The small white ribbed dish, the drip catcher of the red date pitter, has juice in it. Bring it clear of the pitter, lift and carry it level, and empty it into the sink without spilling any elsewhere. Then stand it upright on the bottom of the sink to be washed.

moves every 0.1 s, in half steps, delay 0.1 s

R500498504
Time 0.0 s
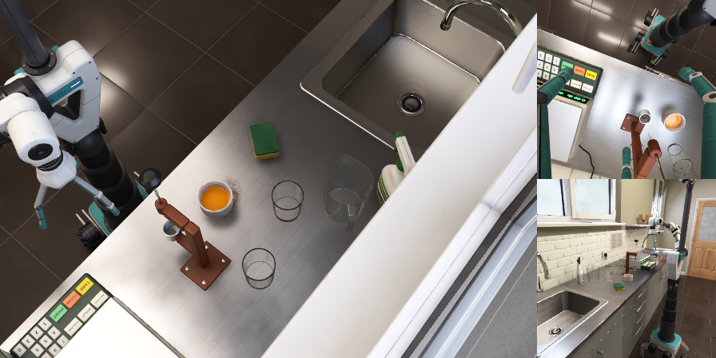C564 R385824396500600500575500567175t500404700i583548700m417548700e300775375

B497503500
B489512500
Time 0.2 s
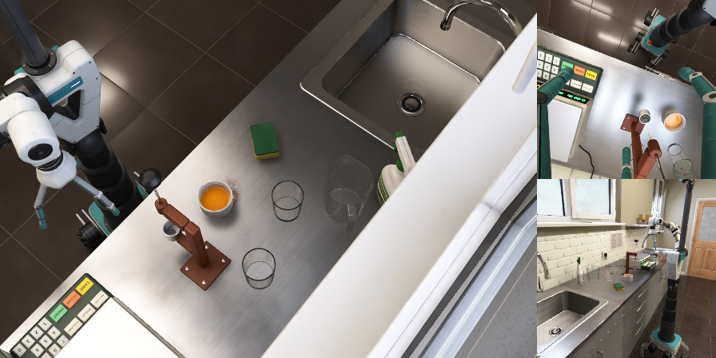C564 R385824396500600500575500567175t500404700i583548700m417548700e300775375

B479523500
B470534501
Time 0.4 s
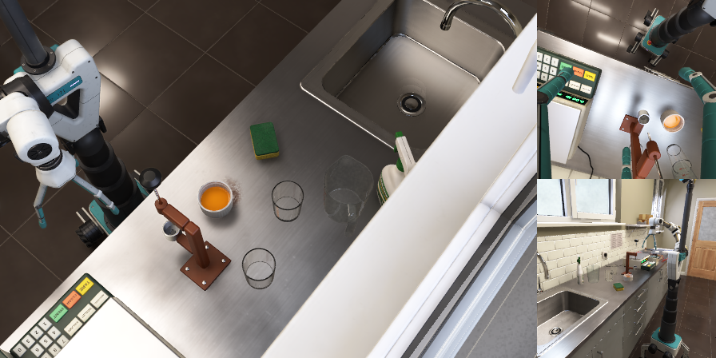C564 R384825401501600501575499566175t500404700i583548700m417548700e301774381

B464541501
B460545501
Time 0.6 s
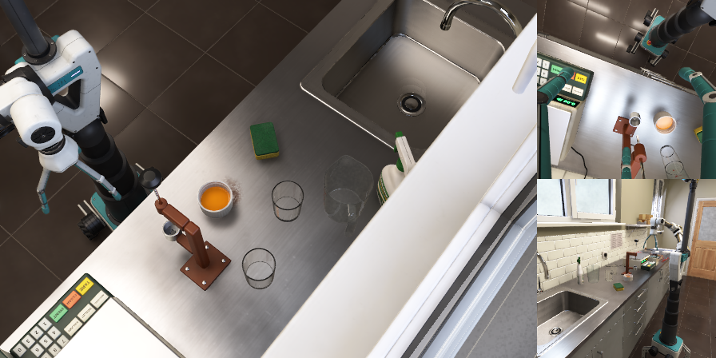C564 R386824414500600500574499567175t500404700i583548700m417548700e304774393

B460543501
B464539501
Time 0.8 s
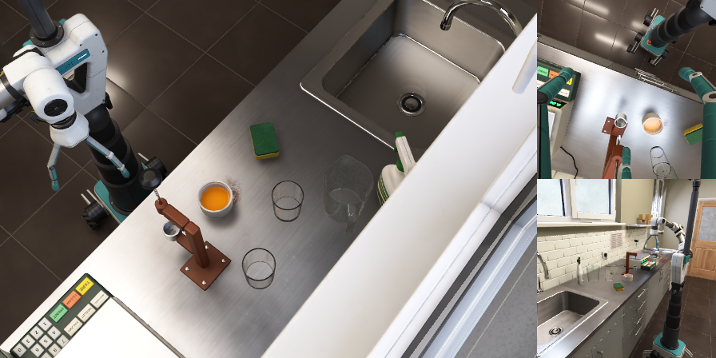C564 R390824428500600500574500567175t500404700i583548700m417548700e306774405

B471531500
B479521500
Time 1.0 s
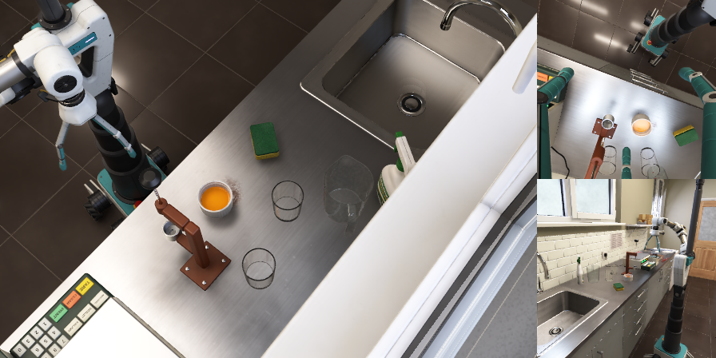C564 R391824439500600500574500567175t500404700i583548700m417548700e305775415

B489510500
hold
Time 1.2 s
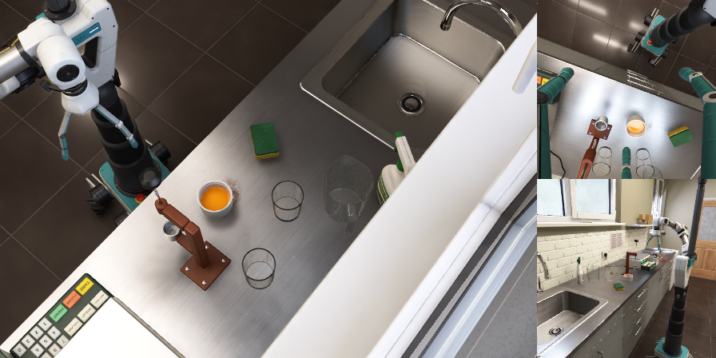C564 R391824442500600500574500567175t500404700i583548700m417548700e304776418

hold
hold
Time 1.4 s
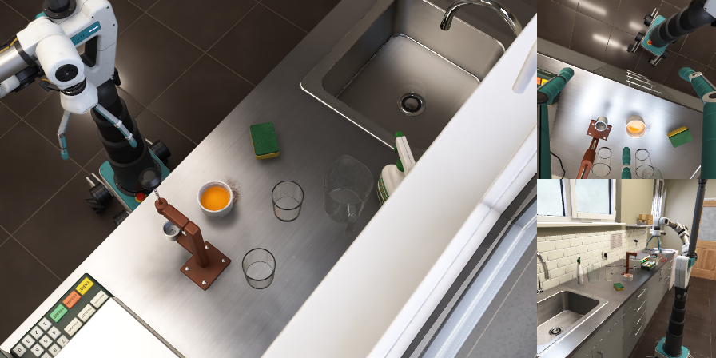C564 R390824440500600500574500567175t500404700i583548700m417548700e304776418

hold
hold
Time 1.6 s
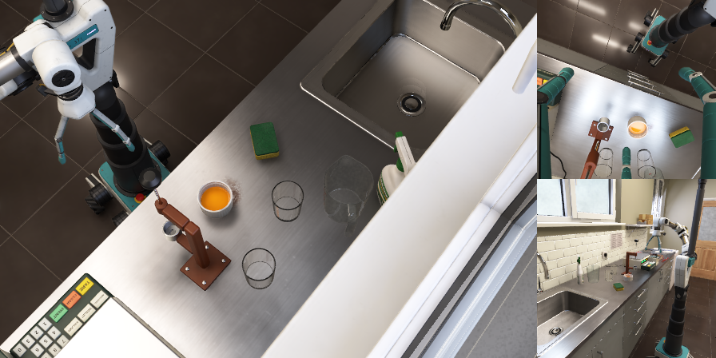C564 R389825439500600501574499567175t500404700i583548700m417548700e304776418

hold
hold
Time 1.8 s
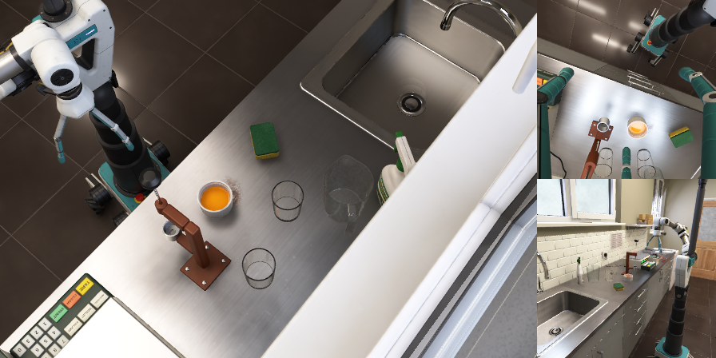C564 R389824440500600500574500567175t500404700i583548700m417548700e305775418

hold
hold
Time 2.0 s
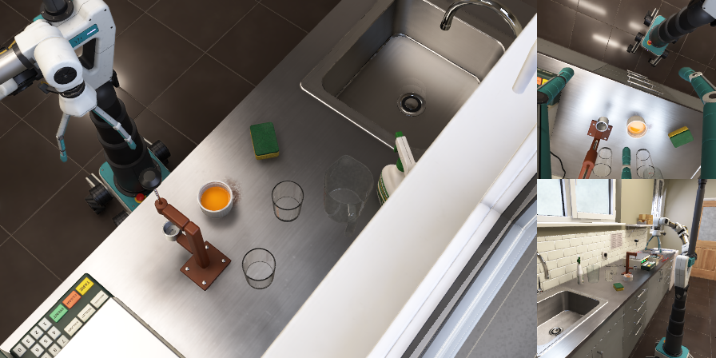C564 R390824441500600500574500567175t500404700i583548700m417548700e305775419

hold
hold
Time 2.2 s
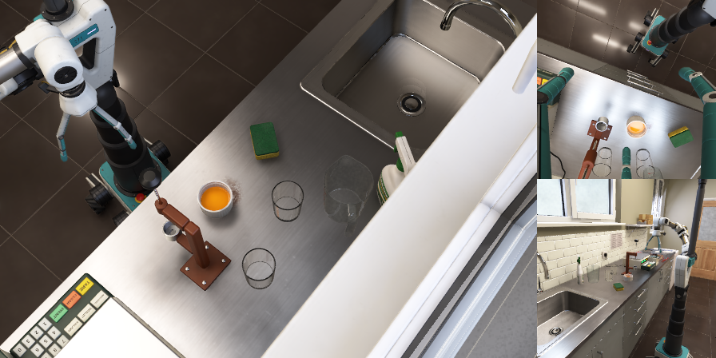C564 R390824441500600500574500567175t500404700i583548700m417548700e305775418

hold
R504498504500502500500t500504500i497498500m503498500
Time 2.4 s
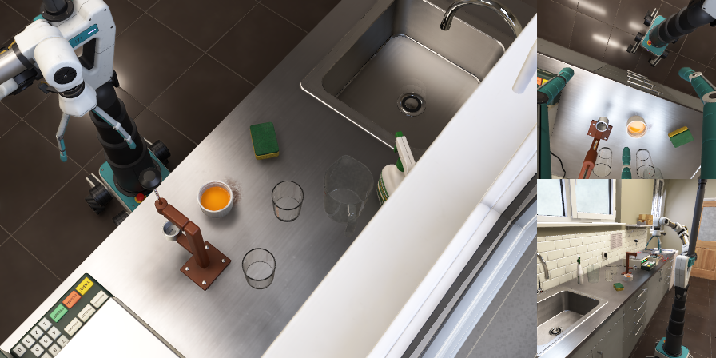C564 R390824441500600500574500567175t500404700i583548700m417548700e305775418

R512498504500504500500t500509500i492495500m508495500
R531498500500508500500t500512500i490494500m510494500
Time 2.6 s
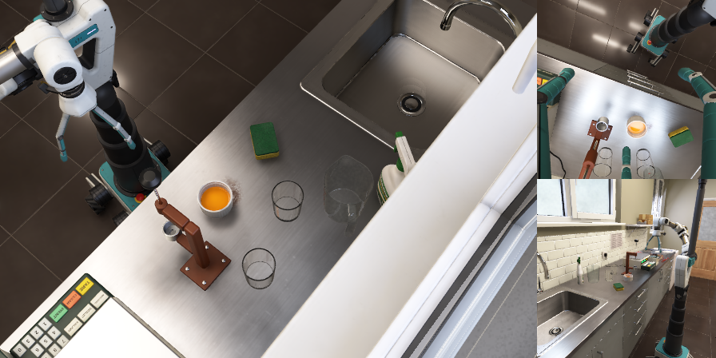C564 R390824441500600500575500566174t500407700i581547700m419547700e305775418

R555498496500514500500t500511500i490495500m510495500
R587498492500518500500t500511500i490495500m510495500
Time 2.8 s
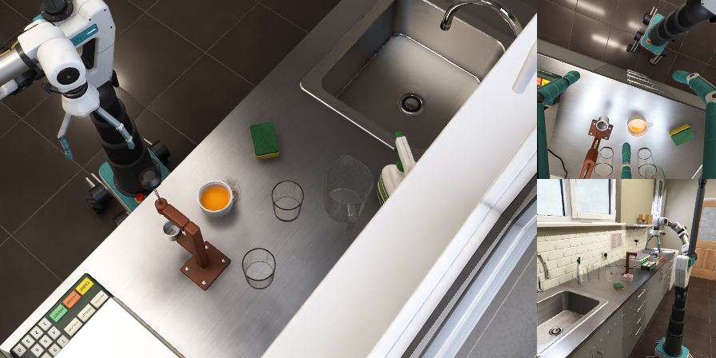C564 R394824440500600500577499564153t500417700i572541700m428541700e309774418

R612498491500520500500t500511500i490495500m509495500e589476509
R626500489498520499500t500505501i494496501m506496501
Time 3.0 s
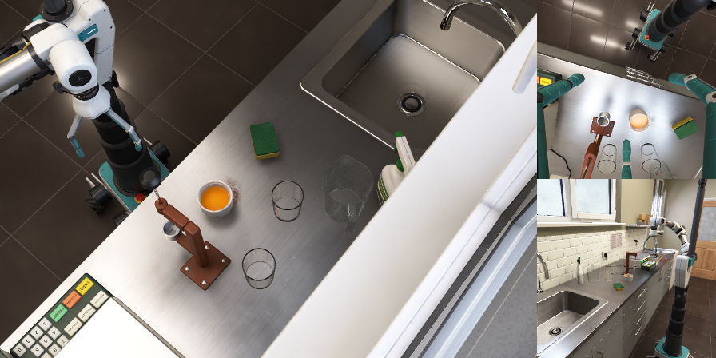C564 R400824439500600501580499560143t500423700i567539700m433539700e312773418

R631504489498520499500t500518501i477487501m523486501
R631512489498518499500t500502499i499499499m502499499
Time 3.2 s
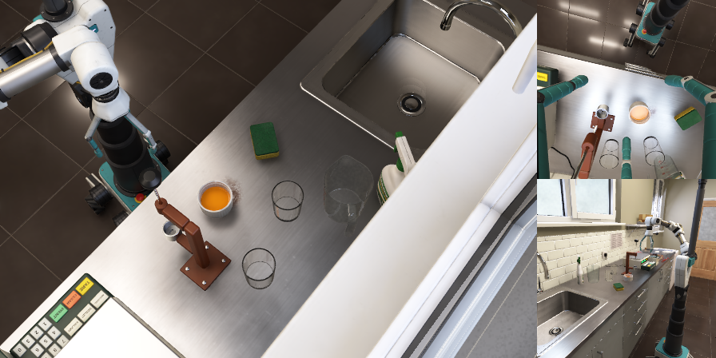C564 R414824437500600500584500554124t500430701i558534701m442534701e327769420

R627522487498518499500t500512500i486492500m514492500e608502516
R625536486498516499500t500492499i511506499m489506499e604508516
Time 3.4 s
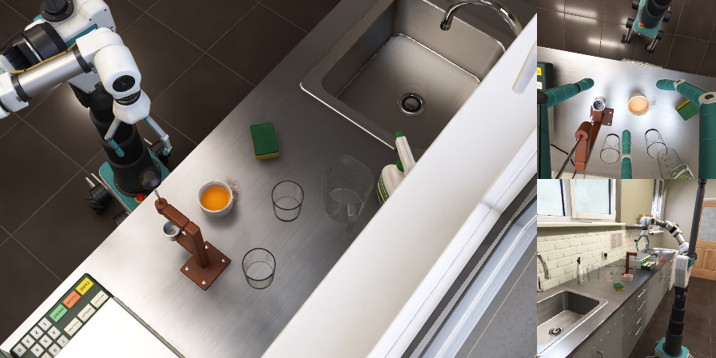C564 R426826436499600500587500549115t500434700i554532700m446531700e338769422

R619550490498516499500e599516516
R610566490499516497500t500492499e594528509
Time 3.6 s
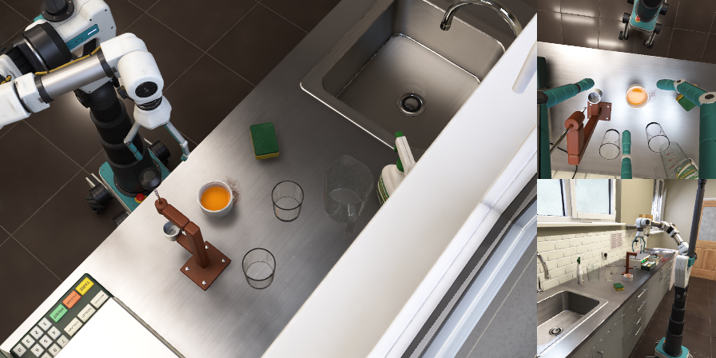C564 R436830434499600500589501545124t500430700i559534700m441534700e347770424

R601580490499516497500m497502499e584536506
R585594491499516497500e573542501
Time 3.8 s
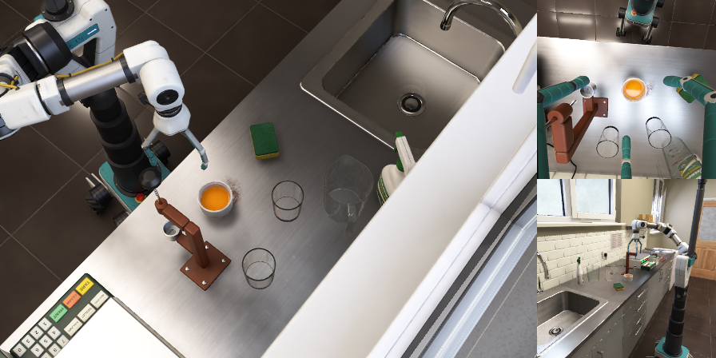C564 R444835434499600500591501541130t500429699i562536700m438535700e352771424

R572604493498518499500e562546497
R553616497498518499500e547548490
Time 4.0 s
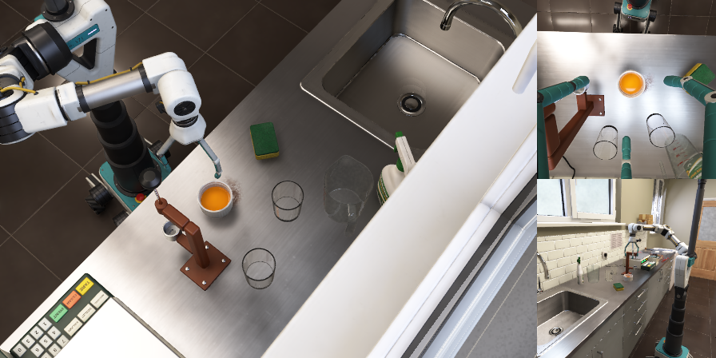C564 R453846432499600500593501536130t500429699i562536700m438535699e361777425

R536624500499518497500e535548484
R518628500499518497500e520548478
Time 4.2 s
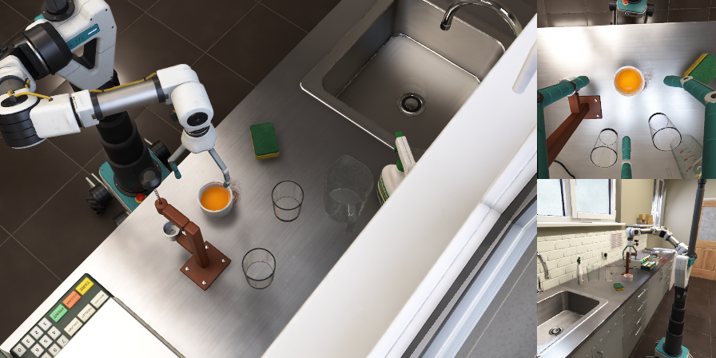C564 R456857432499600500595501530130t500429699i562536700m438536699e365781424

R505628503499518497500e513548478
R501622503500514500500e512548479
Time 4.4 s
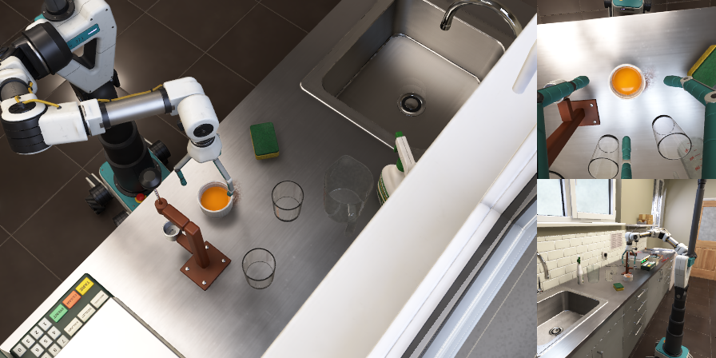C564 R457868431500600500597500525130t500429699i562536700m438536699e367785422

R500612504500510500500e513546482
R500588504500506500500
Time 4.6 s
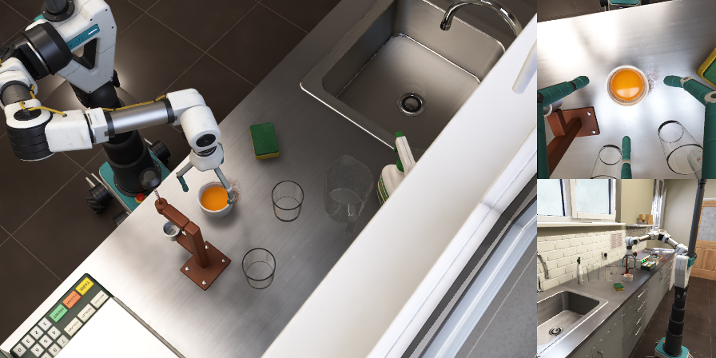C564 R457876431500600500598500522130t500429699i562536700m438536699e367787421

R500566504
R500538504
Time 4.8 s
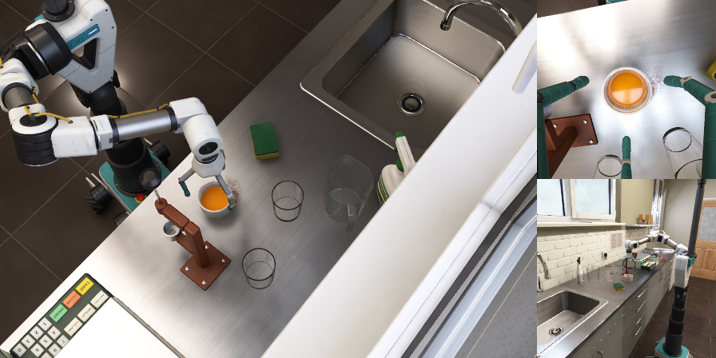C564 R457885432499600500598501520130t500429699i562536700m438536699e369791419

R498520504
R501506503
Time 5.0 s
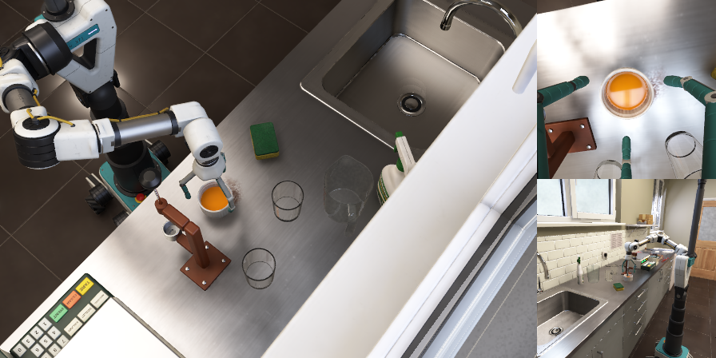C564 R457888432499600500598501520130t500429699i562536700m438536699e369793419

hold
hold
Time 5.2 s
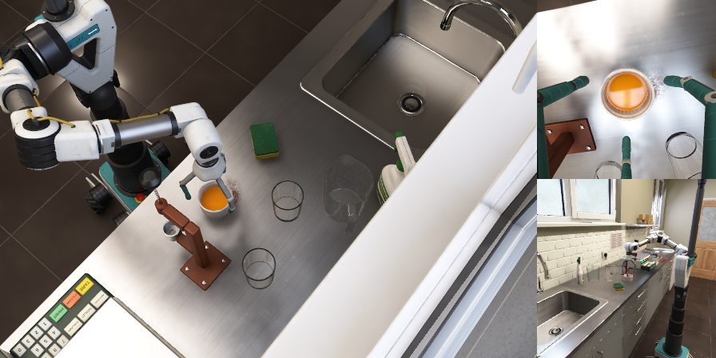C564 R457888431500600500598500520130t500429699i562536700m438536699e369793419

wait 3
R499498506
R501496507
R501496507
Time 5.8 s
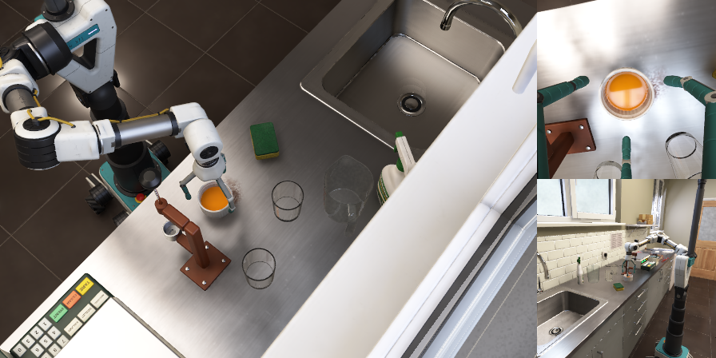C564 R457888432500600500598500520130t500429699i562536700m438536699e369793419

hold
hold
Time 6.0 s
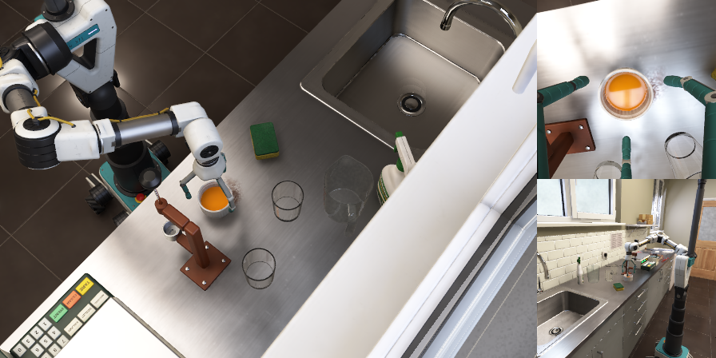C564 R457888432500600500598500520130t500429699i562536700m438536699e369793419

R499504502t500502500i499500500m502499500
R499510502t500505500i497498500m505497500
R499526502498500499500t500505500
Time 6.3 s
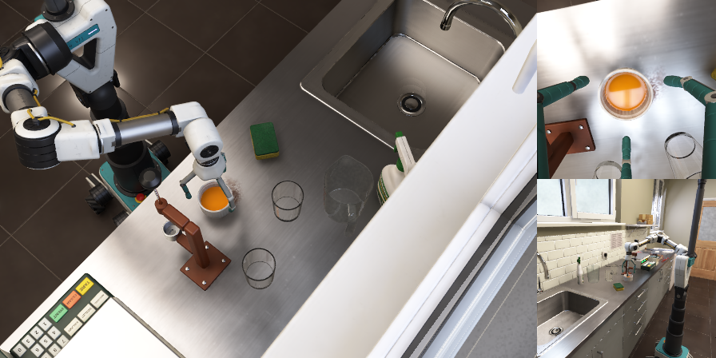C564 R457888432500600500598500520129t500430699i562536700m439535699e369793419

R498540504t500505500i496498500m504498500e503516495
R498552504i496498500e505522494
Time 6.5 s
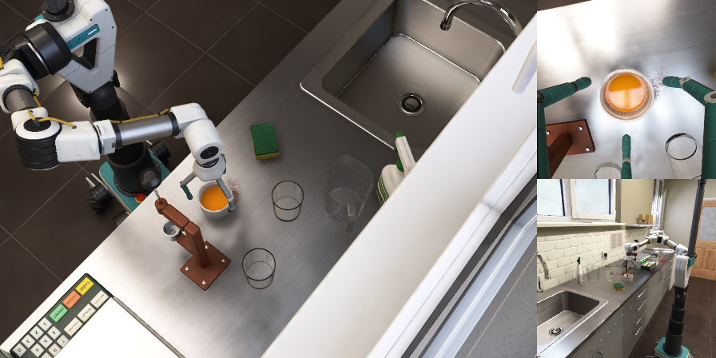C564 R457891432500600500598500520122t500433699i559534700m443533699e370794418

R501552503t500505500i496498500m504498500e507524495
R501540503t500505500i496498500m505497500e507522495
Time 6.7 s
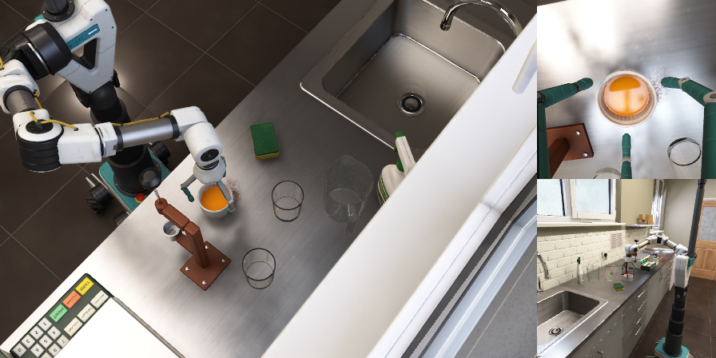C564 R457896432500600499598500520117t500436699i557533700m444532699e371796418

R501526503t500505500i496498500m505497500e504516496
Rt500505500i496498500m505497500e502510496
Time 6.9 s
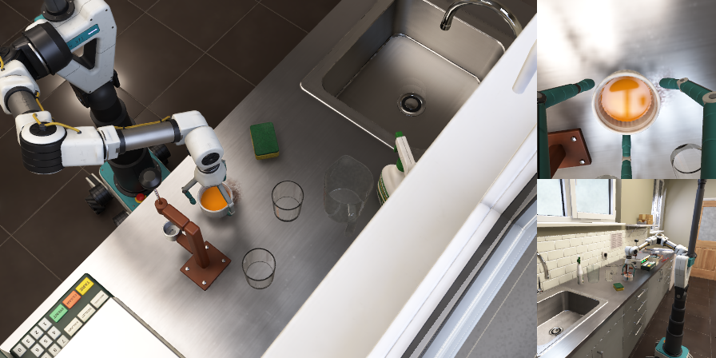C564 R457899432500600500598500520110t500439699i554532700m447530699e371798418

R498504504t500505500i496497500m505497500
Rt500505500i496497500m505497500
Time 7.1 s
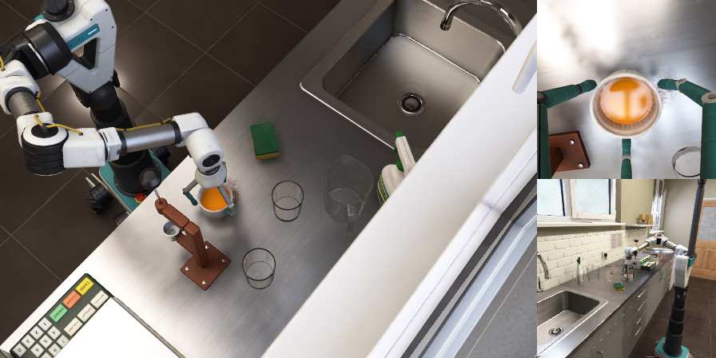C564 R457900432500600499598500520104t500443699i552530700m450529699e371798418

Rt500505500i496497500m505497500
Rt500505500i496498500m505497500
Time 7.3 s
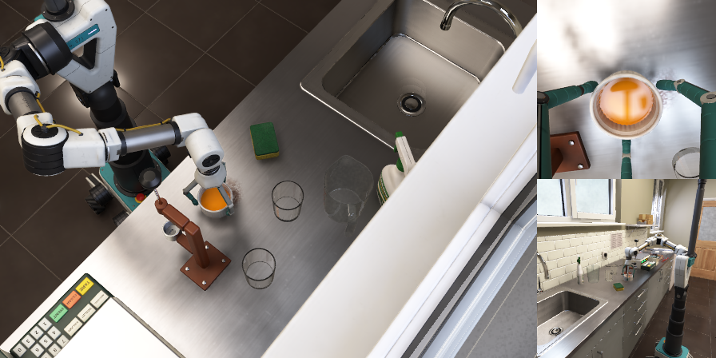C564 R457901432500600499598500520098t500445699i549528700m453527699e371798418

Rt500500501i496498500m501500500
Rt500499500i496498500
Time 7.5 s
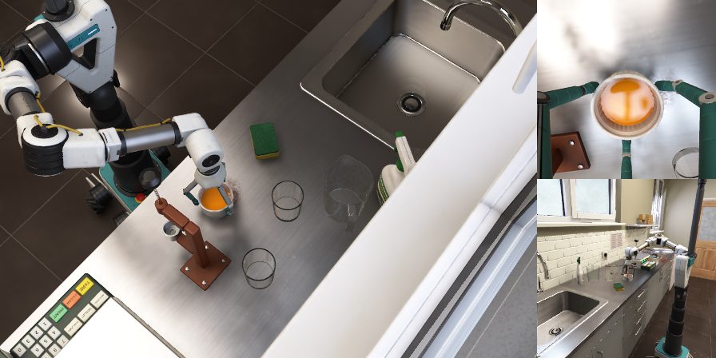C564 R457901432500600499598500520095t500447699i548528700m454527699e371798418

Rt500507500i493496500m507495500
Rt500517498i482490498m519489498
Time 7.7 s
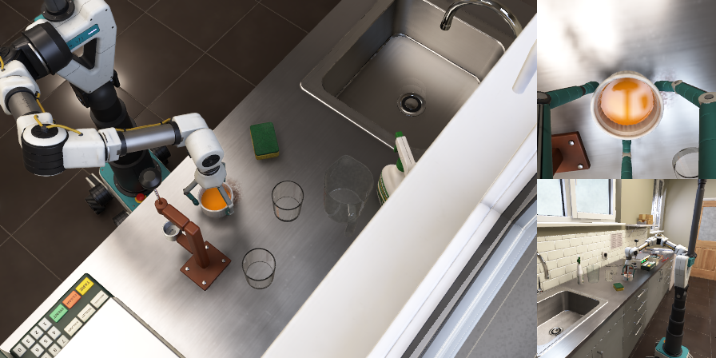C564 R457901432500600499598500520096t500446700i547527700m454527699e371798418

Rt500525497i471483495m530483495
R501494503i470482494m531482494
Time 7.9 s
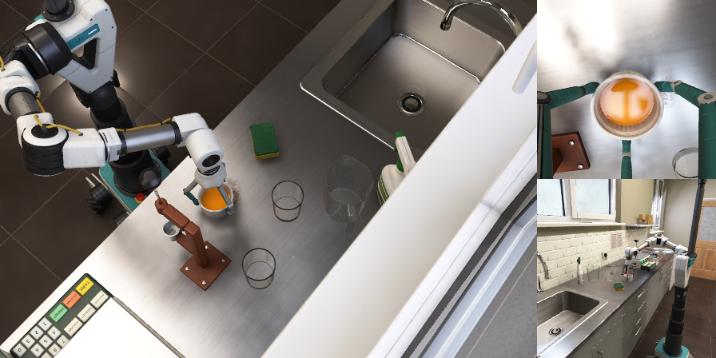C564 R457901432500600499598500520092t500449699i546527700m455526699e371798418

R501486503503502499500i470482495
R501468503
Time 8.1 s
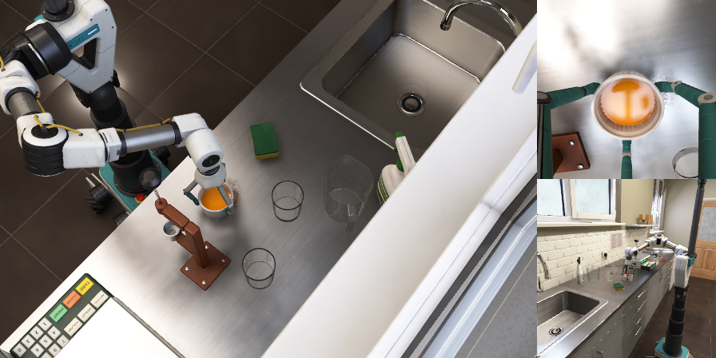C564 R457901432500600500598500520091t500449699i546527700m456526699e371798418

R501448503
R500430504e491468509
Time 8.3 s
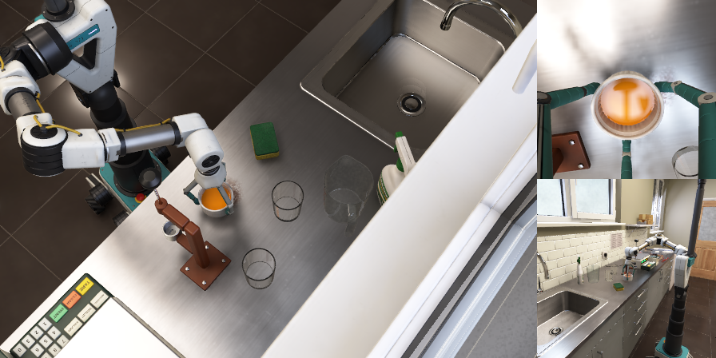C564 R457898432500600501598500519091t500449699i546527700m455526699e370797417

R500418504
R500420504
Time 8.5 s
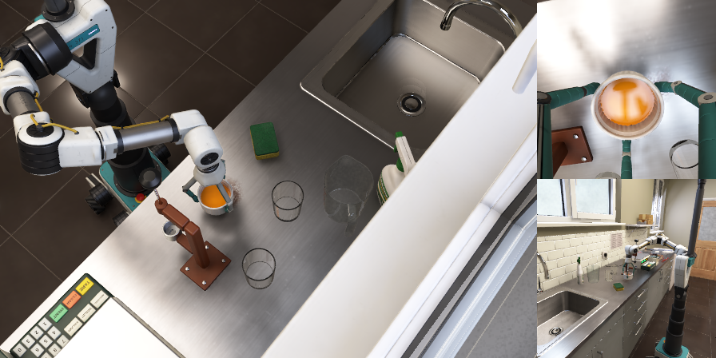C564 R457892432501600501598499519091t500449699i546527700m455526699e369793418

R500430504m531483495
R499450502
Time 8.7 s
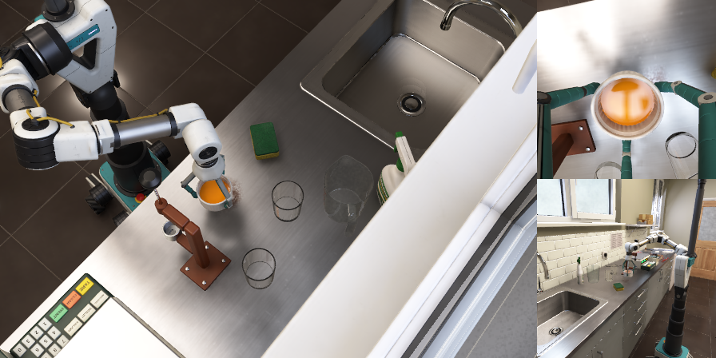C564 R457887432501600501598499519091t500449699i546527700m455526699e368792419

R501468503
hold
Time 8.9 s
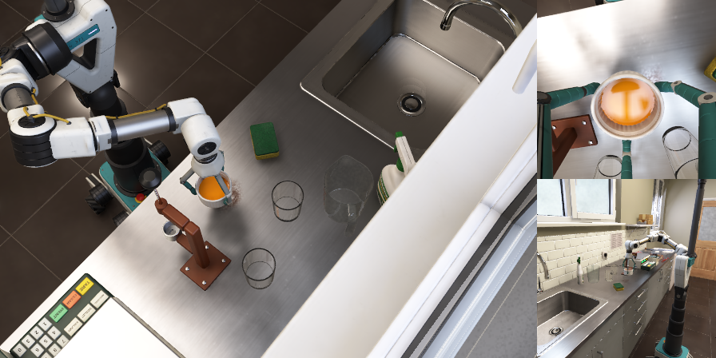C564 R457882432501600501598499519091t500449699i546527700m456526699e367790419

hold
hold
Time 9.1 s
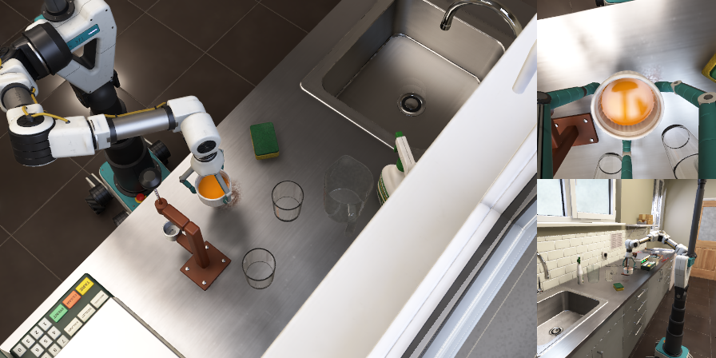C564 R457881432500600501598499519091t500449699i546527700m456526699e368790420

B500501500
R498496504m531484495 B501505501
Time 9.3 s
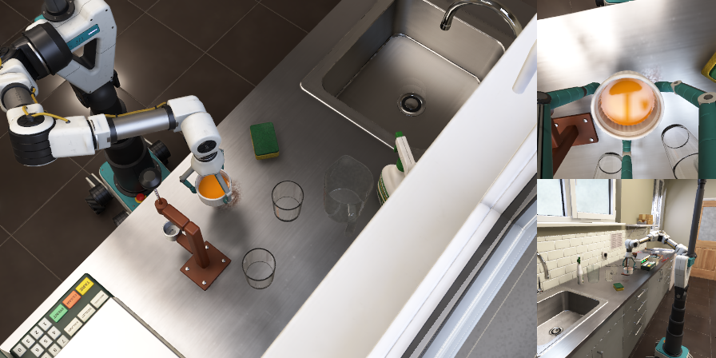C564 R457881432500600501598499519091t500449699i546527700m456526699e368790420

B501512502
B502521504
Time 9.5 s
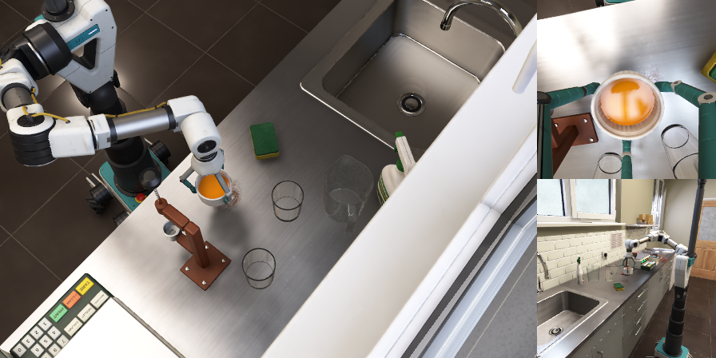C564 R458881432501600501598499520091t500449699i546527700m456526699e368790420

B503531505
B505539506
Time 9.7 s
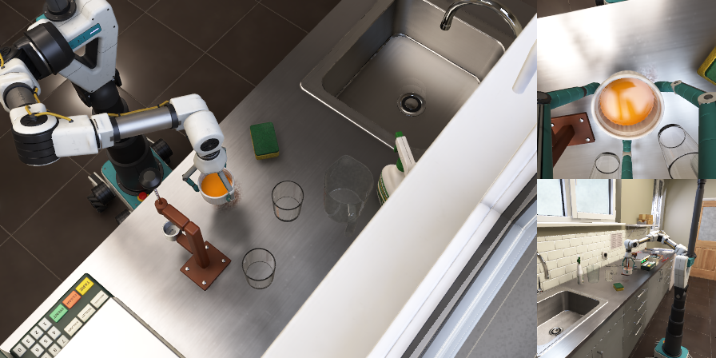C564 R460881434501600501598499520091t500449699i546527700m456527699e372790423

B505546508
B506552510
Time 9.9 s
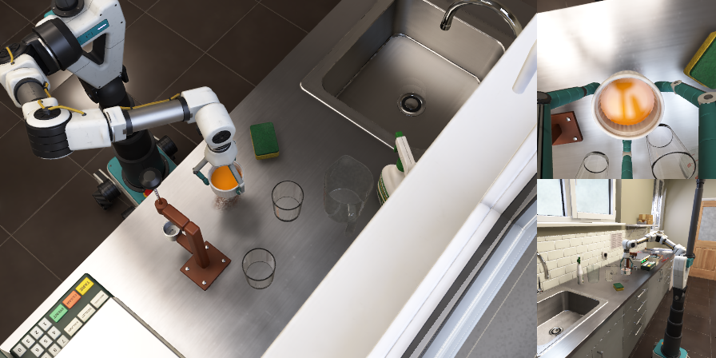C564 R471881442501600501598499521091t500449699i546527700m456527699e386790431

B506558510
B507562511
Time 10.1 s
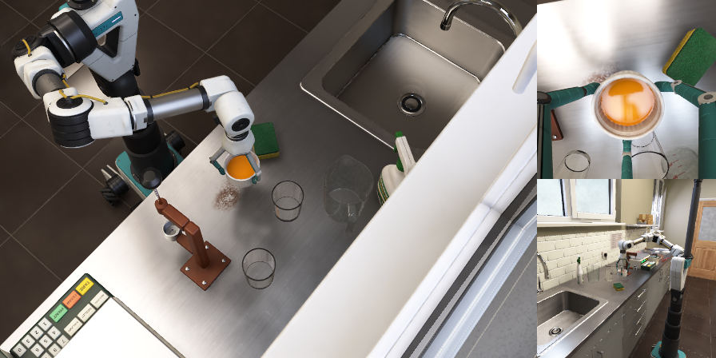C564 R479881449500600501597499522091t500449699i546527700m456527699e392790435

Ri470484495m531484494 B507566512
B507569512
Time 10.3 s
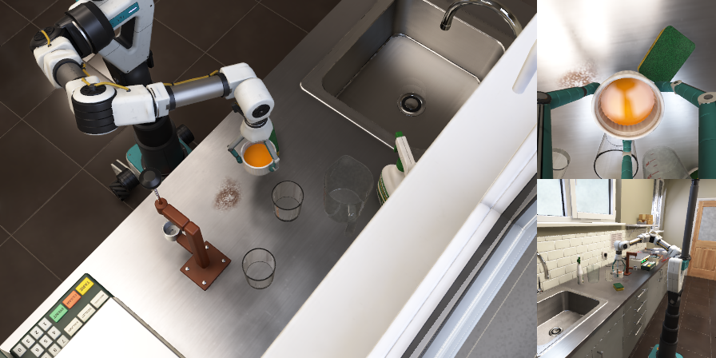C564 R491881458500600501597499524091t500449699i546527700m456527699e404790443

B507571512
B508572513
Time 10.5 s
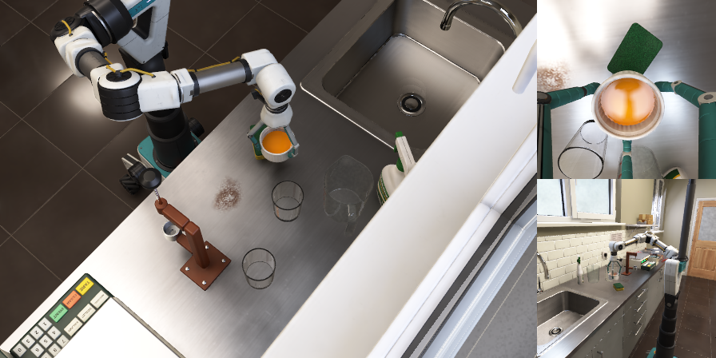C564 R508881472500600501597499526091t500449699i546527700m456527699e423790457

B508571513
B507569512
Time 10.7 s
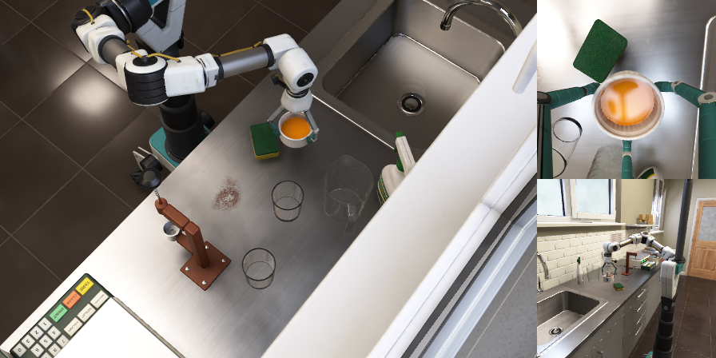C564 R518881481500600501596500527091t500449699i546527700m456527699e431790462

B507566512
B507562511
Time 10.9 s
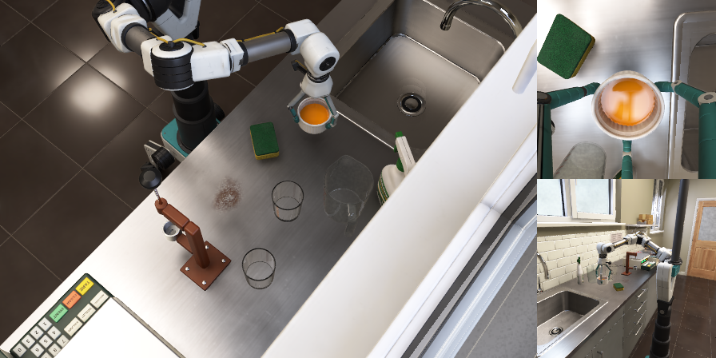C564 R535881496500600501596500530091t500449699i546527700m456527699e450790477

B506557510
B505551509
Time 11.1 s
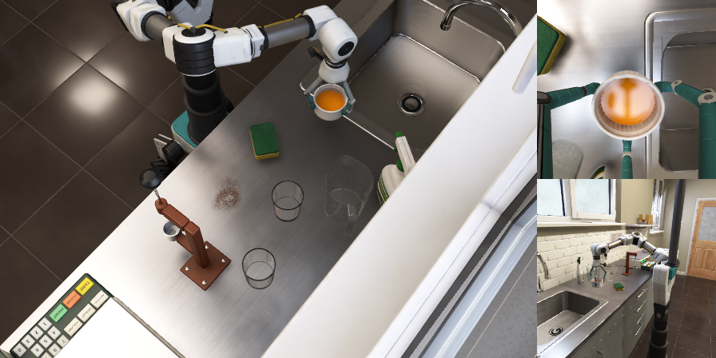C564 R546881506500600501595500531091t500449699i546527700m456527699e460790485

B505544508
B504536507
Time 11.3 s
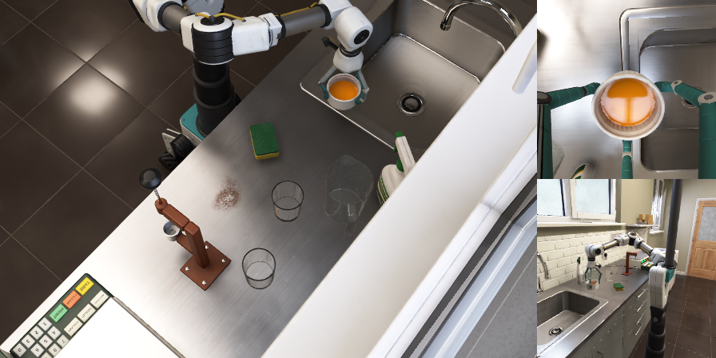C564 R555881515500600501595500532091t500449699i546527700m456527699e469790492

B503528505
B502520504
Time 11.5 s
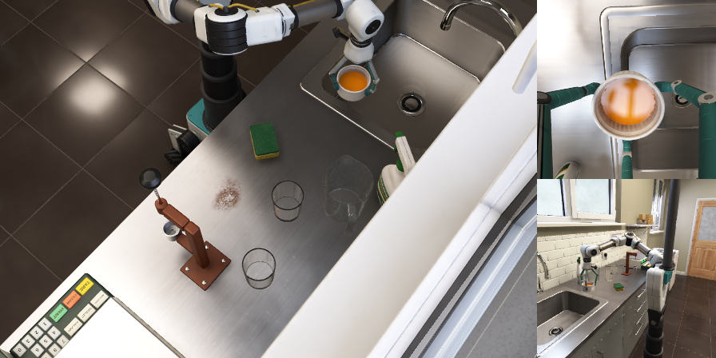C564 R562881522500600500594500533091t500449699i546527700m456527699e474790496

B501511502
hold
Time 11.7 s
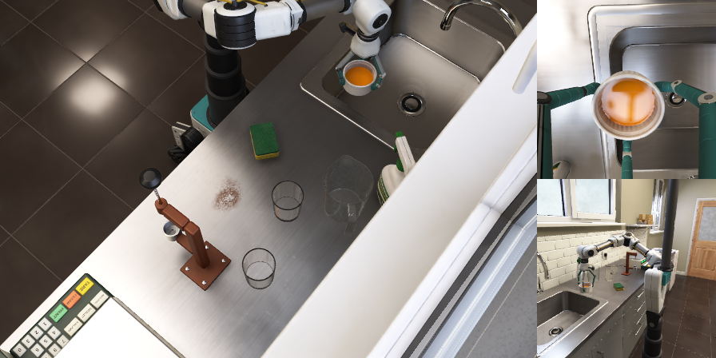C564 R565881525500600500594500534091t500449699i546527700m456527699e476790498

Ri469485495m531484494
hold
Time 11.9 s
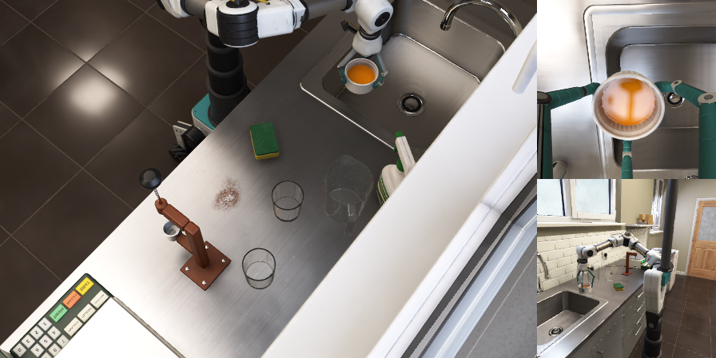C564 R565881525500600501594500534091t500449699i546527700m456527699e476790498

hold
hold
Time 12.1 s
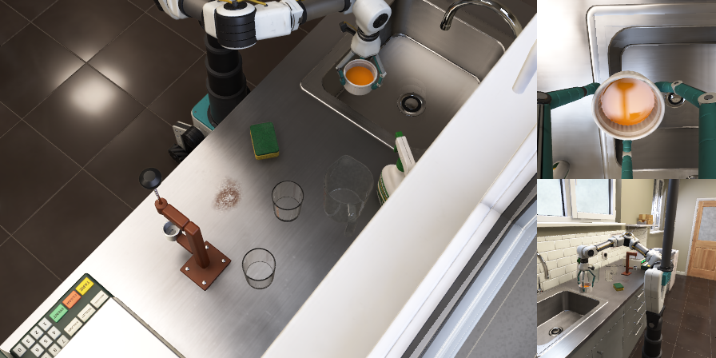C564 R564881524500600501594499534091t500450699i546528700m456527699e476790498

hold
R507496508 B500500500
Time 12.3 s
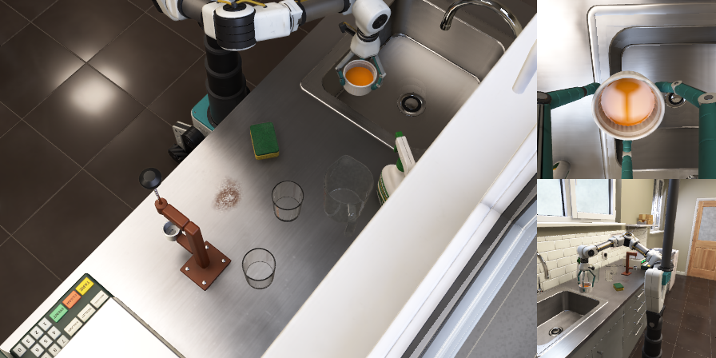C564 R564881524500600501594499534091t500450699i546528700m456527699e477790498

R518496509497500501500
R540496509m532485494
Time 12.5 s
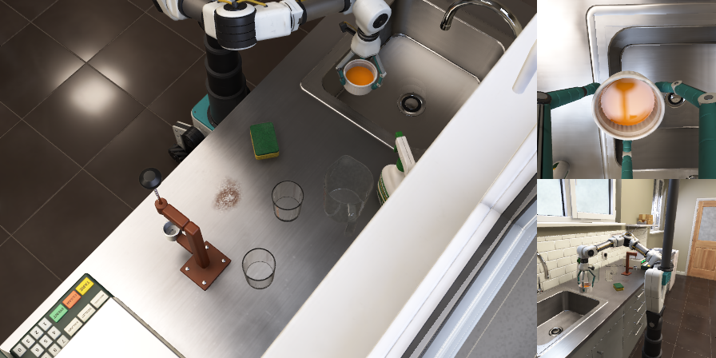C564 R564881524500600501594499534091t500450699i546528700m456527699e478790499

R564496510497498501500
R586498511
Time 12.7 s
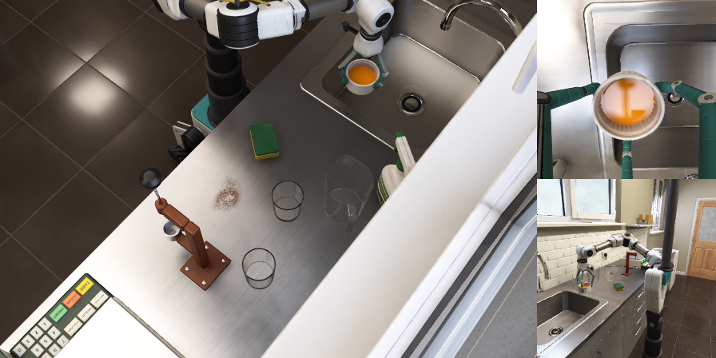C564 R568880524500600500594500534091t500450699i546528700m456527699e482792502

R598500515497498496500
R601508517494498490500e570532561
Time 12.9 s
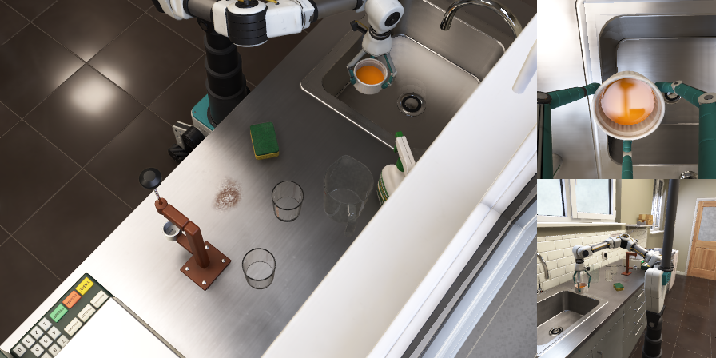C564 R576881525499600500594501534091t500450699i546528700m456527699e489795507

R598518518487498482500
R586538516478500473500
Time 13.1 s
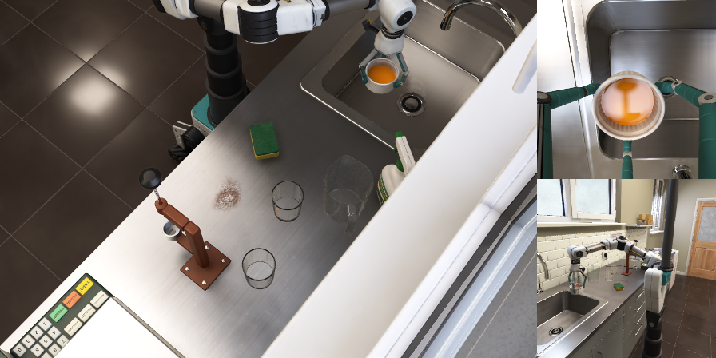C564 R583881526501600499594499535091t500450699i546528700m456527699e492796510

R571556515470500465500
R547570510468500462500
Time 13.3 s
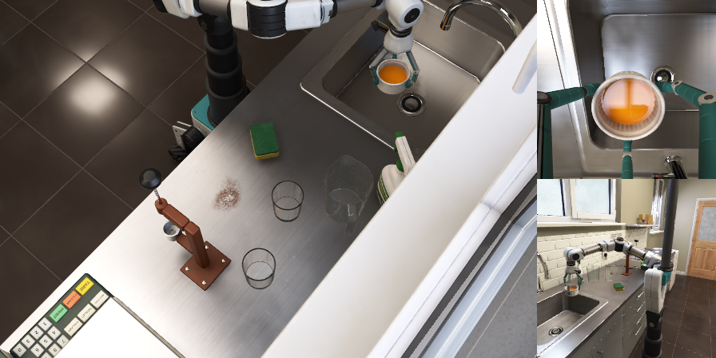C564 R593885527510599491593494535091t500450699i546528699m456527699e497798515

R527570504469500460500e497492501
R513558500470498461500
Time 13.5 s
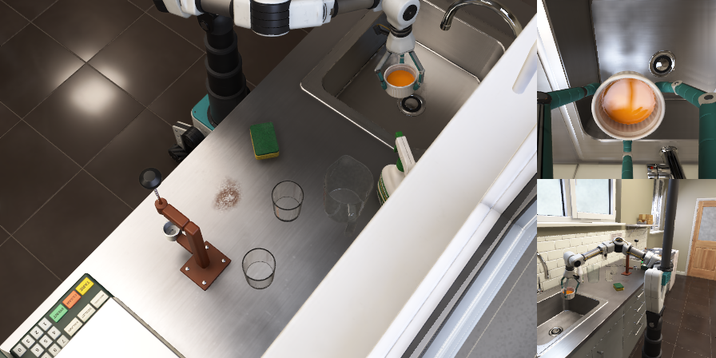C564 R598892526521596481592487536091t500450699i546528699m456527699e497798515

R507542499470498461500
R505524498470498461500e495510487
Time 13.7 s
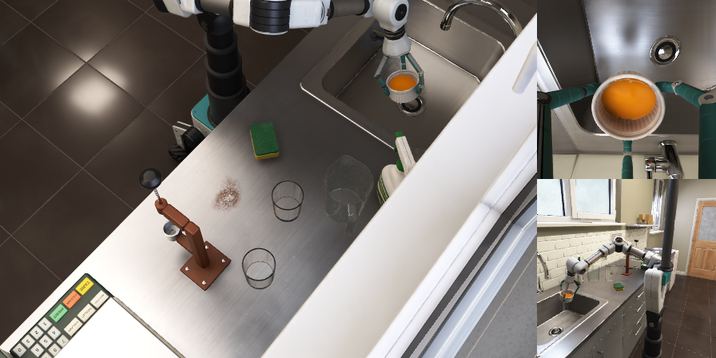C564 R600897525532591472590480538091t500450699i546528699m457527699e496796515

R505514498470498461500e498532477
R509502495470500461500e497554465
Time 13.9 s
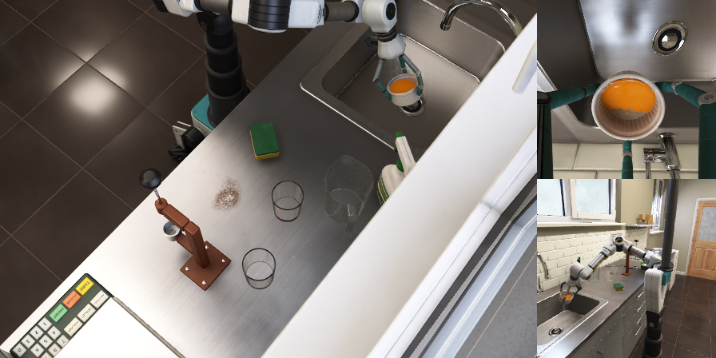C564 R602899524542584465588473540091t500450699i546528699m457527699e496798514

R509496495470500461500e503560472
R511486496469500460500e504570473
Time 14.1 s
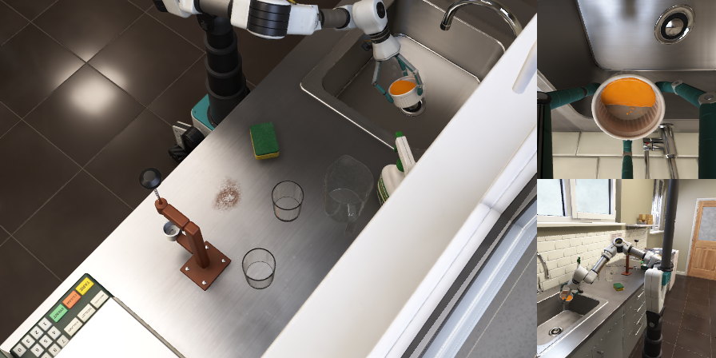C564 R603899523551575457584467543091t500450699i546528699m457528699e496803511

R511476496469498460500e504568478
R509462500469498460500e501570476
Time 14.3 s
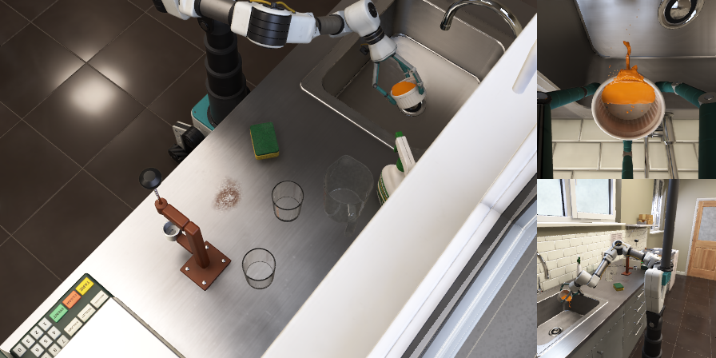C564 R604897522559564451580462546091t500450699i546527699m457528699e496809509

R506452501468498462500e503556486
R501440503468500462500e504542493
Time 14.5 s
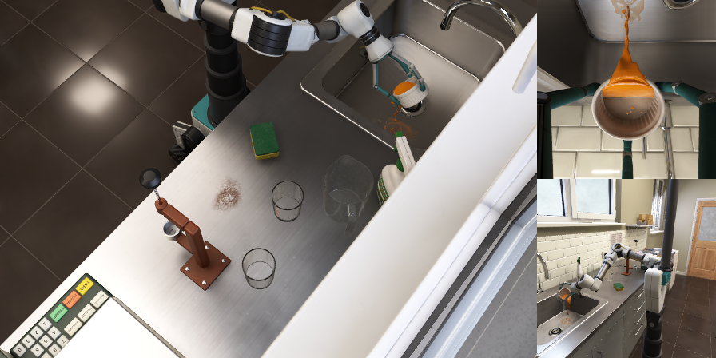C564 R606893521566552446575457550091t500450699i547527699m457528699e496814507

R500432504469500460500t501521497i468486495e502544492
R499426506469500460500e504532497
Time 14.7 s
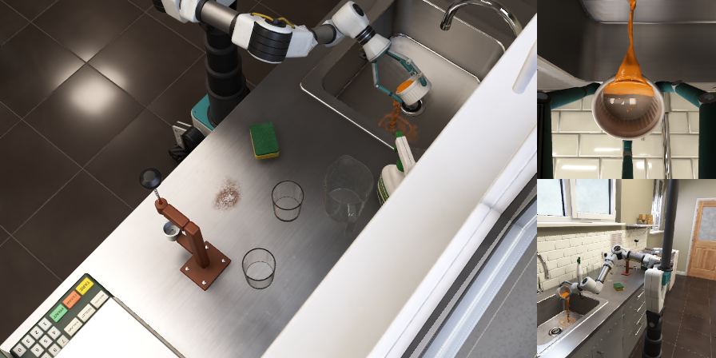C564 R606887520571539441570454555091t500450699i547527699m457528699e497817507

R497422505468500462500e504536497
R498420504468500462500e502536496
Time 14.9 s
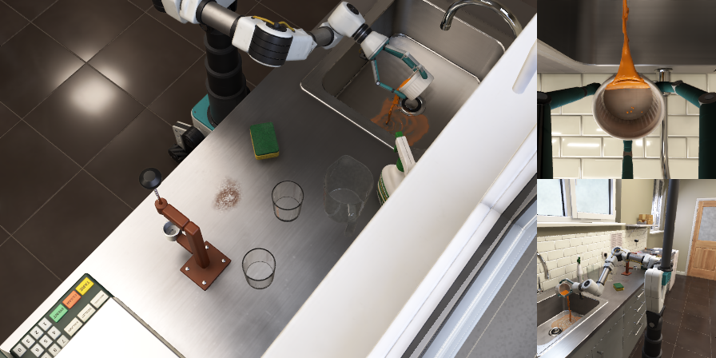C564 R606882521574528439566452558091t500450699i546528699m457528699e497819507

R497420505469500463500e503534499
R498422504469500463500e504536497
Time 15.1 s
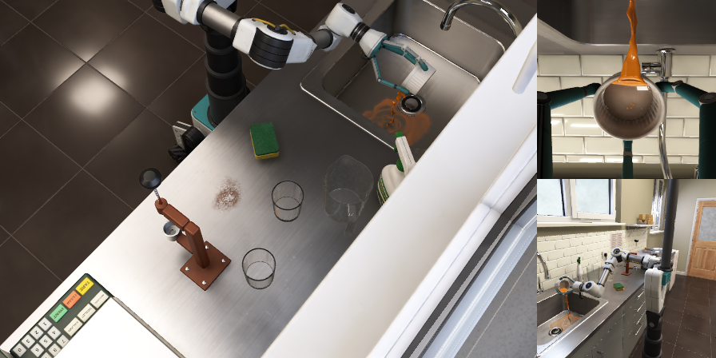C564 R606872521577510437559451564091t500450699i547528699m457528699e497823506

R501424503471500463500e502544496
R500444504478500473500e498544495
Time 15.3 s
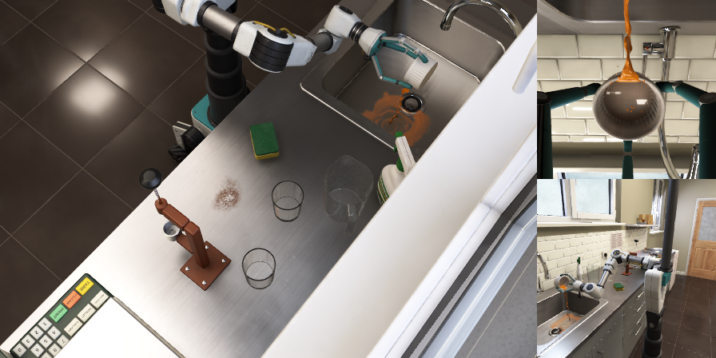C564 R606867520577500436555450567091t500450699i547528699m457528699e497824507

R499464502485500481500e496538494
R499476502
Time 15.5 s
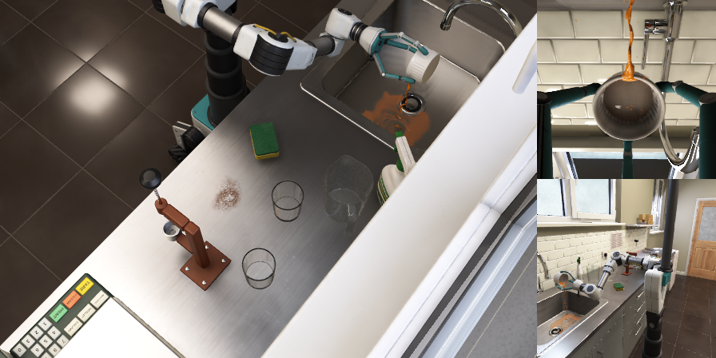C564 R606860521576486437550451571091t500450699i547528699m457528699e497830506

hold
hold
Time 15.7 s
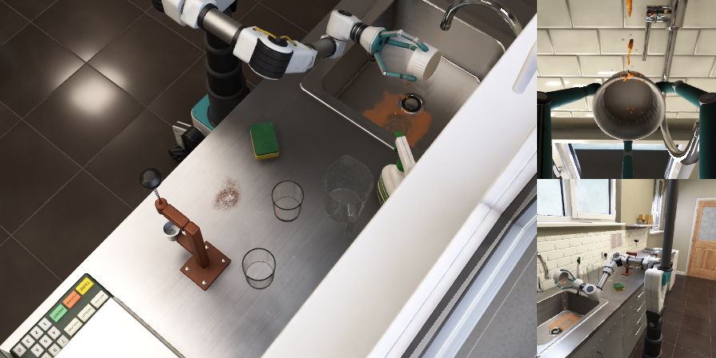C564 R606858520576483437549451572091t500450699i547528699m457528699e497830506

Rt501520498
hold
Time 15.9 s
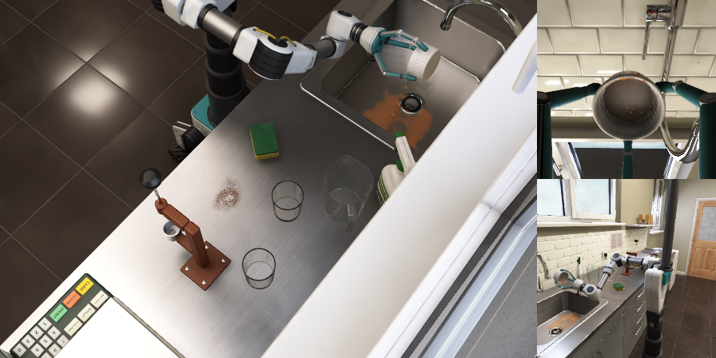C564 R606858521576483437548451572091t500450699i547528699m457528699e497831506

hold
hold
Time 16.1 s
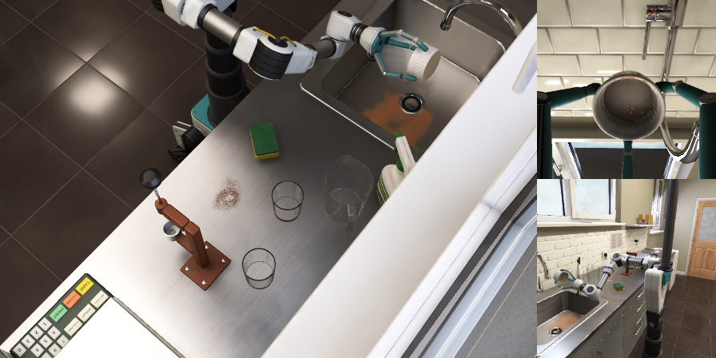C564 R606858520576483437548451572091t500450699i547528699m457528699e497831506

R500504504501500503500
R500512504505500507500
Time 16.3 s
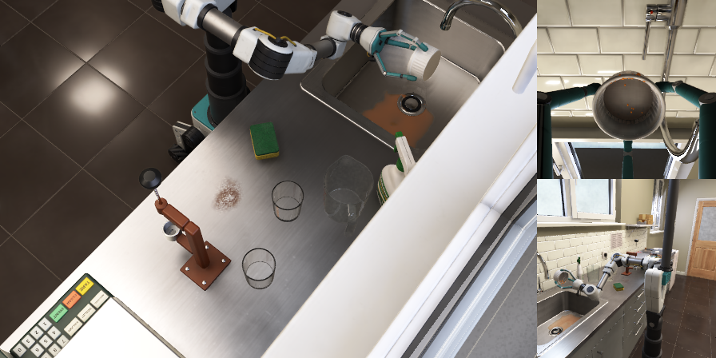C564 R606858520576483437548451572091t500450699i547528699m457528699e497831506

R498532504514500516500
R498550504521500526500
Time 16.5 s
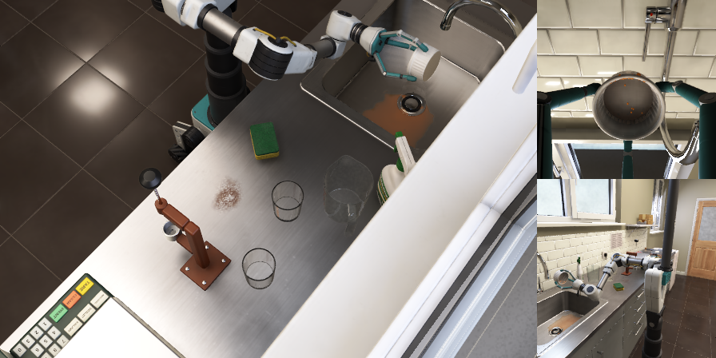C564 R606860521576486437550451572091t500450699i547528699m457528699e496831505

R496566504526500533500t501520498i467486495m530483494e486504484
R495572506529500537500e490506488
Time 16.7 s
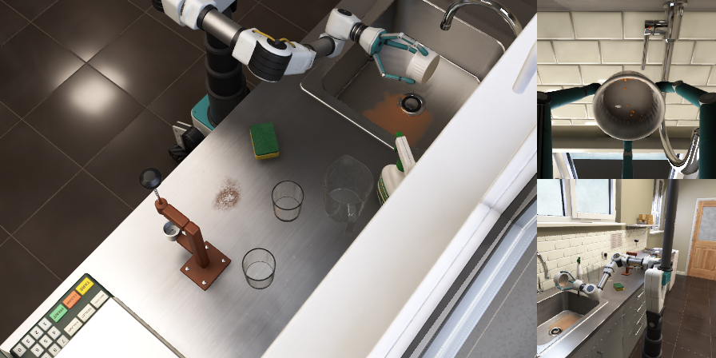C564 R606865521577496437554450568091t500450699i547528699m457528699e495832504

R492574512531500537500t501520498e490506488
R488574516531500537500t501520498m531484494e490508488
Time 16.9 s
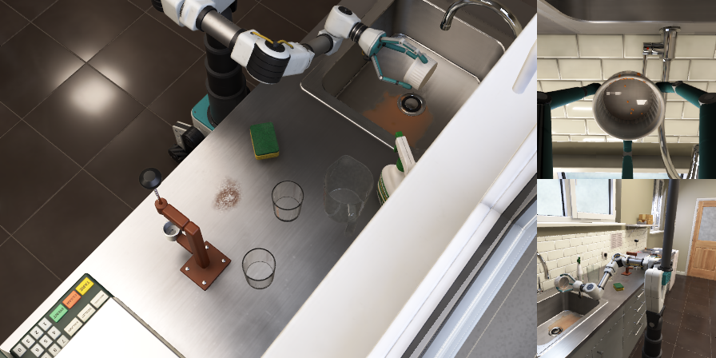C564 R606873521577511437559451564091t500450699i546529699m456528699e494832503

R480572522531500537500t501519498e488508488
R476566526531500537500t501519498e488506488
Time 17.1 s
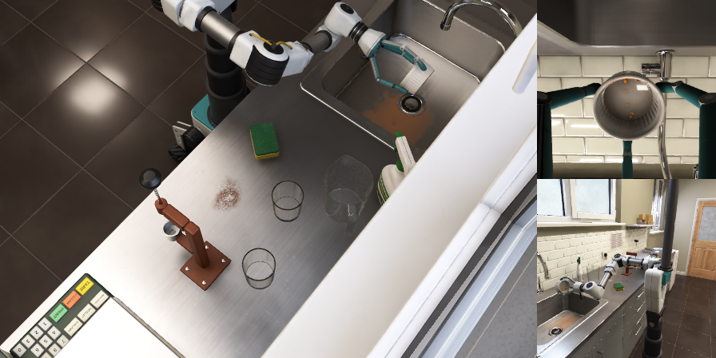C564 R605881522575525439565452559091t500450699i546529699m456528699e494833502

R471560531531500537500t501519498e491504491
R468554533531500537500t501519498e493500492
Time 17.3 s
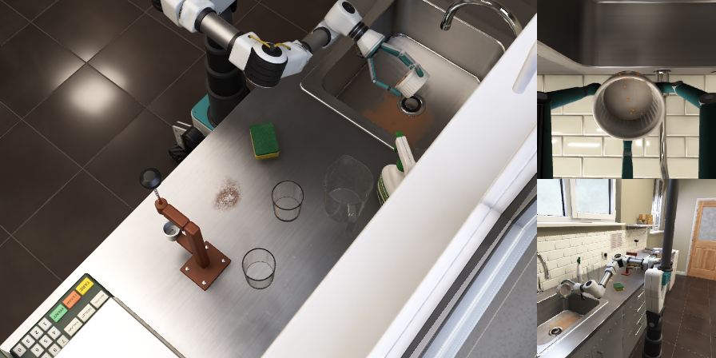C564 R602888524571539442570454555091t500450699i546529699m456528699e493834501

R468540533531500537500t501519498
R468534533532500538500t501519498
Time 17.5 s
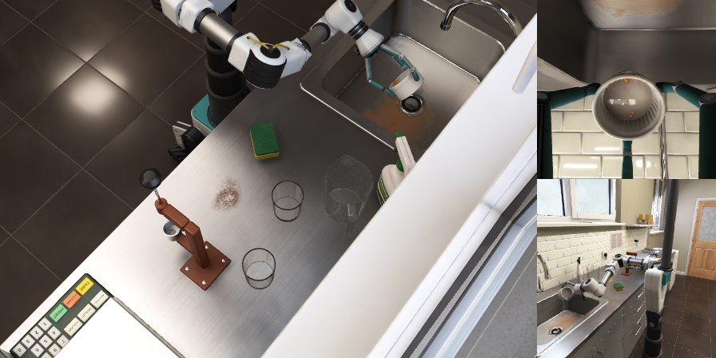C564 R599894527566552446575457550091t500450699i546529699m456528699e492833501

R468528533532500538500t501519498
R468530533531500537500t501519498m531485494
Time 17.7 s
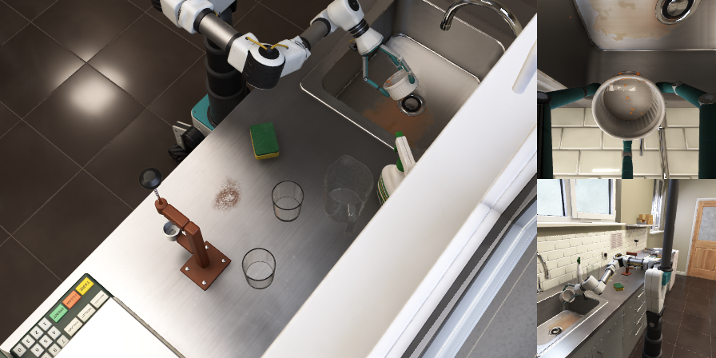C564 R596897530559564451580461546091t500450699i546529699m456528699e492833500

R470540534530500539500t501519498
R471552531530500539500t501519498e503510504
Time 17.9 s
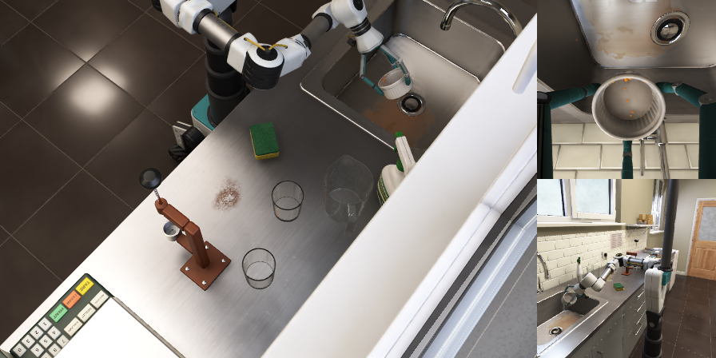C564 R593901533551575458584467543091t500450699i546529699m456528699e492833500

R475570528531500537500t501519498e507520508
R480582522531500537500t501519498e508528511
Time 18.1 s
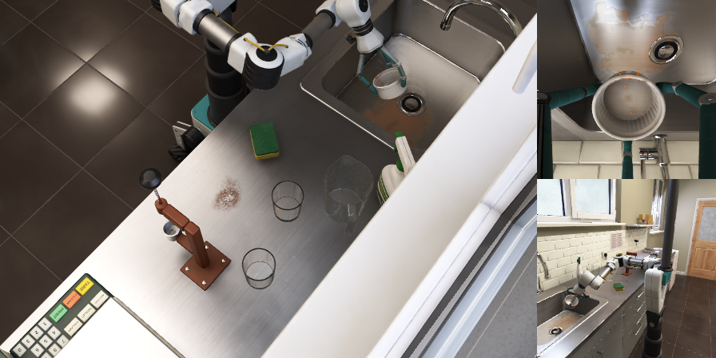C564 R590907536542584465588473540091t500450699i546529699m456528699e492834501

R486590515531500537500t501519498
R493594510531500537500t501519498
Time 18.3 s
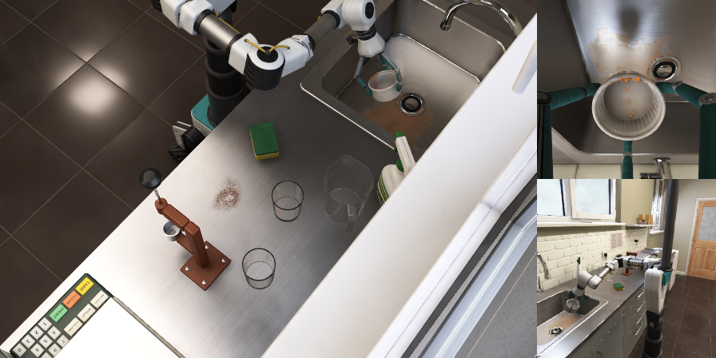C564 R588915538532591474590479538091t500451699i546529699m456528699e493837502

R500594504531500537500t501519498
R504592502531500537500t501519498
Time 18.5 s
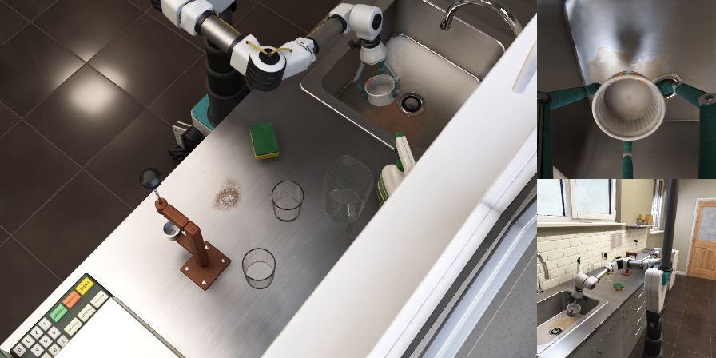C564 R586924539521596482592487536091t500451699i546529699m456528699e495842504

R505584498526500533500t501519498
R504572500521500526500t501519498i468485495
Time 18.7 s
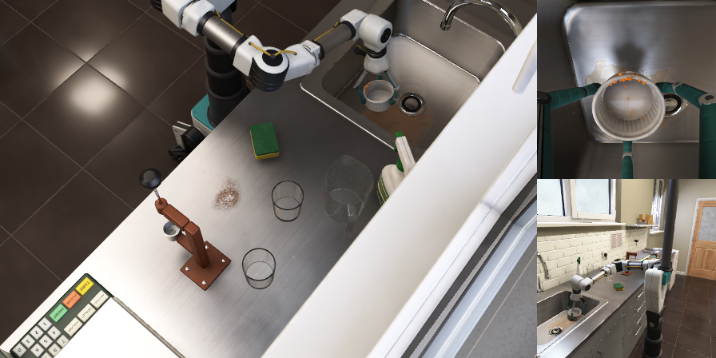C564 R586933540510599492593494535091t500451699i546529699m456528699e497846508

R502556501513500515500t501519498
R499540502507500508500t501519498
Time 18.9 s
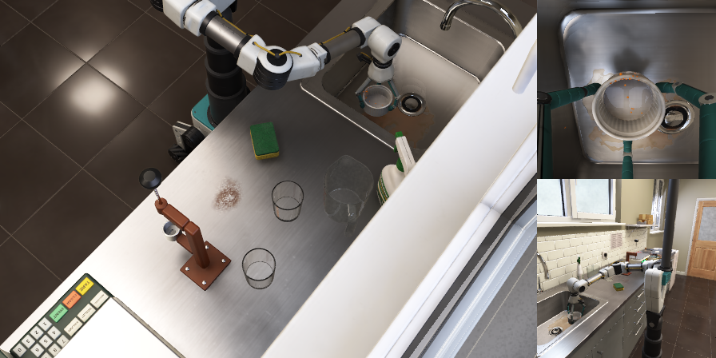C564 R586938540503600497594498535091t500451699i546529699m456528699e499848511

R497522501t501519498
R499510502t501519498
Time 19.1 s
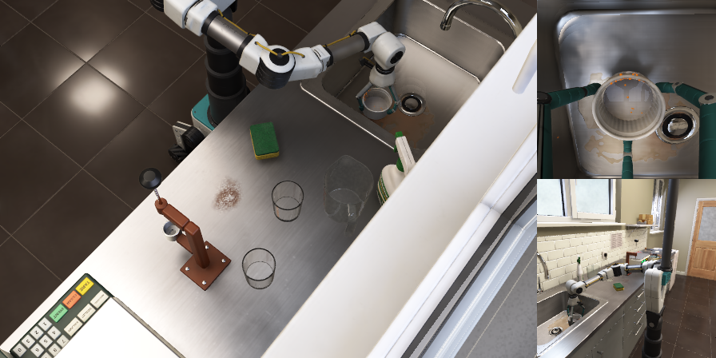C564 R586943540500600500594500535091t500451699i546529699m456528699e500852513

Rt501519498m531485494
Rt501519498
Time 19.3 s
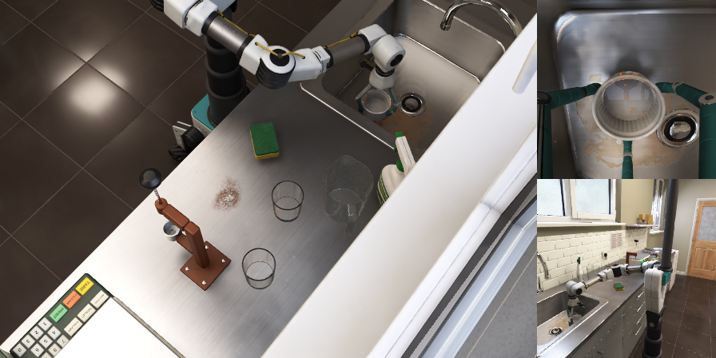C564 R586944540500600500594500535091t500451699i546529699m456528699e500852513

Rt501518498
Rt501518498
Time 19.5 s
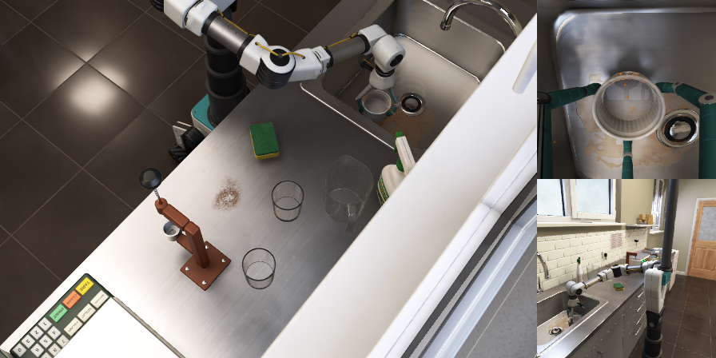C564 R586944540500600500594500535091t500451699i546529699m456528699e500852513

Rt501518498i467484494
Rt501519498
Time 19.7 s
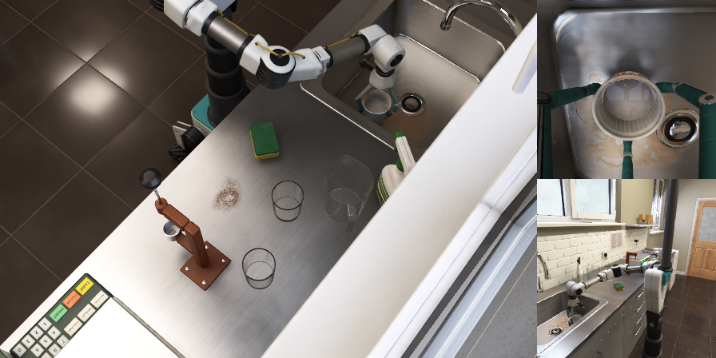C564 R586944540500600500594500535091t500451699i546529699m456528699e500852513

Rt501519498m532486494
R497496501t501518498i468484495
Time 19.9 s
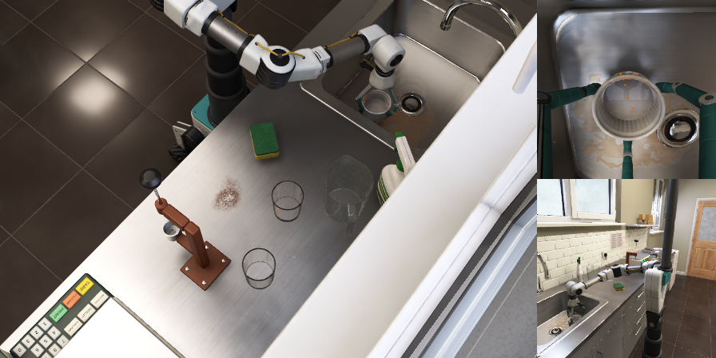C564 R586944540500600500594500535091t500451699i546529699m456528699e500852513

Rt501518498i469485495
Rt501518498
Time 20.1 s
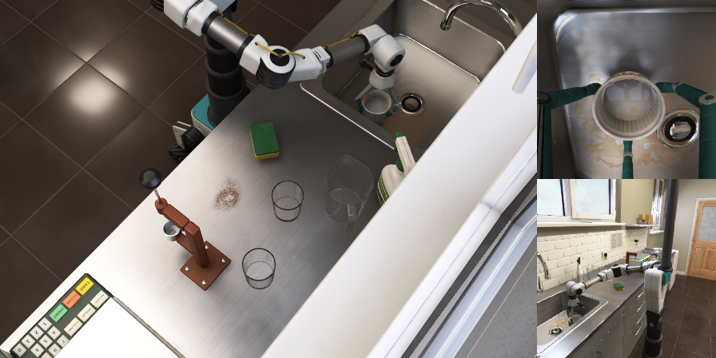C564 R586944540500600500594500535091t500451699i546529699m456528699e499852513

Rt501518498i468485495
Rt501518498
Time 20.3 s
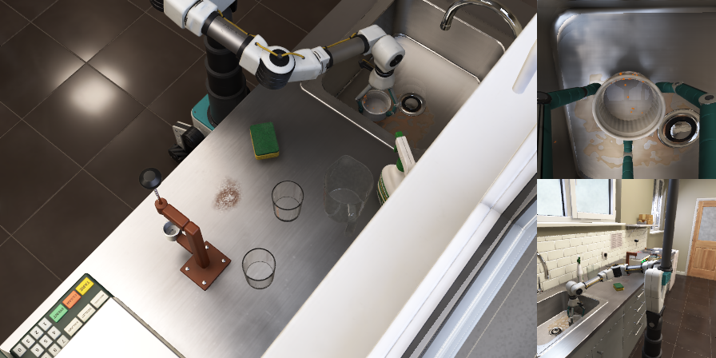C564 R586944540500600500594500535091t500451699i546529699m456528699e499852513

Rt501518498
Rt501518498
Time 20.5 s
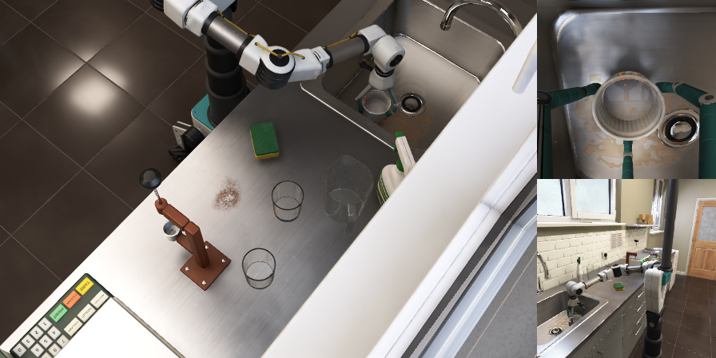C564 R586944540500600500594500535091t500451699i546529699m456528699e499852513

R498498504t501518498e504496502
R498504504t501518498e503498504
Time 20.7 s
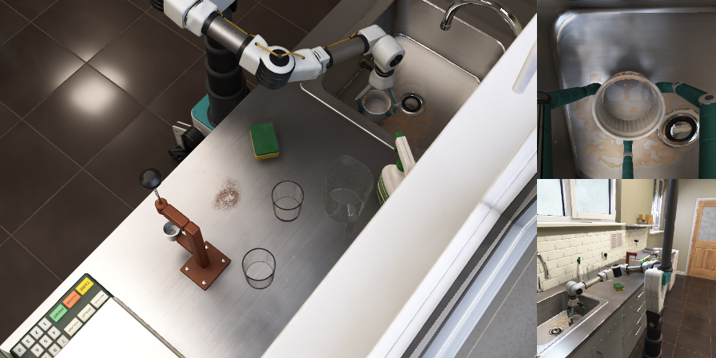C564 R586944540500600500594500535091t500451699i546529699m456528699e499852513

R498508504t501518498
R499510502t501518498
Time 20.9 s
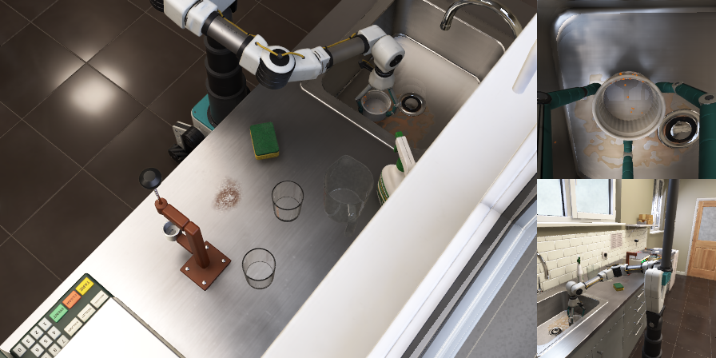C564 R586945540500600500594500535091t500451699i546529699m456528699e500852513

R499512502t501518498
R499510502t501518498
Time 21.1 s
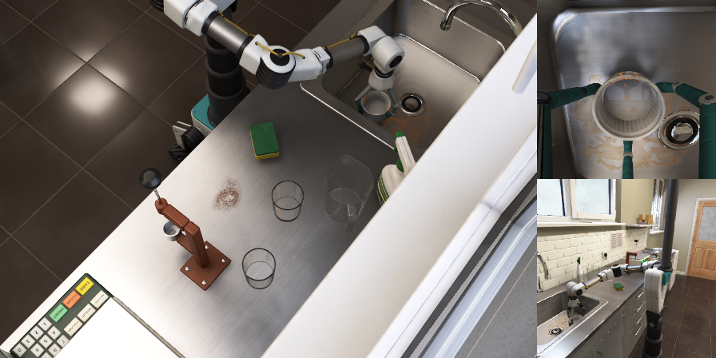C564 R586946540500600500594500535091t500451699i546529699m456528699e500852514

R500510504t501518498
R500510504t501518498
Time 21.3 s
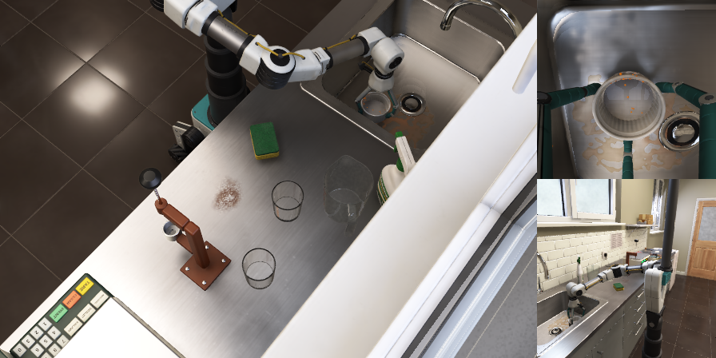C564 R586947539500600500594500535091t500451699i546529699m456528699e500853514

R498512504t501518498
R499512502t501518498
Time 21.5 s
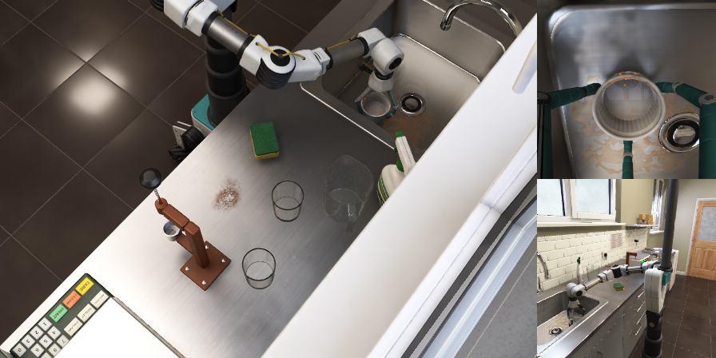C564 R586948540500600500594500535091t500451699i546529699m456528699e500853514

R499496502t501518498
Rt501518498
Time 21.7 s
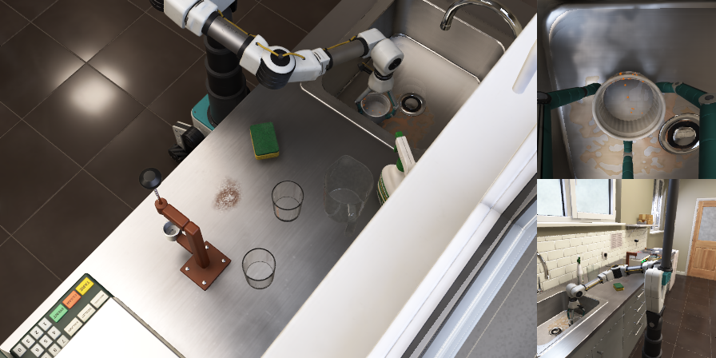C564 R586949540500600500594500535091t500451699i546529699m456528699e500854514

Rt501518498
Rt501518498
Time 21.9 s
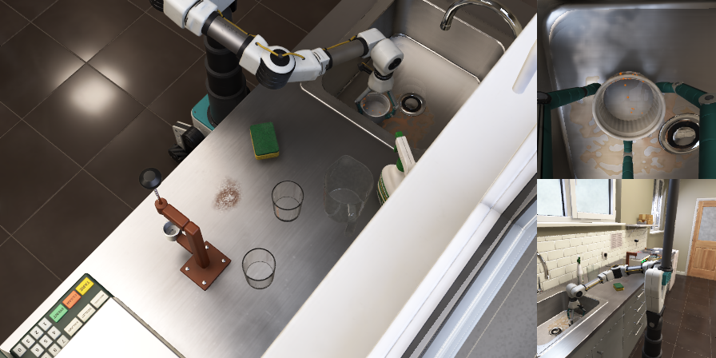C564 R586948540500600500594500535091t500451699i546529699m456528699e500854514

Rt501518498
Rt501518498
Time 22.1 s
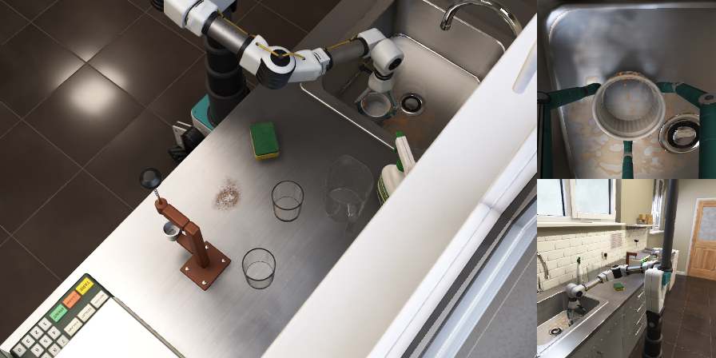C564 R586948540500600500594500535091t500451699i546529699m456528699e500854514

R497498501t501515499i473487496m527488496
Rt500506500i489495499m511495499
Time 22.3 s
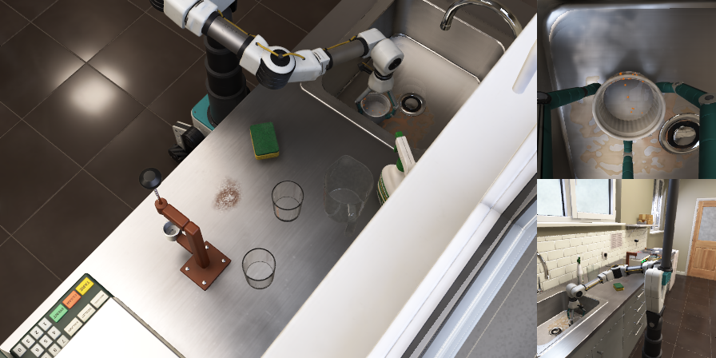C564 R586948540500600500594500535091t500451699i546529699m456528699e500854514

Rt500499500i501500500m499500500
Rt500499500i501501500m499501500
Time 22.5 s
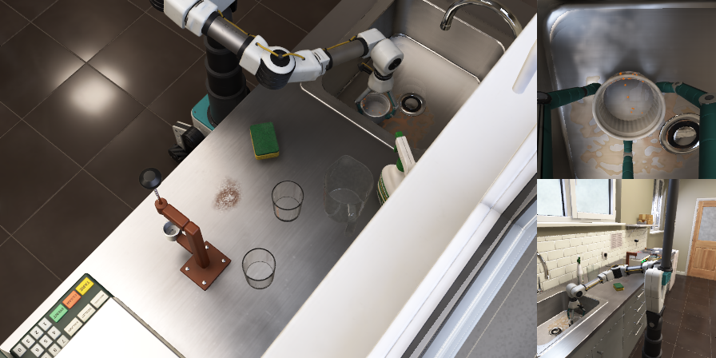C564 R586948540500600500594500535092t500450699i547529699m456529699e500854514

Rt500498500i501501500m499501500
Rt500498500i501501500m499501500
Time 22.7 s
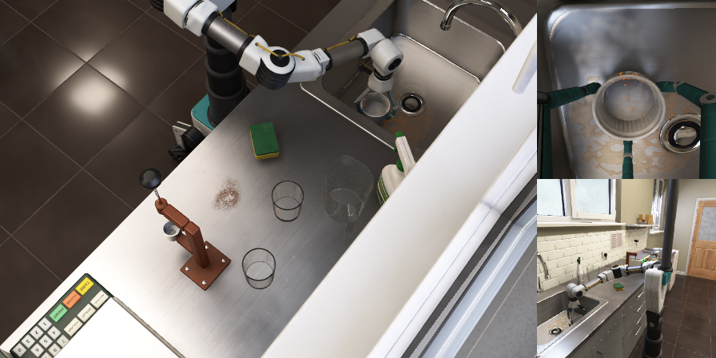C564 R586948540500600500594500535096t500449699i548530699m454529699e500854514

Rt500496500i503502500m497502500
hold
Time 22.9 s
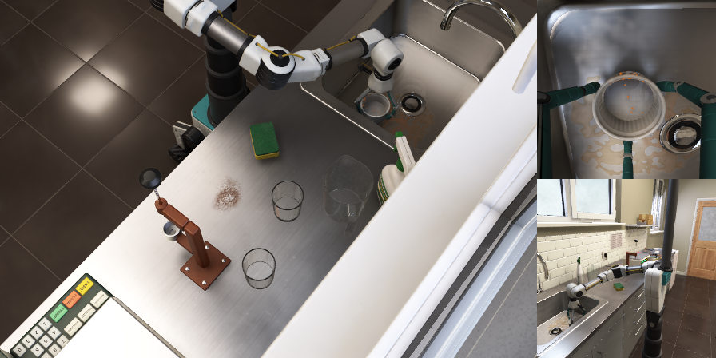C564 R586948540500600500594500535097t500448699i549530699m454530699e500854514

Rt500496500i501500500m498500500
Ri499498500m499498500
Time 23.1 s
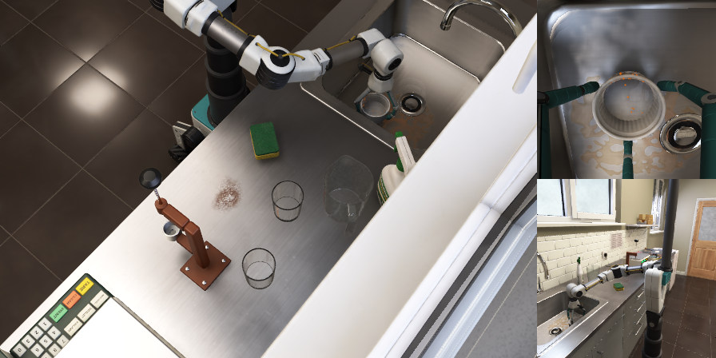C564 R586948540500600500594500535103t500445699i551531699m452531699e500854514

Rt500498500i499498500m498498500
R499492502t500493500i504501500m494502500
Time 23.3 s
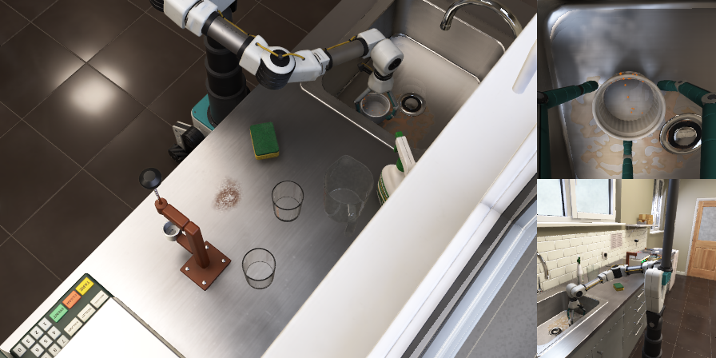C564 R586948540500600500594500535103t500443699i550530699m451530699e500854514

R499484502t500488500i510505500m489505500
R499458502t500488500i511506500m489506500
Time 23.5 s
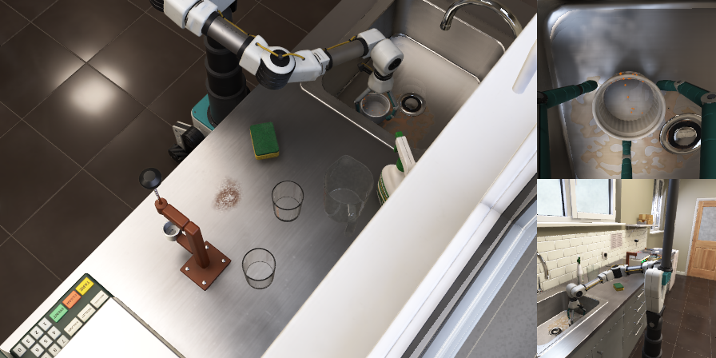C564 R586948540500600500594500535110t500438699i553531699m447531699e499853514

R500430504
R500396504
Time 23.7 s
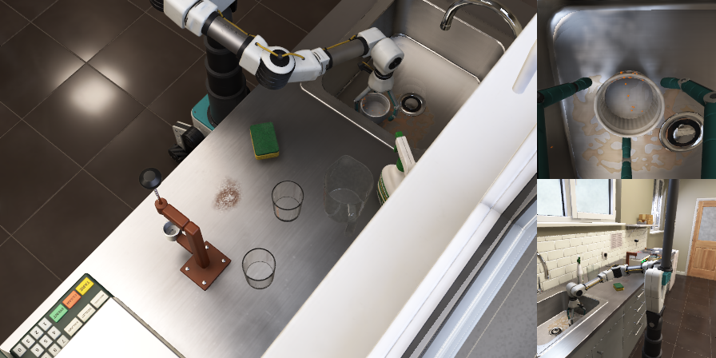C564 R586945539500600500594500535127t500430699i560535700m440535699e499851513

R498374504e499434479
R496362504e495422478
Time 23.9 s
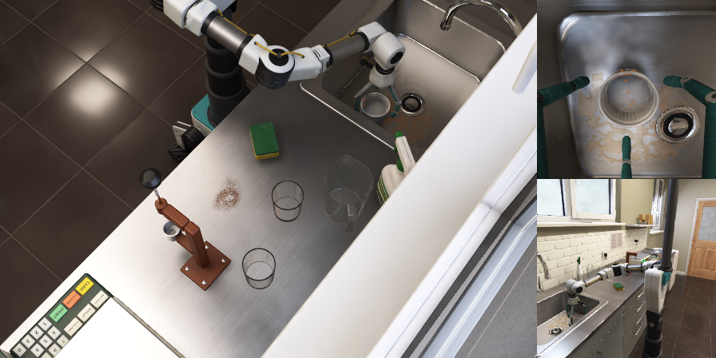C564 R586938540500600500594500535129t500429699i561536699m439535699e499849512

R491358509500500500500
R481362520
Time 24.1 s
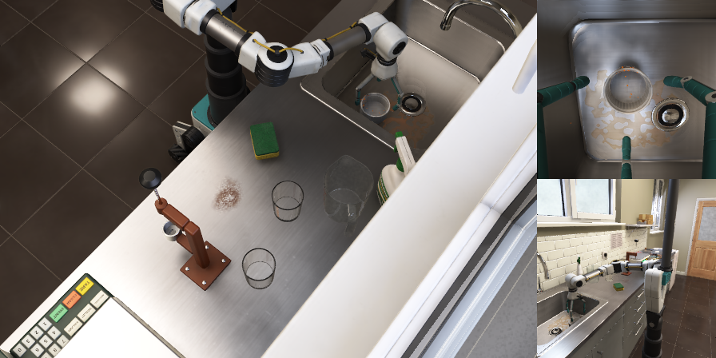C564 R585923540500600500594500535130t500429699i562536699m439536699e499839508

R468366529
R458376535
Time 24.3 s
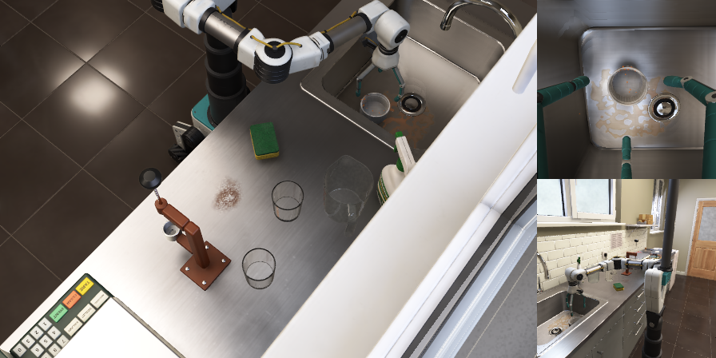C564 R584912541501600500594499535130t500429699i562536699m439536699e497833506

R454388540e487442482
R463416531
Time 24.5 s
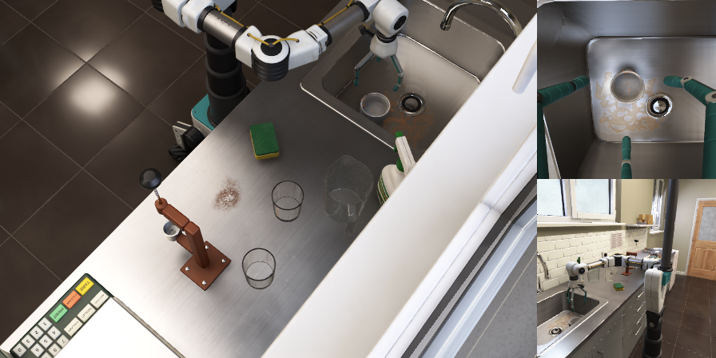C564 R580901544501600500594499535130t500429699i562536699m439536699e496828504

R475446523
R488476514
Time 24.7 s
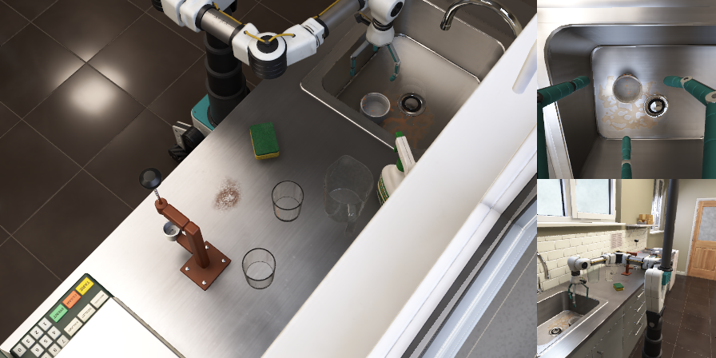C564 R577895546501600500594499535130t500429699i562536699m439536699e495826504

R496488507
hold
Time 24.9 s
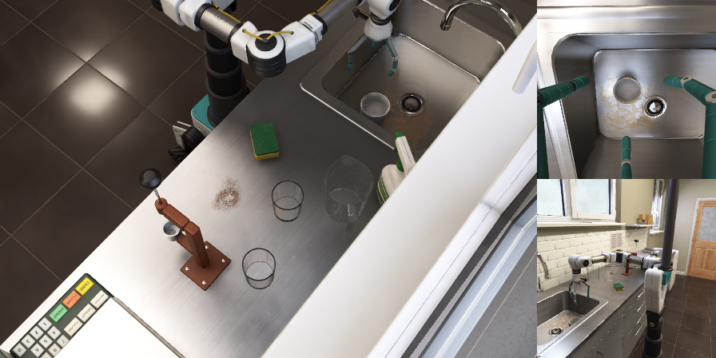C564 R576892547501600500594500535130t500429699i562536699m439536699e495824504

hold
hold
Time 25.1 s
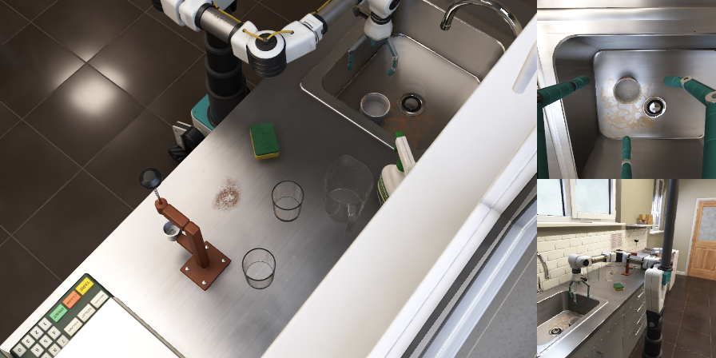C564 R576892548500600500594500535130t500429699i562536699m439536699e495824504

hold
hold
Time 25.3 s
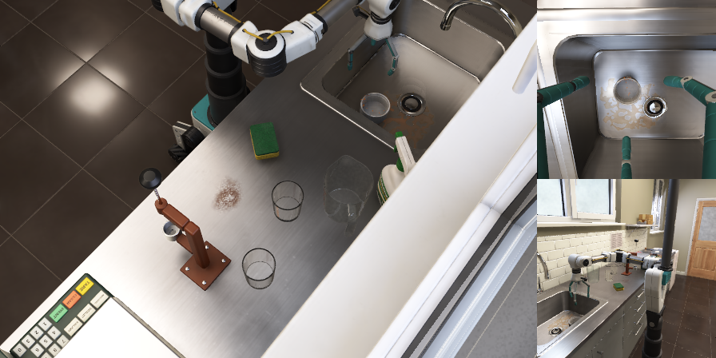C564 R576891548500600500594500535130t500429699i562536699m439536699e495824504

hold
R500500504
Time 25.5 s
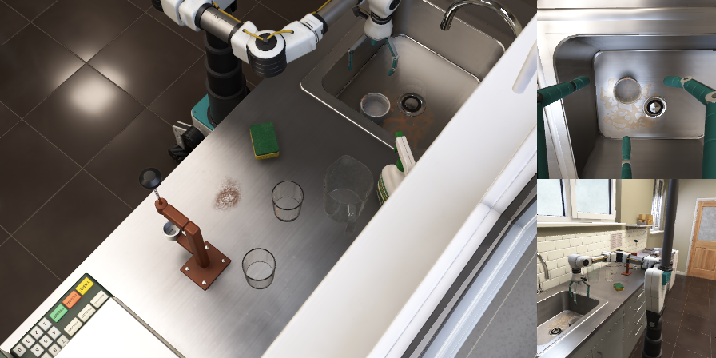C564 R576892548500600500594500535130t500429699i562536699m439536699e495824504

hold
hold
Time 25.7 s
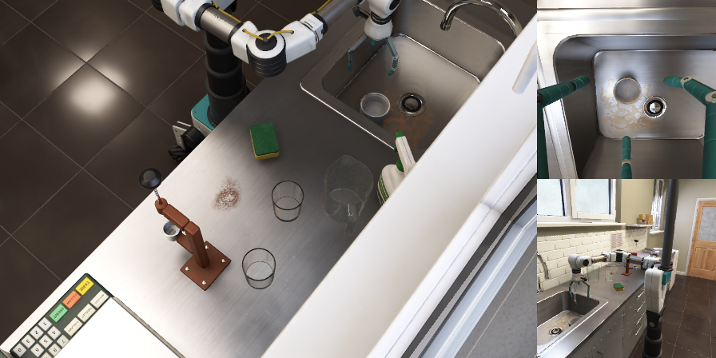C564 R576892548500600500594500535130t500429699i562536699m439536699e495824504

hold
hold
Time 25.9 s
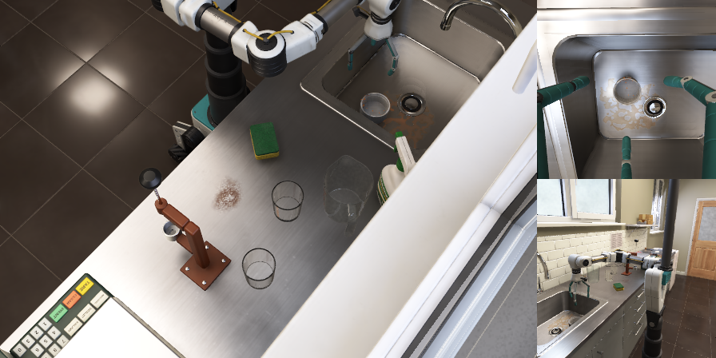C564 R576892548500600500594500535130t500429699i562536699m439536699e495824504

hold
hold
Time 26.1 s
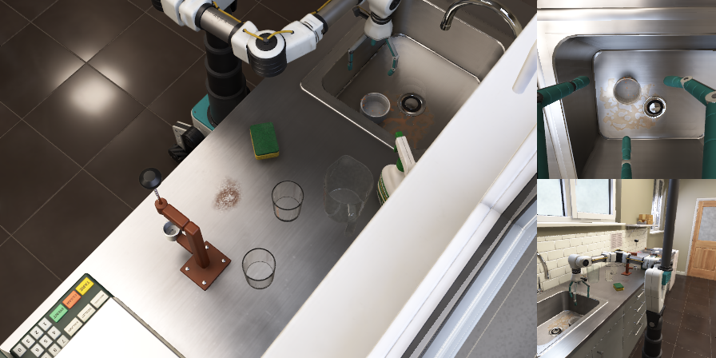C564 R576892548500600500594500535130t500429699i562536699m439536699e495824504

hold
hold
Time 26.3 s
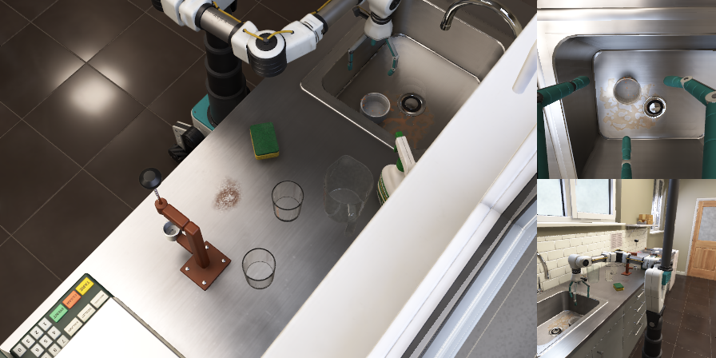C564 R576892548500600500594500535130t500429699i562536699m439536699e495824504

hold
hold
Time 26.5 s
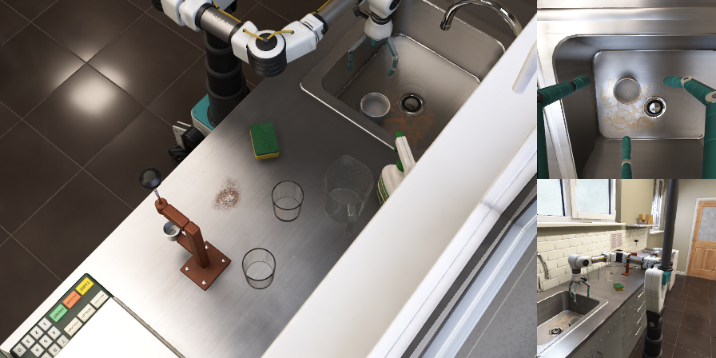C564 R576892548500600500594500535130t500429699i562536699m439536699e495824504

hold
hold
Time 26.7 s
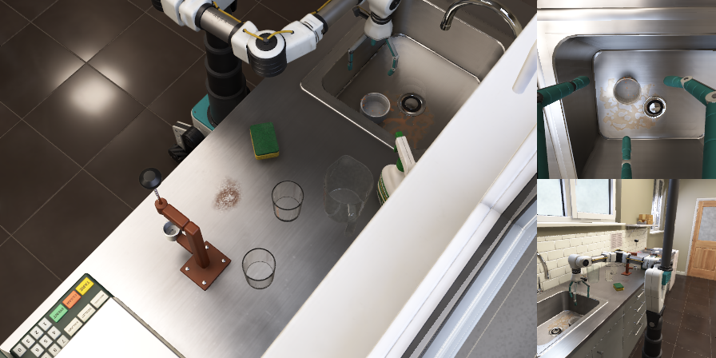C564 R576892548500600500594500535130t500429699i562536699m439536699e495824504

hold
hold
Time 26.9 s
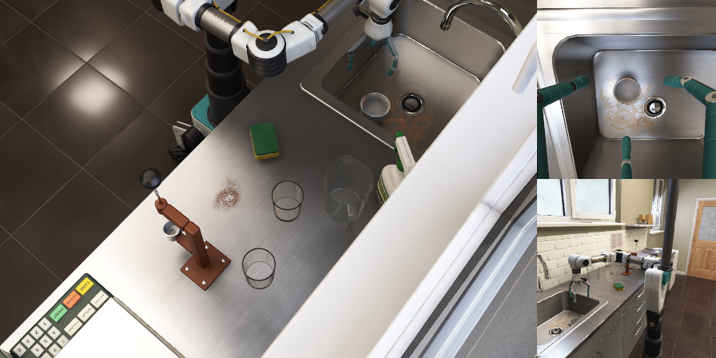C564 R576892548500600500594500535130t500429699i562536699m439536699e495824504

hold
hold
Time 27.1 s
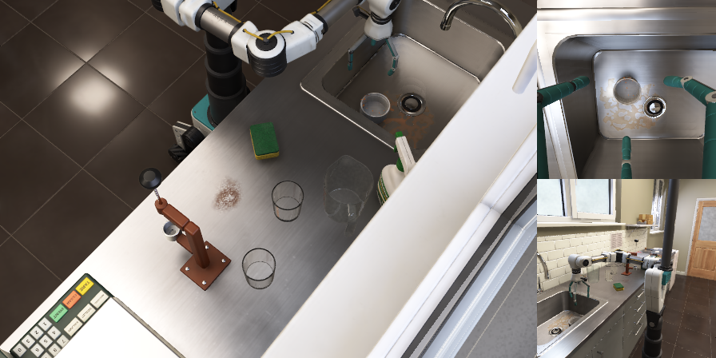C564 R576892548500600500594500535130t500429699i562536699m439536699e495824504

done
